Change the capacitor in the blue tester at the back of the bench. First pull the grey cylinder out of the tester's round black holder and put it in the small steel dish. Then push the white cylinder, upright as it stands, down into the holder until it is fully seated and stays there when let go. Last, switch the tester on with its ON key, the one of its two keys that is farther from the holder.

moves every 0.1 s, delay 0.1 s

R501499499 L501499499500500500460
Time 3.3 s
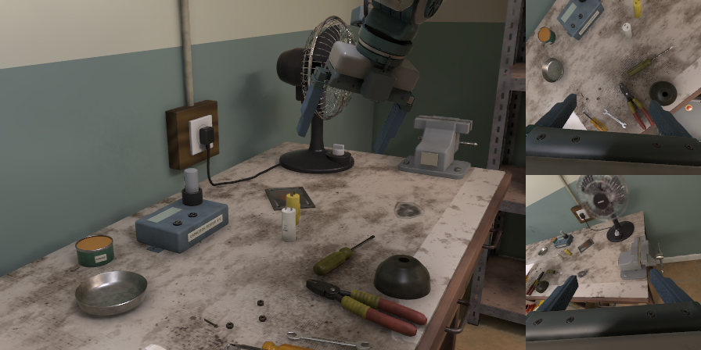C519 R672529570415550513532531589110e730521475 L526549431469592523594527519110e503473341

L497500502503493499460
L492503508508482497460
L484506517513471494500
L478510526516465493460
L472513532518461492480
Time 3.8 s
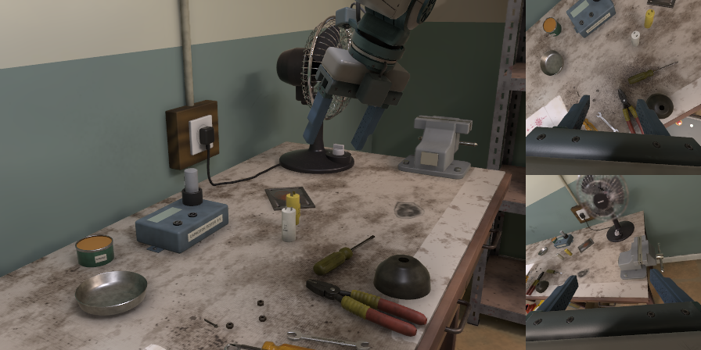C519 R672529570415551513532531589110e730521475 L522551436467591525587518546057e507481340

L470515536519458491500
L469515536521455489500
L469515537524452488500
L469515537526449487500
L469515537528446485500
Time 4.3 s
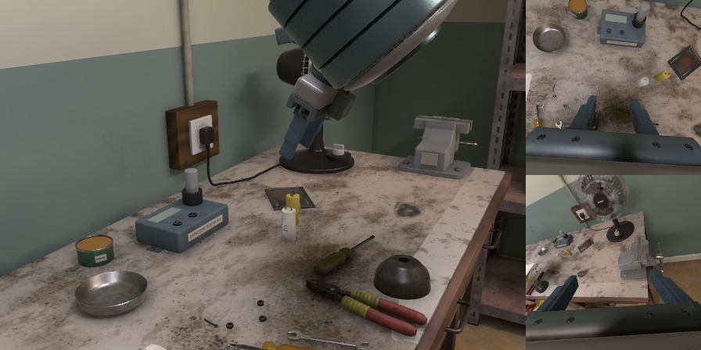C519 R672529570415551513532531589110e730521475 L508558451463588530539486591050e518504345

L469514536530444483500
L468514536532443482500
L468514536534442481500
L468514537535442480500
L469514537535444479500
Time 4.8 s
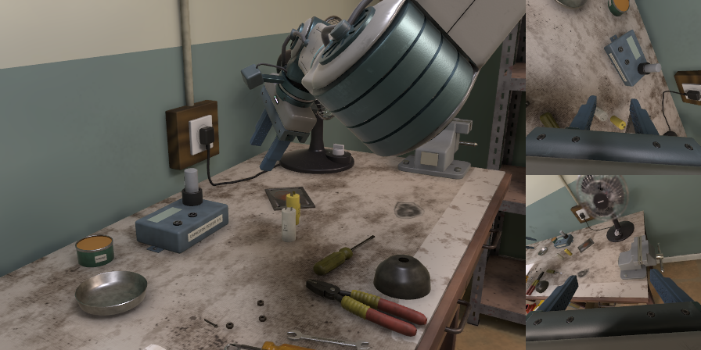C519 R672529570415551513532531589110e730521475 L494564467458583537456446571050e526517356

L469514537535446478500
L469514536534448478500
L468514536534451478500
L468514536532455479500
L468514536530458480500
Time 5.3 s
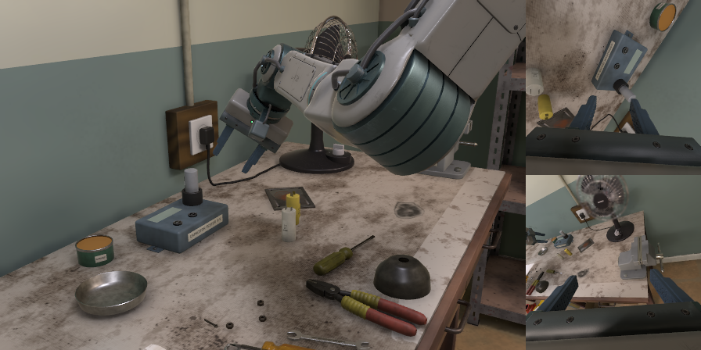C519 R672529570415551513532531589110e730521475 L481571483453577543413452491050e531525372

L469514535528462481500
L470514534527465482500
L475511529525468484500
L481508522524470484500
L488503513519477488500
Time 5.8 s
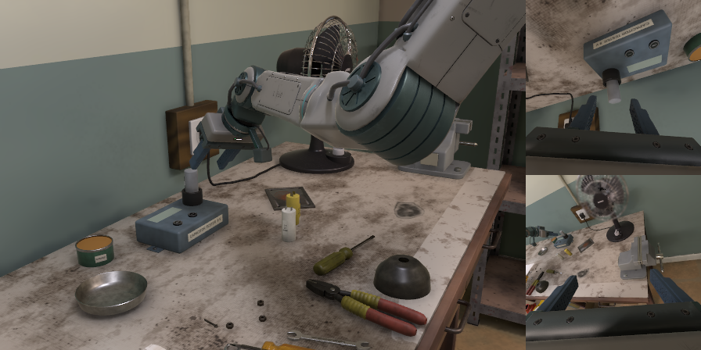C519 R672529570415551513532531589110e730521475 L469577496449572547424488436050e534527388

hold
L498498501505495497500
hold
hold
hold
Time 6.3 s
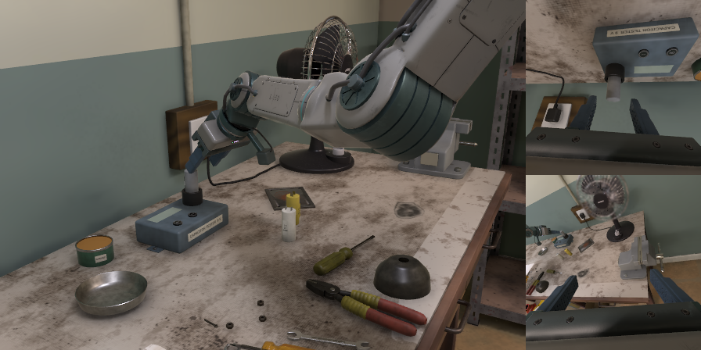C519 R672529570415551513532531589110e730521475 L467578498449571548432500427050e534527390

hold
hold
L501497498
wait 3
L500499499
L497503502
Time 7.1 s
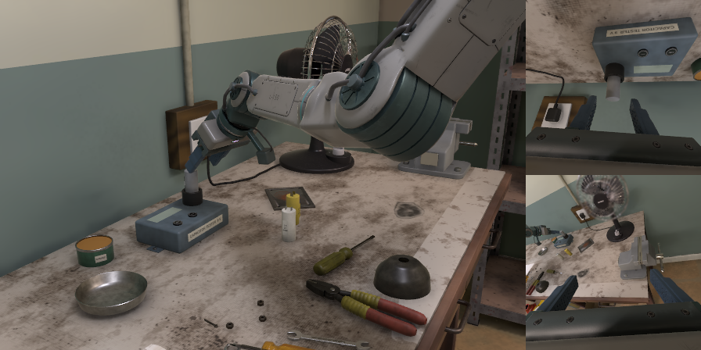C519 R672529570415551513532531589110e730521475 L467578498449571548432500427050e534527389

L494507506
L491513510
L488516512
L488516512
L490513510
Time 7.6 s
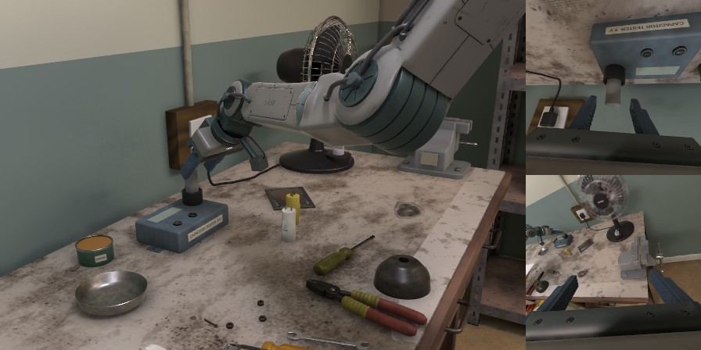C519 R672529570415551513532531589110e730521475 L463583502449571548432500427050e535527397

L492510507
L494507505
hold
L499501501
hold
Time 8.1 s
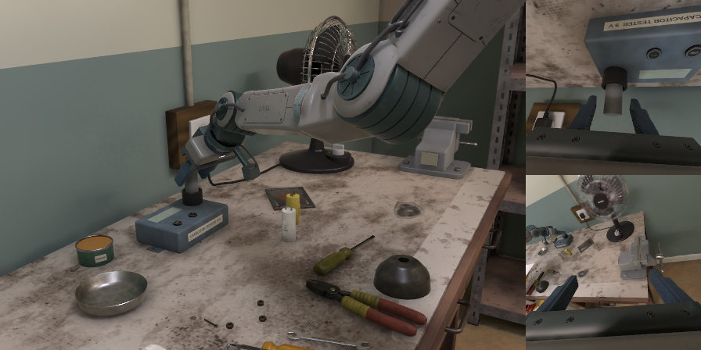C519 R672529570415551513532531589110e730521475 L461587504449571548432500427050e535526402

L501499499500500500460
L501498499500500500460
L501498499500500500460
hold
L500499499500500500460
L500499499500500500474
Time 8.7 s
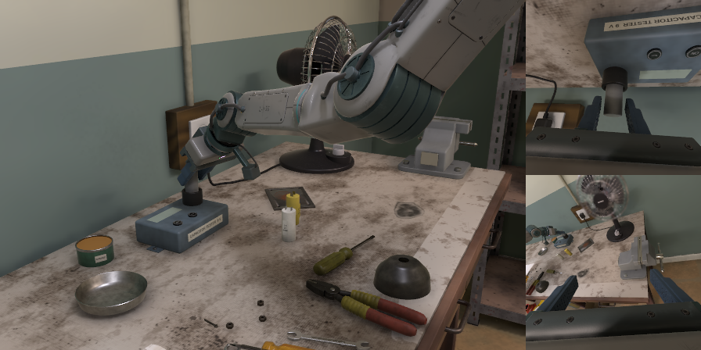C519 R672529570415551513532531589110e730521475 L461587504449571548432500427026e535526402

L500498499
L500495499
L500491499
hold
hold
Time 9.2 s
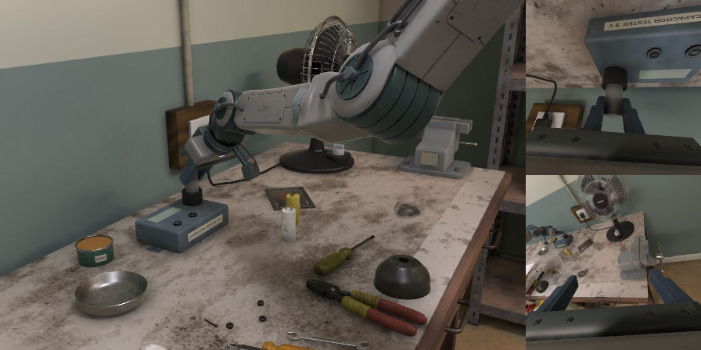C519 R671529570415551513532531589110e730521475 L461586504449572548432500427025e535526402

L501493499
hold
hold
hold
L501490499
L501482499
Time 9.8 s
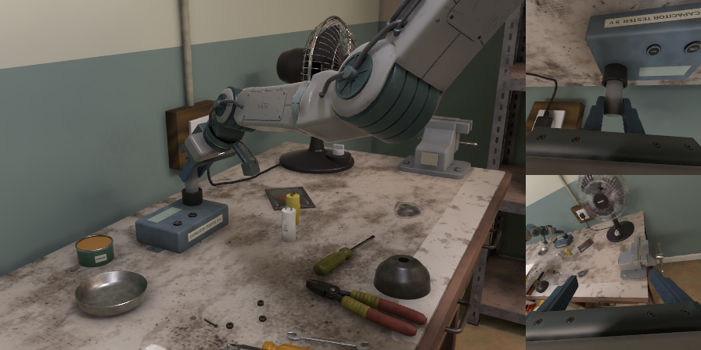C519 R672529570415551513532531589110e730521475 L461585504449571548432500427025e535526401

L501472499
L501467499
L501468498
L501476498
L500486499
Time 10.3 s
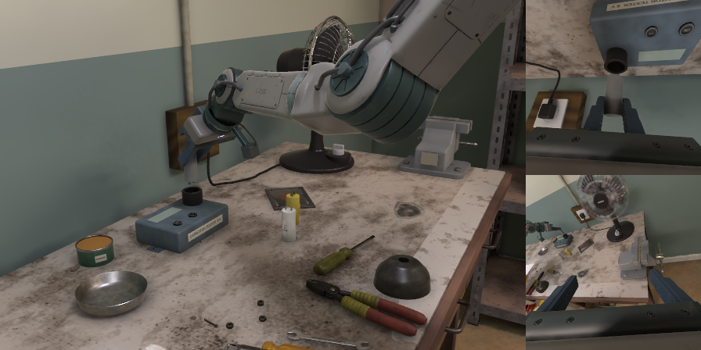C519 R672529570415550513532531589110e730521475 L461574504449571548432500427025e532524398

hold
L501498500
hold
hold
hold
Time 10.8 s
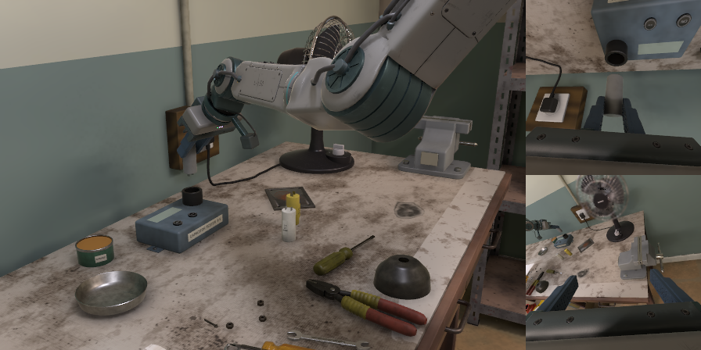C519 R672529570415551513532531589110e730521475 L461572504449571548432500427025e531524398

hold
L499500491493508507500
L496502482485516513500
L492506465478523519500
L489509451474527521500
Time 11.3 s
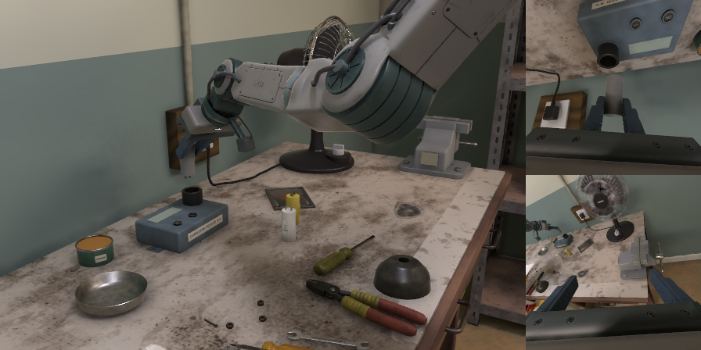C519 R672529570415550513532531589110e730521475 L460573499447571546423483439025e531524394

L486511439471531524500
L485512435468534525500
L484513433464537526500
L485513433460540527500
L485514433457542528500
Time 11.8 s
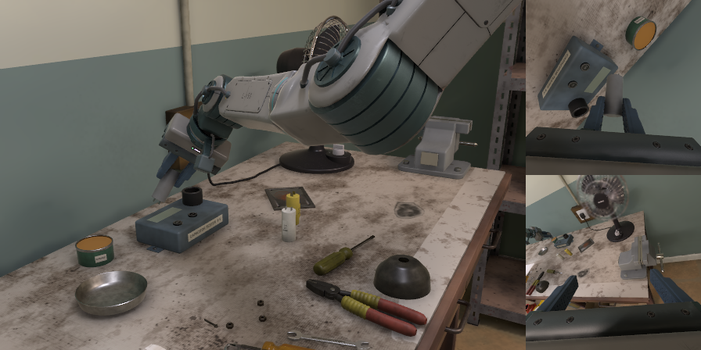C519 R672529570415551513532531589110e730521475 L453579473443572538422438500025e525520372

L485513433456544528500
L484513433455544526500
L484513433455543525500
L485515434456540522500
L486519436458538520500
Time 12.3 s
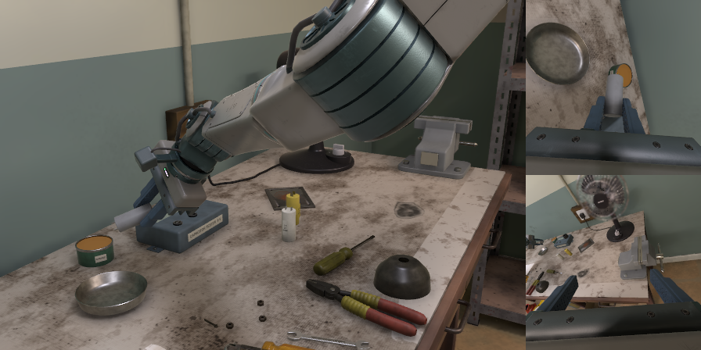C519 R672529570415550513532531589110e730521475 L447586445437572529472444578025e521511355

L488525446462534518500
L491530458465532516500
L495528473468528514500
L498521484471525511500
L500511493480517507500
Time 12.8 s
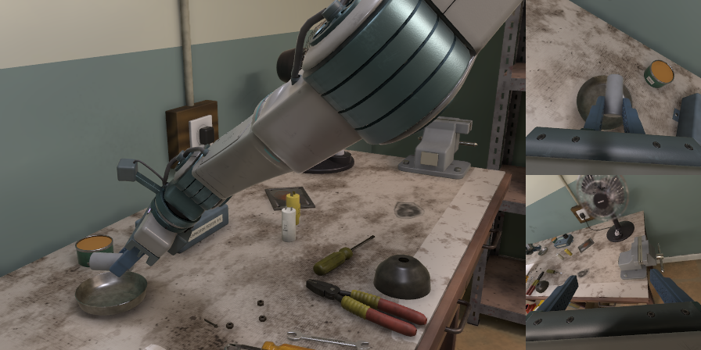C519 R672529570415551513532531589110e730521475 L443597428433571522521490597025e524513351

L500504497489509504500
hold
L501498499
hold
hold
hold
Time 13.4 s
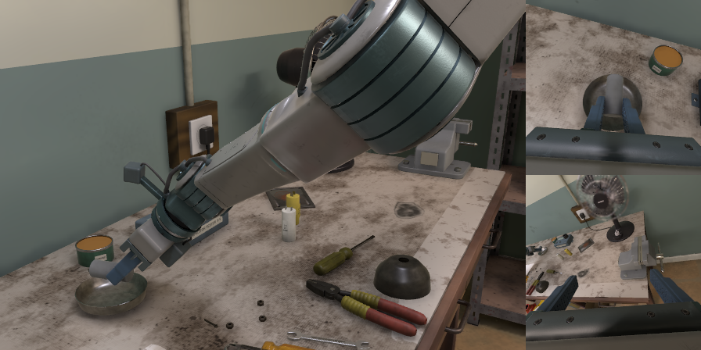C519 R672529570415551513532531589110e730521475 L443599428432571520529500596025e524514352

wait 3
L501505500
L501513500
L501518499
L501517499
L501514499
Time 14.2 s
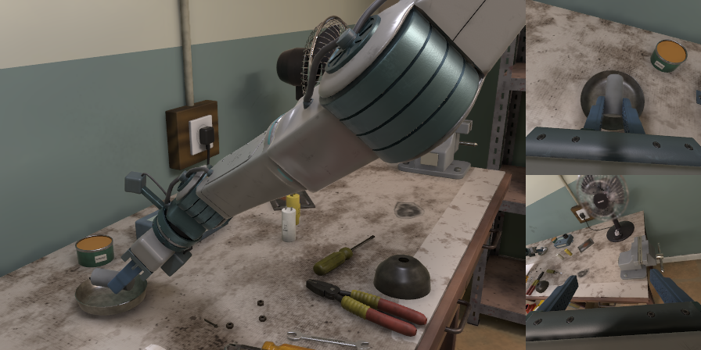C519 R672529570415551513532531589110e730521475 L443604428432571520529500596025e527517355

L501511499500500500517
L501506500
hold
hold
hold
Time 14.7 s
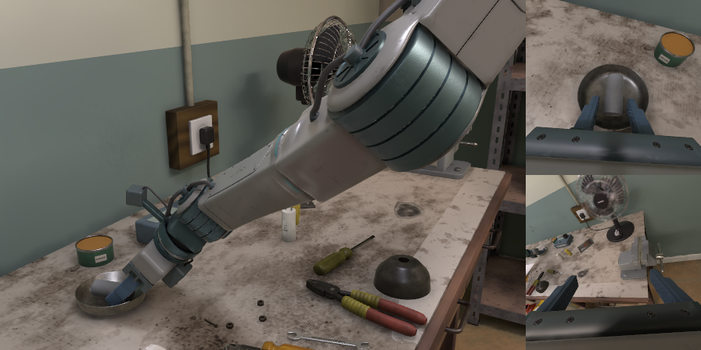C519 R672529570415551513532531589110e730521475 L443607428432571520529500596042e528519357

hold
L503491499500503500500
L507482498500505499508
L513472499499507499500
L521466502499508498500
L535469510499509498500
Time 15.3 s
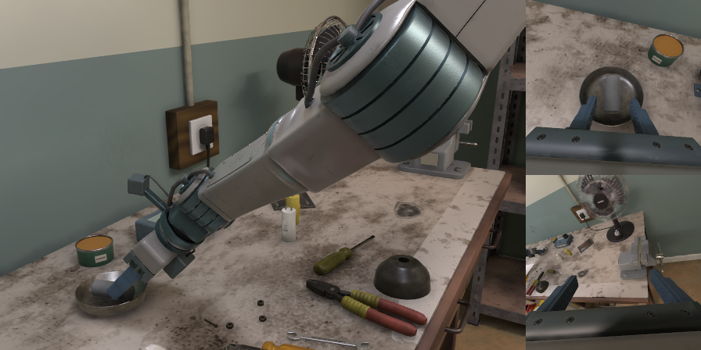C519 R672529570415551513532531589110e730521475 L446600428435572524535501594050e525514350

L548475519499509498500
L559481526499510498500
L563484529499511498500
L565486530499512498500
L565487530499513498500
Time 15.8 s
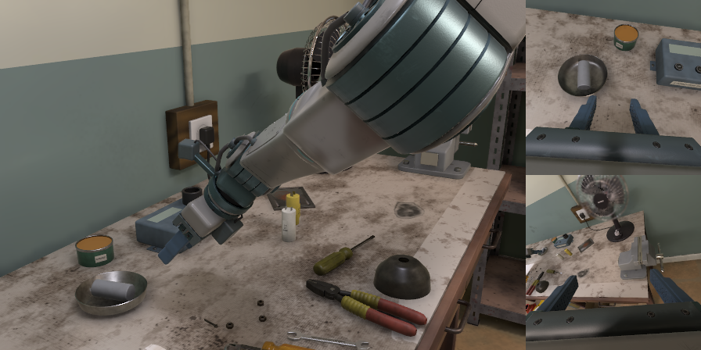C519 R672529570415551513532531589110e730521475 L469592438441574532549501587050e528512343

L564488532500513499500
L563489535500513499500
L561491538500512499500
L560494541500512499500
L556497545501512500500
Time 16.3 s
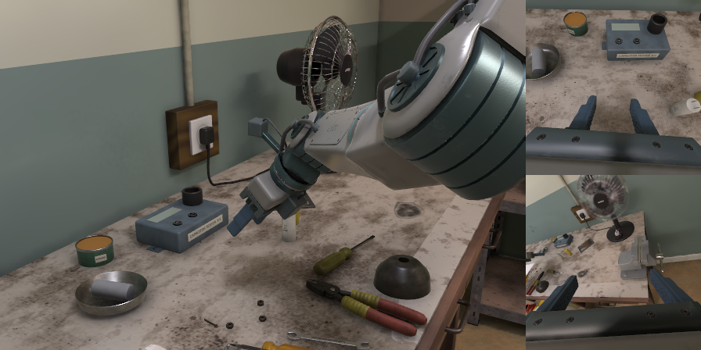C519 R672529570415551513532531589110e730521475 L495588454449575541564501577050e540523345

L552500548501511500500
L545503548501510500500
L537505545501509500500
L526506535501508500500
L517504524501507500500
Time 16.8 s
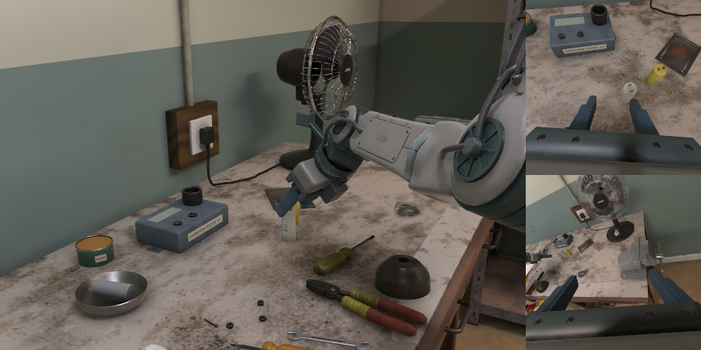C519 R672529570415550513532531589110e730521475 L513590473455575549574500567050e557536358

L509502513501505500500
hold
hold
hold
hold
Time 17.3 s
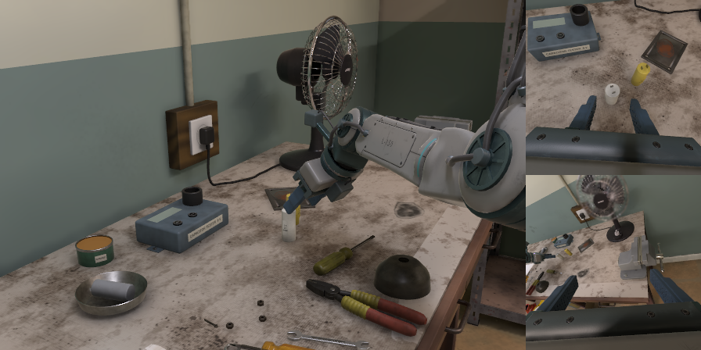C519 R672529570415550513532531589110e730521475 L515591477457574552577500564050e559538361

hold
hold
L499499499
L499500498
hold
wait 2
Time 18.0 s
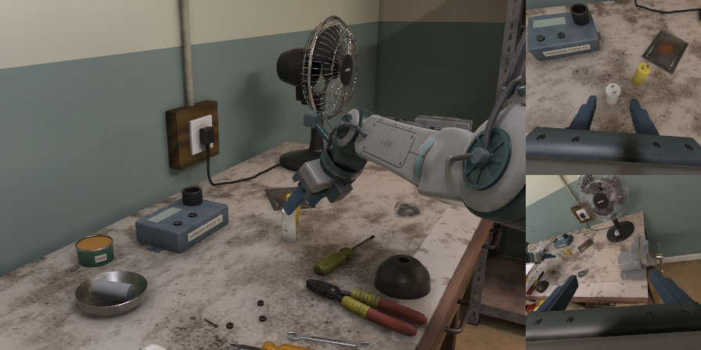C519 R672529570415550513532531589110e730521475 L515591476457574552577500564050e559538361

L496505504
L492511508
L489518513
L488520514
L489518513
L492513509
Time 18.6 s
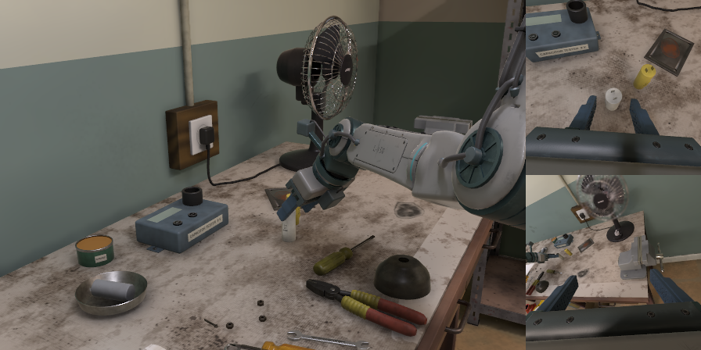C519 R672529570415551513532531589110e730521475 L511597481457574551577500564050e559539368

L495508505
hold
hold
L500499499500500500460
L501498499500500500460
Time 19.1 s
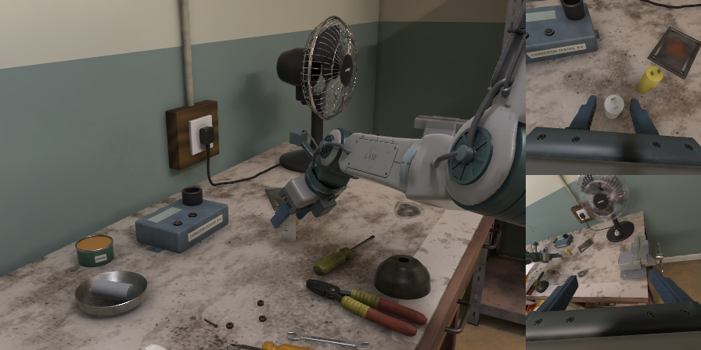C519 R672529570415550513532531589110e730521475 L509600483457574552577500564050e559539370

L501498499500500500460
L500498499500500500460
L500499499500500500474
hold
hold
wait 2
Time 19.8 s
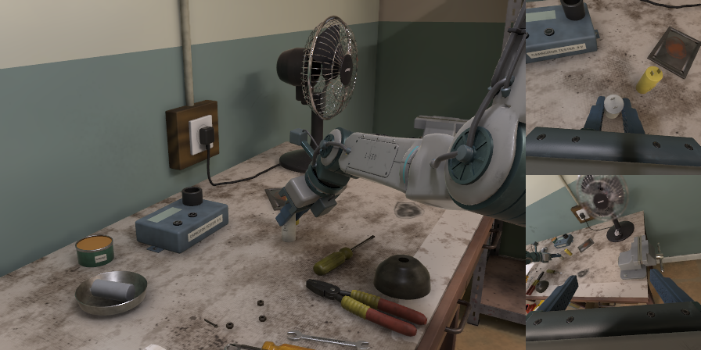C519 R672529570415550513532531589110e730521475 L509600483457574551577500564025e559539370

hold
L499492500
L496483501500499500500
L489469504500498500500
L479460508500497500500
L466460515500496500500
L455466520500496500500
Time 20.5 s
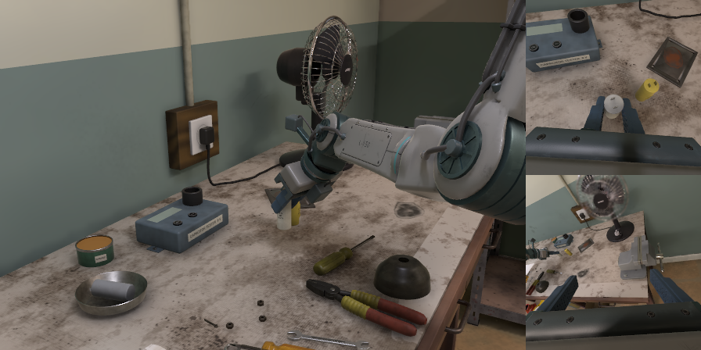C519 R672529570415550513532531589110e730521475 L505591484456574550575500566025e552537371

L447474524500496500500
L443478526500496500500
L442480526500496501500
L443481526500496501500
L444481525500496501500
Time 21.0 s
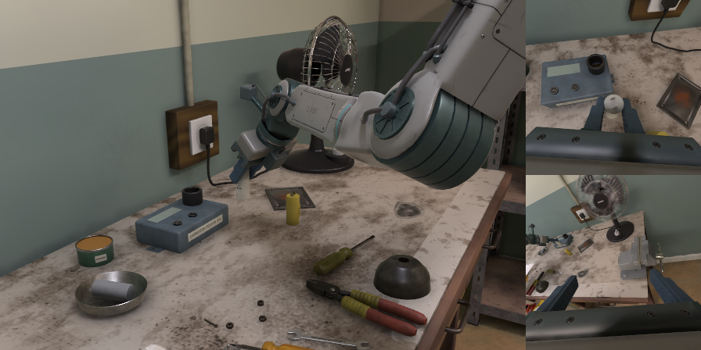C519 R672529570415551513532531589110e730521475 L482581495453575547571500570025e539531386

L447483523500496500500
L455489519
L466496515500498500500
L479504510
L489507505
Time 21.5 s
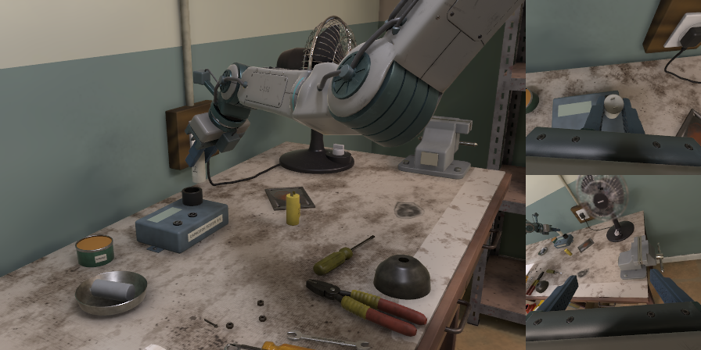C519 R672529570415551513532531589110e730521475 L462577504451575545568500573025e532524400

L496506501
hold
hold
L501499499
hold
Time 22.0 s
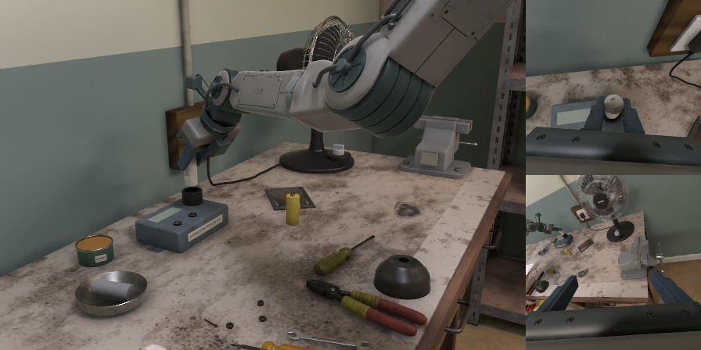C519 R672529570415551513532531589110e730521475 L460579504451575545568500573025e533524402

hold
hold
hold
L502497499
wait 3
L500503500
L500507500
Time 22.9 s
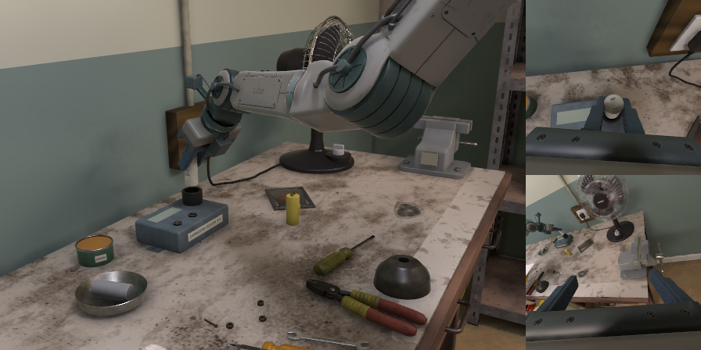C519 R672529570415551513532531589110e730521475 L460579504451575545568500573025e533524402

L501512500
L501514499
L501516499
L501517499
L501519499
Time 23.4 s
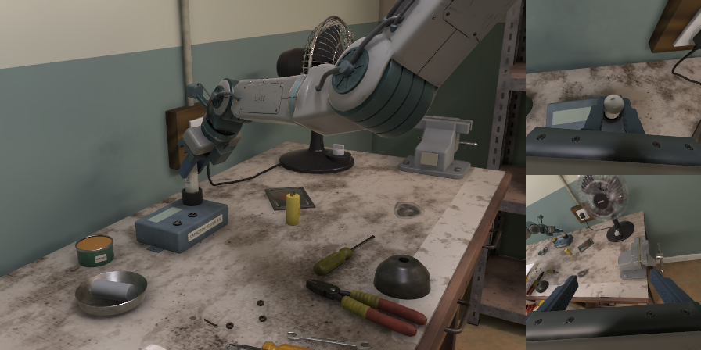C519 R672529570415550513532531589110e730521475 L460584504451574545568501573025e534525404

L501522499
L500523500
L501523500
L501522499
L501526499
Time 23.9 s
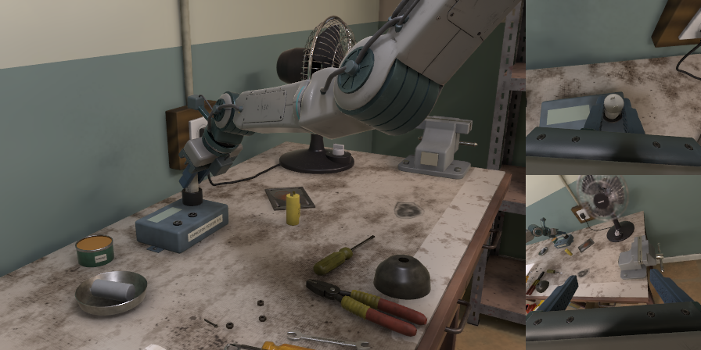C519 R673529569414550513532531590110e729521475 L460589504450573546568501573025e536525407

L500527499
hold
hold
hold
hold
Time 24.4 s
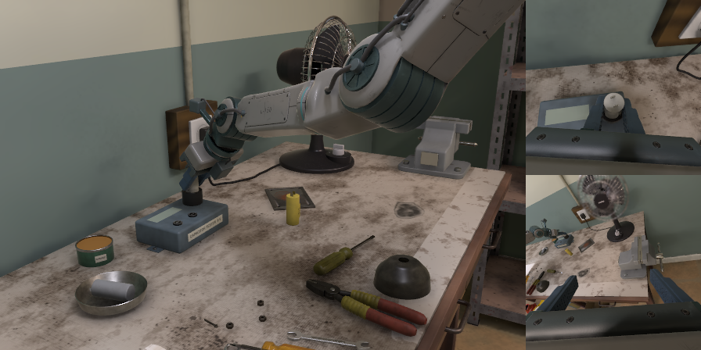C519 R673529569414550513532531590110e729521475 L460590504449572547568501573025e536525408

L501516499
R495500502 L501510499
L501505499
L501501499498500497521
L501500499
hold
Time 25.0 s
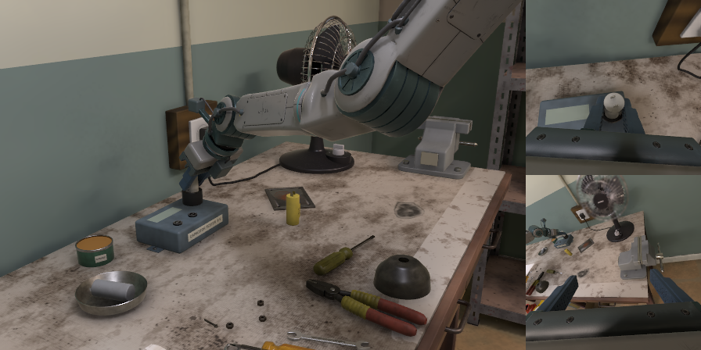C519 R672529570415550513532531589110e730521475 L460590505450574546568501573025e536525406

hold
L501496499
L504492496
R501499499 L507487491500500500460
R501499499 L511479481500499500460
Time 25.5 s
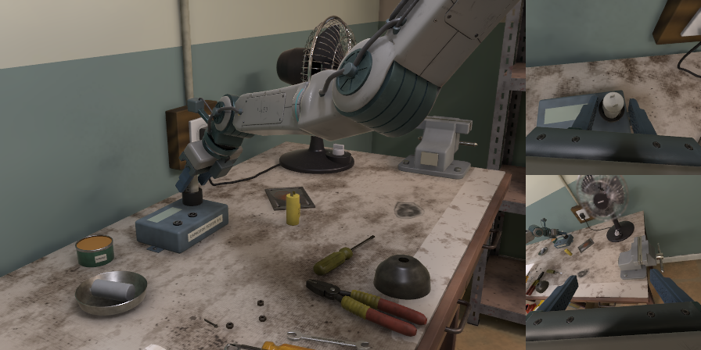C519 R672529570415551513532531589110e730521475 L461589504451574545568500573046e535526404

L512475469500499500460
L503483457500496499500
L491496449499493498473
L482510449499490498500
L480517455498490498500
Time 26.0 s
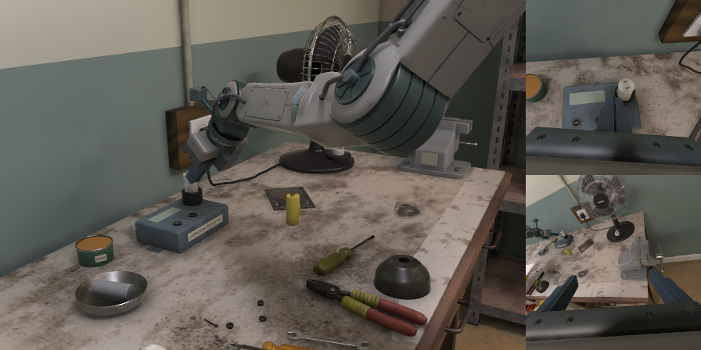C519 R672529570415550513532531589110e730521475 L462584489449575542564500577002e531525386

L485521466499493499500
L490523477
L495521487500498500500
L499516493
L500509497
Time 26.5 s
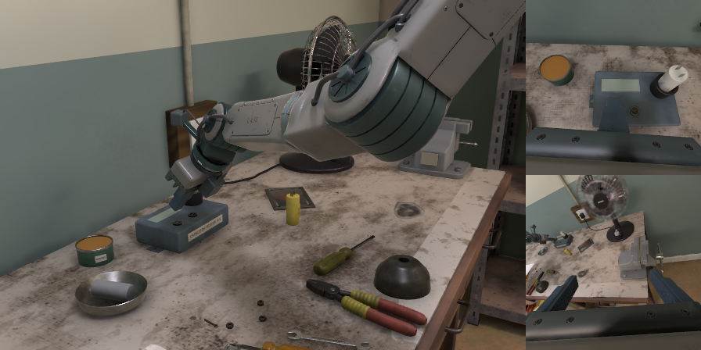C519 R672529570415551513532531589110e730521475 L457593478447576537558500582000e531525383

hold
hold
hold
hold
L501501499
L501504499
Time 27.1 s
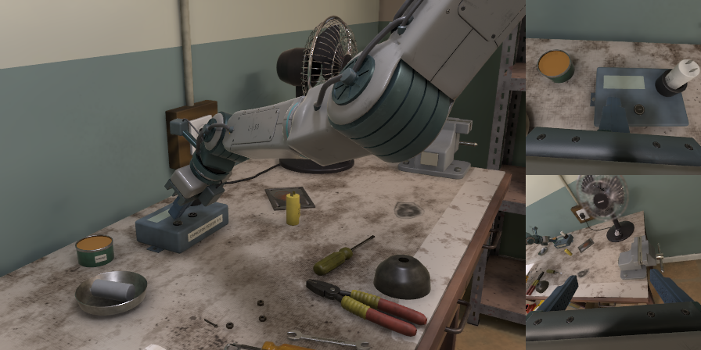C519 R672529570415551513532531589110e730521475 L456595477447576537557500582000e531526383

L501507500
L501508500
L501507500
L501506499
L501506499
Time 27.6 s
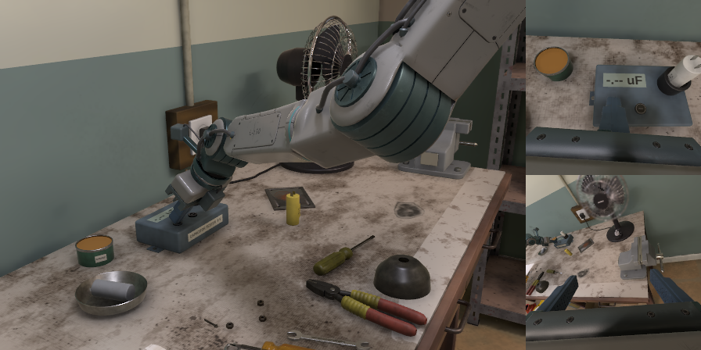C519 R672529570415550513532531589110e730521475 L457597478447576537557500582000e532526385

hold
hold
L501499499
L501490499499500499540
L503477498499500499540
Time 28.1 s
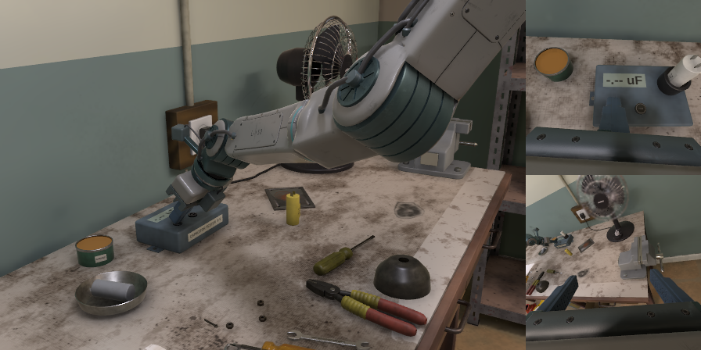C519 R672529570415550513532531589110e730521475 L457597478447576537557500582000e532526385

L505462496500500499540
L513452490500500500540
L519447485500500500540
L523449482500500500540
L523455483500500500540
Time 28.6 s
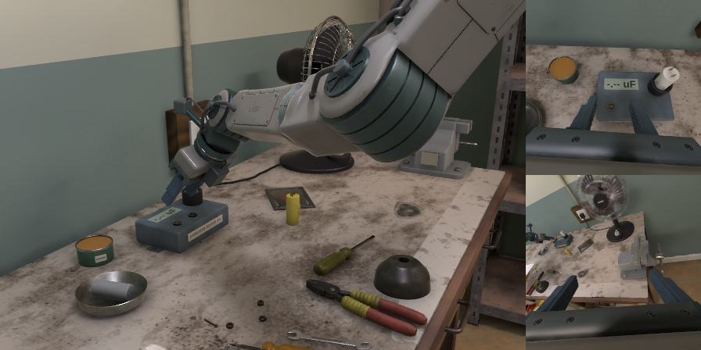C519 R672529570415550513532531589110e730521475 L461581475447576537557500582067e527521372

L519466487500500500532
L513477491
L507487495
hold
L502496499
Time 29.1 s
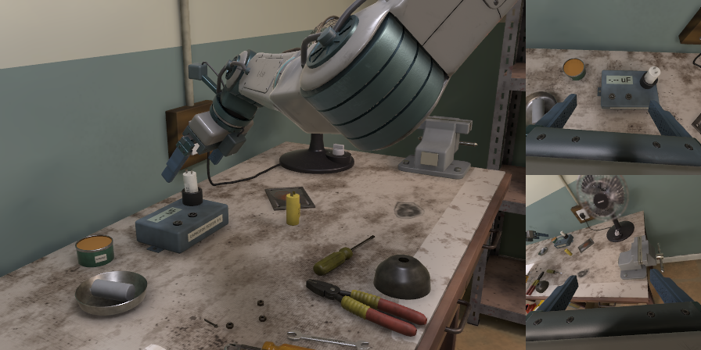C519 R672529570415551513532531589110e730521475 L467570470447576536557500582109e523516364

hold
hold
hold
L497504502500500500460
L493511505500500500460
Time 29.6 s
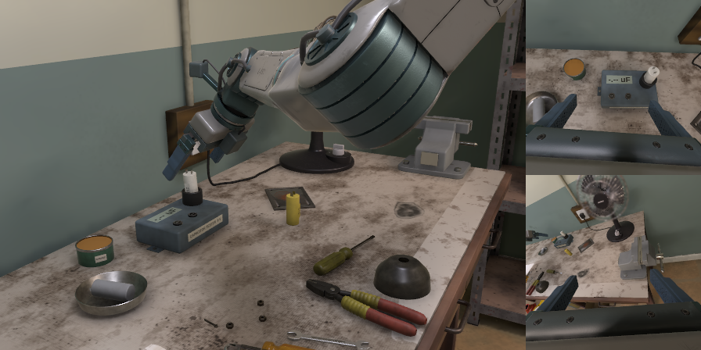C519 R672529570415551513532531589110e730521475 L467570470447577536557500582109e523516364

L486524510500500500460
L480535514500500500460
L479541515500500500460
L482540514500500500460
L487536510501500500460
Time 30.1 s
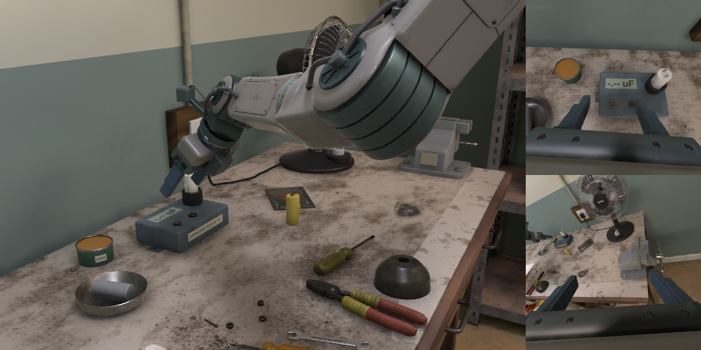C519 R672529570415551513532531589110e730521475 L459584476447577536557500582069e528523376

L492531506501500500460
L496525502500500500460
L499518500500500500470
hold
L501504499
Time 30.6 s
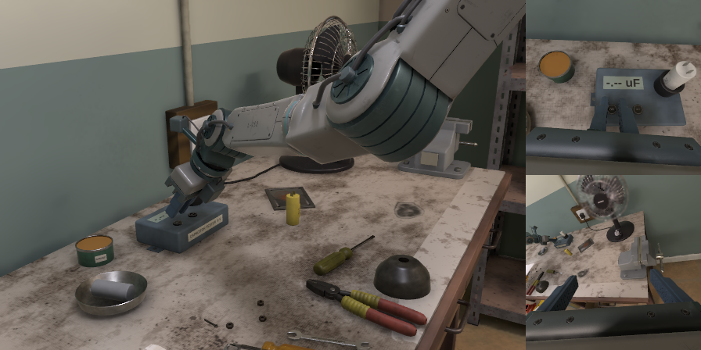C519 R672529570415551513532531589110e730521475 L457595477448577537557500582000e531526383

hold
L501499499
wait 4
L500501499
L500504499
L501506499
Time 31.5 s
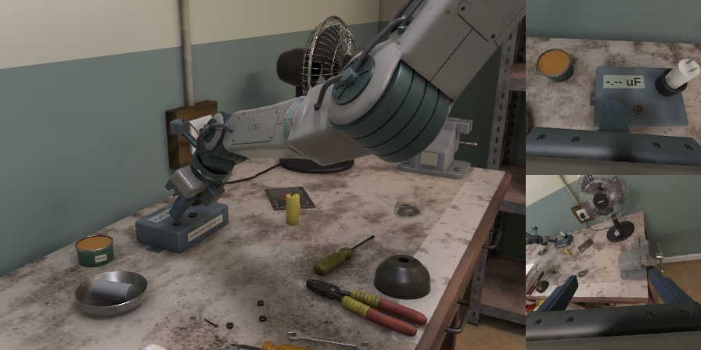C519 R672529570415551513532531589110e730521475 L457596477448577537557500582000e532526384

L501507499
L501507500
L501506500
L501506499
hold
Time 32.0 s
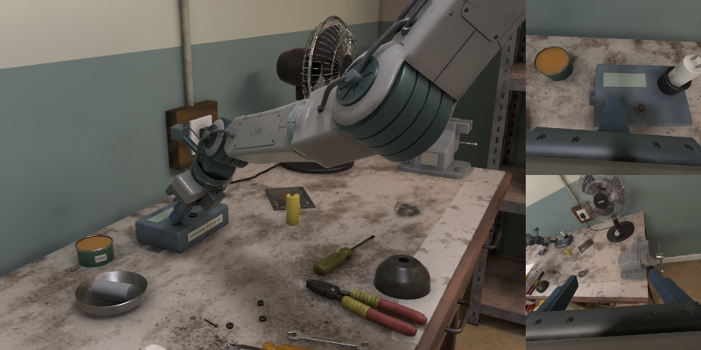C519 R672529570415550513532531589110e730521475 L457597477447576537557500582000e532526385

hold
L501498499499502500500
L501488500500503500540
L503474503500504500540
L505461509501504500540
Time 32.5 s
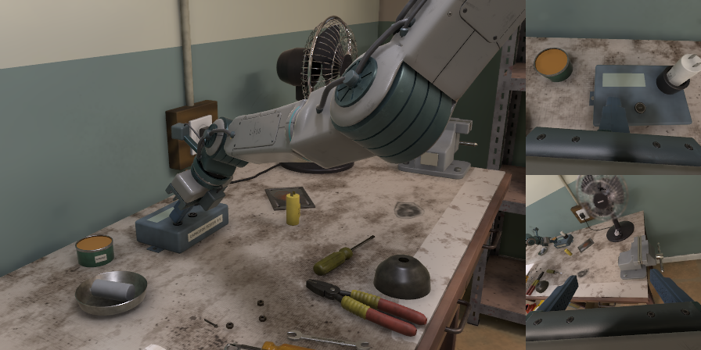C519 R672529570415551513532531589110e730521475 L457595478448576538559500581000e531526383

L512454521501505501540
L518455534501506501536
L523466544501506501500
L523480546501505501500
L519491539501505501500
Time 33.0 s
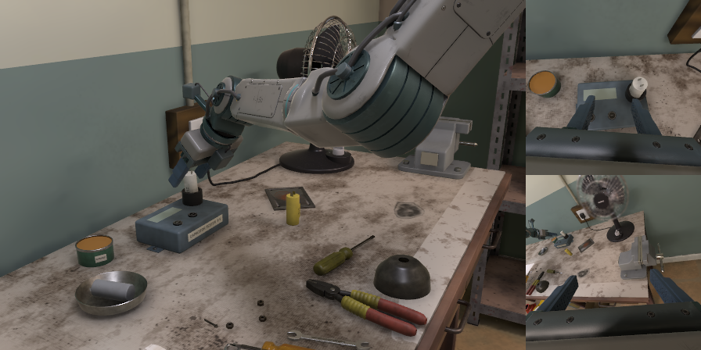C519 R672529570415551513532531589110e730521475 L462580489450575543565500576055e530525385

L514497527501504501500
L508498514
hold
hold
hold
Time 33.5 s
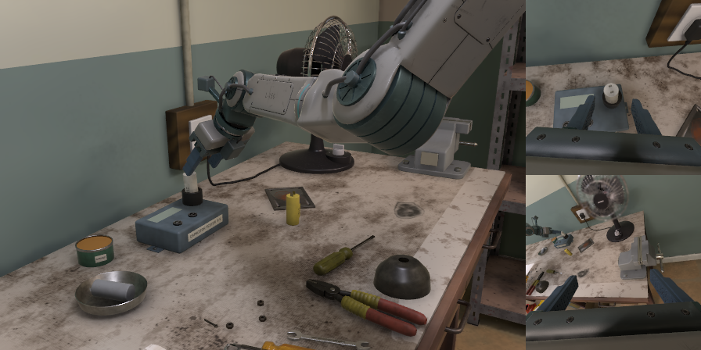C519 R672529570415550513532531589110e730521475 L467579499451574545568500573055e534527393

hold
hold
hold
L498503501
L495507503
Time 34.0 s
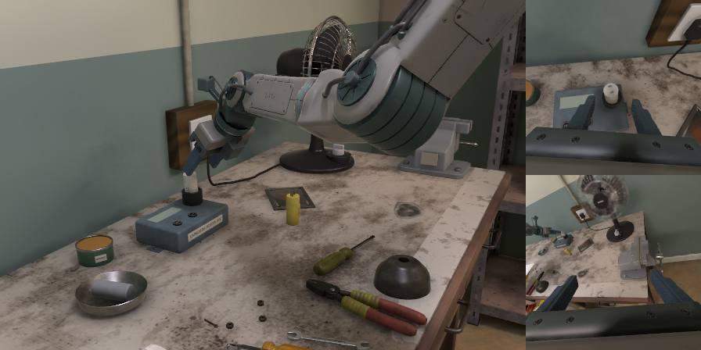C519 R672529570415550513532531589110e730521475 L466580499451574545568500573055e534527393

L491514507
L488517511
L489517511
L490514510
L493510506
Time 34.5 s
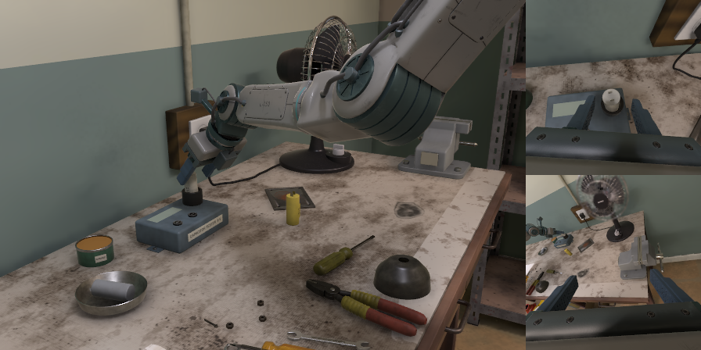C519 R672529570415551513532531589110e730521475 L462587503451574545568500573055e535526402

L495507504
hold
hold
hold
L500499499500500500460
L500499499500500500460
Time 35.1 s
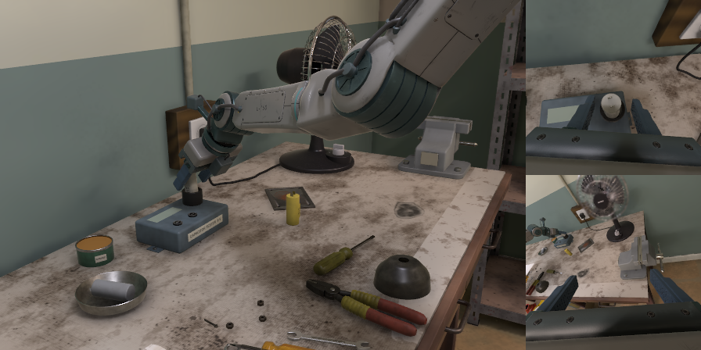C519 R672529570415551513532531589110e730521475 L460589504451574545568500573055e535525405

L501499499500500500460
L501498499
L501498499500500500460
L501498499500500500468
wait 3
L501493499
L501487499
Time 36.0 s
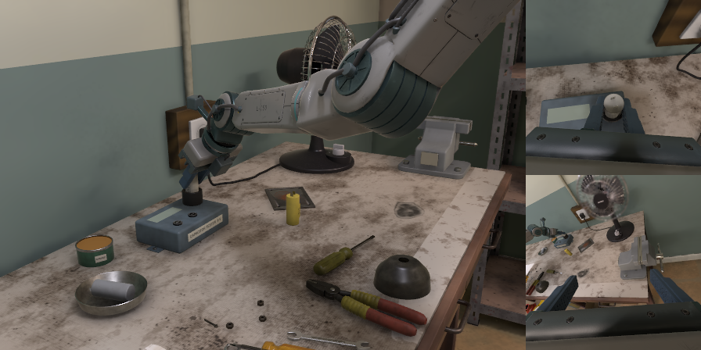C519 R672529570415551513532531589110e730521475 L460589504451574545568500573025e535525405

L500479499
L501474499
L501474499
L501476498
L501483499
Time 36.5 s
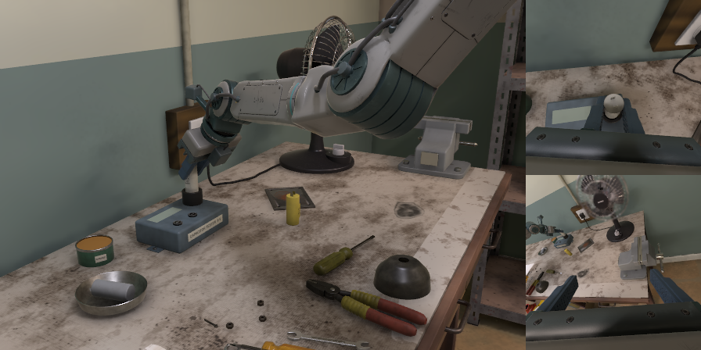C519 R672529570415551513532531589110e730521475 L460582504451575545568500573025e533524402

L502492499
hold
hold
hold
hold
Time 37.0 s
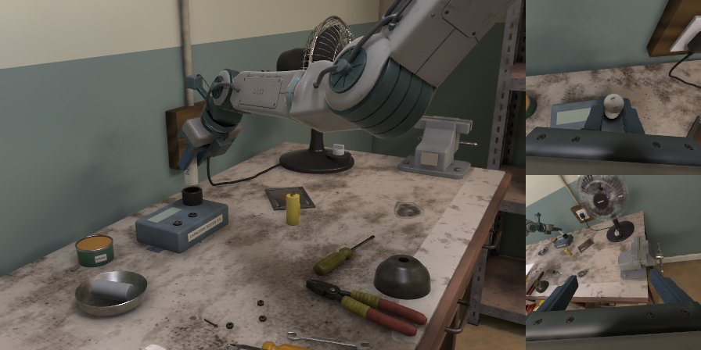C519 R672529570415551513532531589110e730521475 L460579504451574545568500573025e533524402

L501502498
L501506499
L501511499
L501513499
L500516500
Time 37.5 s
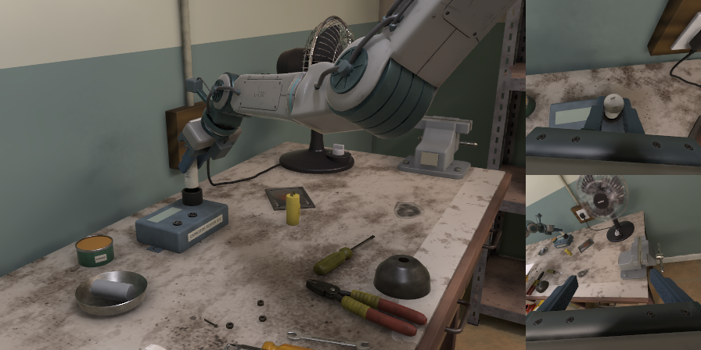C519 R672529570415551513532531589110e730521475 L460582504451574545568500573025e534525403

L500516499
L501517499
L500520499
L500522499
L500522499
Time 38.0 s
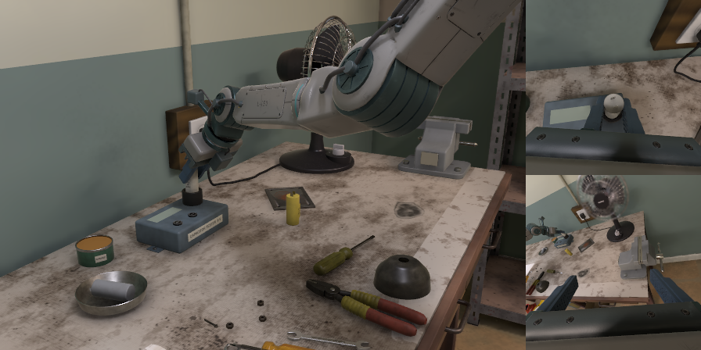C519 R672529570415550513532531589110e730521475 L460588504450574546568500573025e535525406

L500520499
L500520499
L500521499
hold
hold
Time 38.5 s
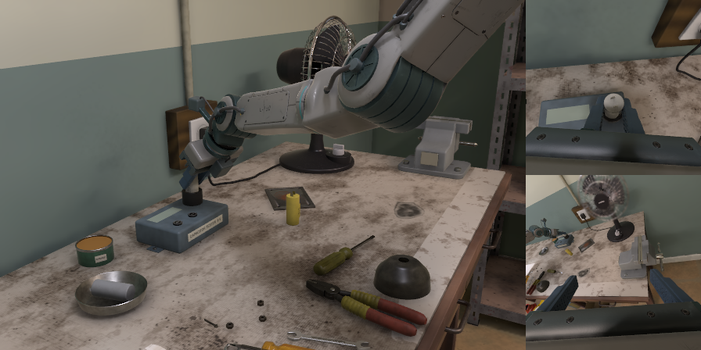C519 R673529569414550513532531590110e729521475 L460589504449572547568500573025e536525407

hold
hold
hold
L500514499
L500508499
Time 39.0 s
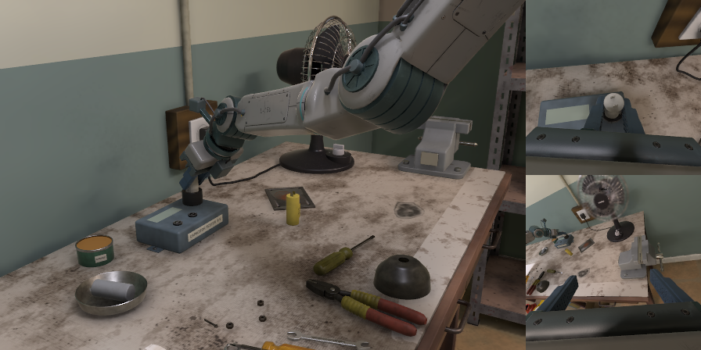C519 R673529570414550513532531589110e729521475 L460589504449572547568500573025e536525407

L500503499
L500499499
L501498499
hold
L501498499
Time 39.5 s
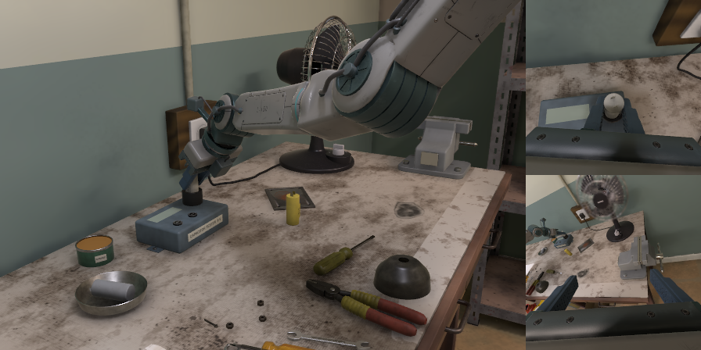C519 R672529570415551513532531589110e730521475 L460589504451574545568500573025e535525406

hold
hold
hold
L501498499500500500530
hold
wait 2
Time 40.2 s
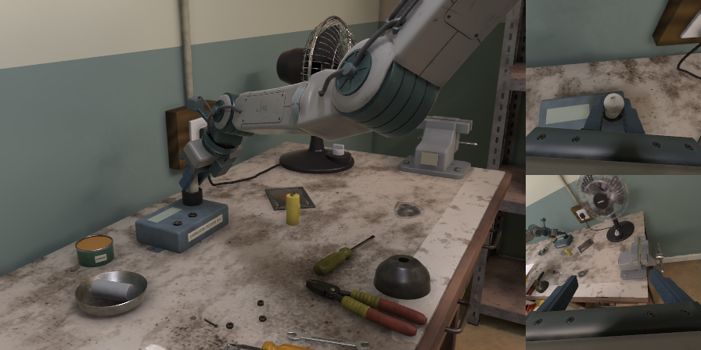C519 R672529570415551513532531589110e730521475 L460589504451574545568500573033e535525406

hold
hold
L502496497
L506490494
L511481486
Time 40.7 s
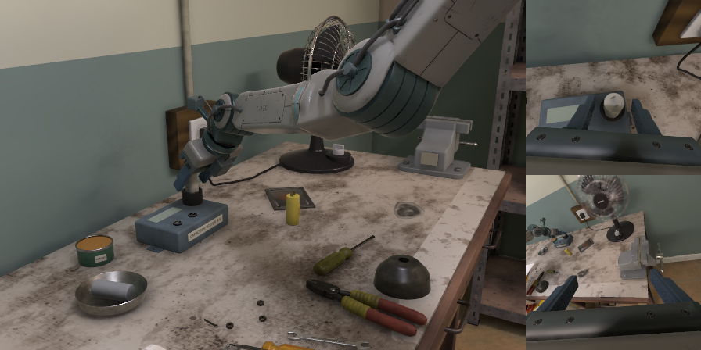C519 R672529570415551513532531589110e730521475 L461589504451574545568500573055e535525404

L517471477
L512474465500498500500
L498489453499495499500
L485507449499492498460
L478519451499490497460
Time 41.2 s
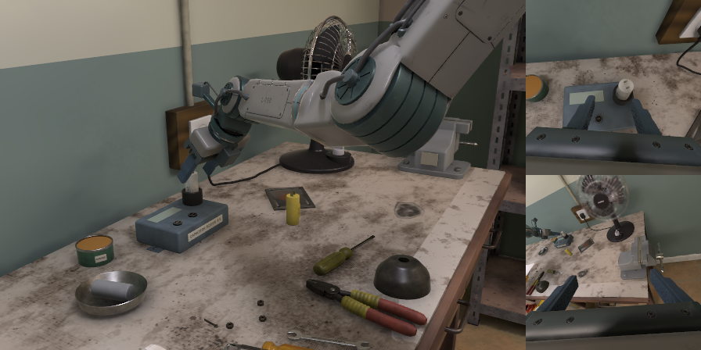C519 R672529570415550513532531589110e730521475 L463582489449575542564500576055e532526386

L479524460499491498460
L484526471499493499500
L491524482499497500464
L497520490
L500513495
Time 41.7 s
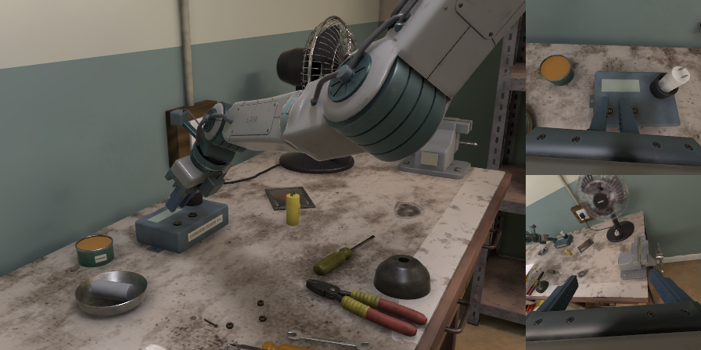C519 R672529570415551513532531589110e730521475 L457593478448577537558500582015e531525383

hold
L501502499
hold
hold
hold
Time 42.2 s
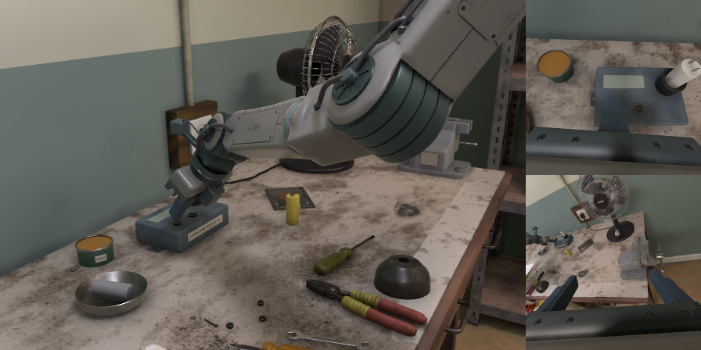C519 R672529570415551513532531589110e730521475 L457595477447577537558500582000e531526383

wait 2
L500501499
L500504499
L500506499
L501507500
L501507500
L501506500
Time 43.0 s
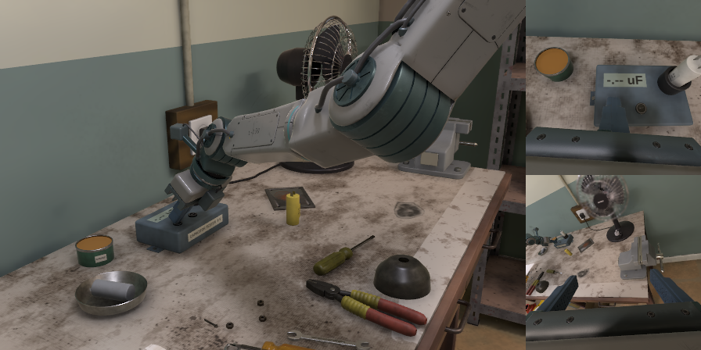C519 R672529570415550513532531589110e730521475 L456597477447576537558500582000e532526385

L501506499
hold
hold
hold
hold
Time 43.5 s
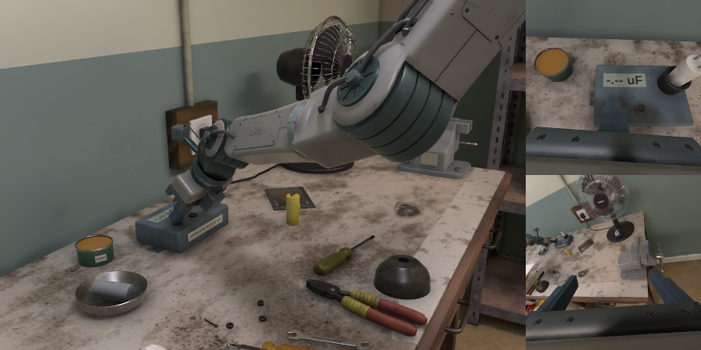C519 R672529570415550513532531589110e730521475 L456597477447576537558500582000e532526385

L501498499
L501490499500499499540
L502476498500499499540
L504462496500500499540
L512452490500500500540
L520447485500500500540
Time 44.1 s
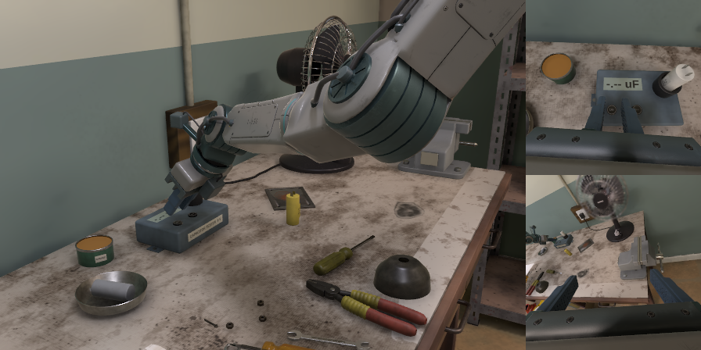C519 R672529570415551513532531589110e730521475 L458588477447576537557500582041e529524379

L524449482500500500540
L523455483500500500540
L518466487500500500529
L513477491
L507487496
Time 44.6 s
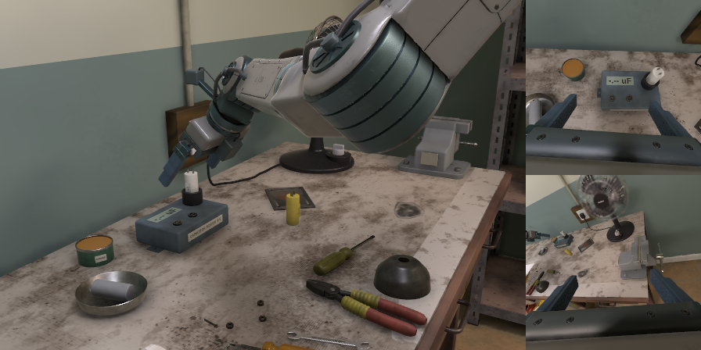C519 R672529570415550513532531589110e730521475 L466571471447576537557500582110e523517365

hold
L502496499
hold
hold
hold
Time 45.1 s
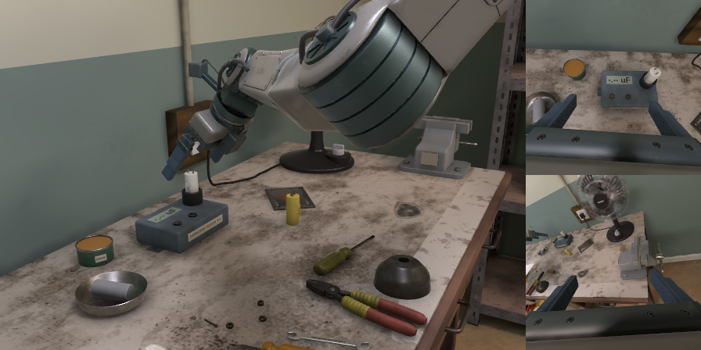C519 R672529570415551513532531589110e730521475 L467570470447576537557500582110e522516364

hold
hold
hold
hold
hold
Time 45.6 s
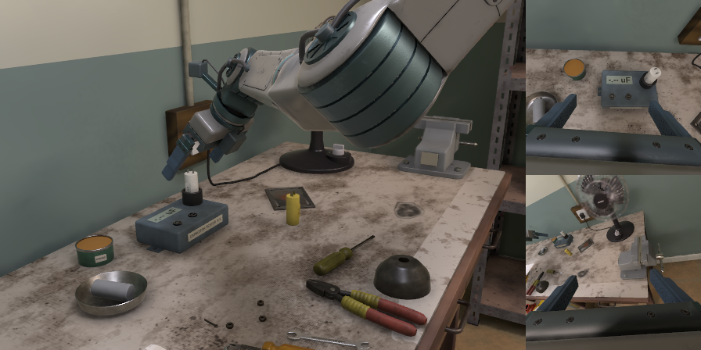C519 R672529570415551513532531589110e730521475 L467570470447576537557500582110e522516364

hold
hold
hold
hold
hold
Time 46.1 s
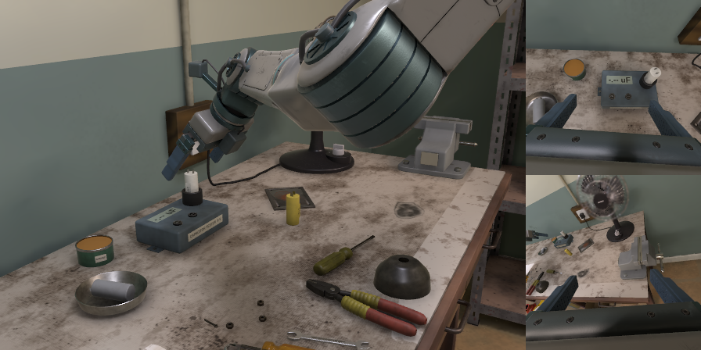C519 R672529570415551513532531589110e730521475 L467570470447576537557500582110e522516364

done
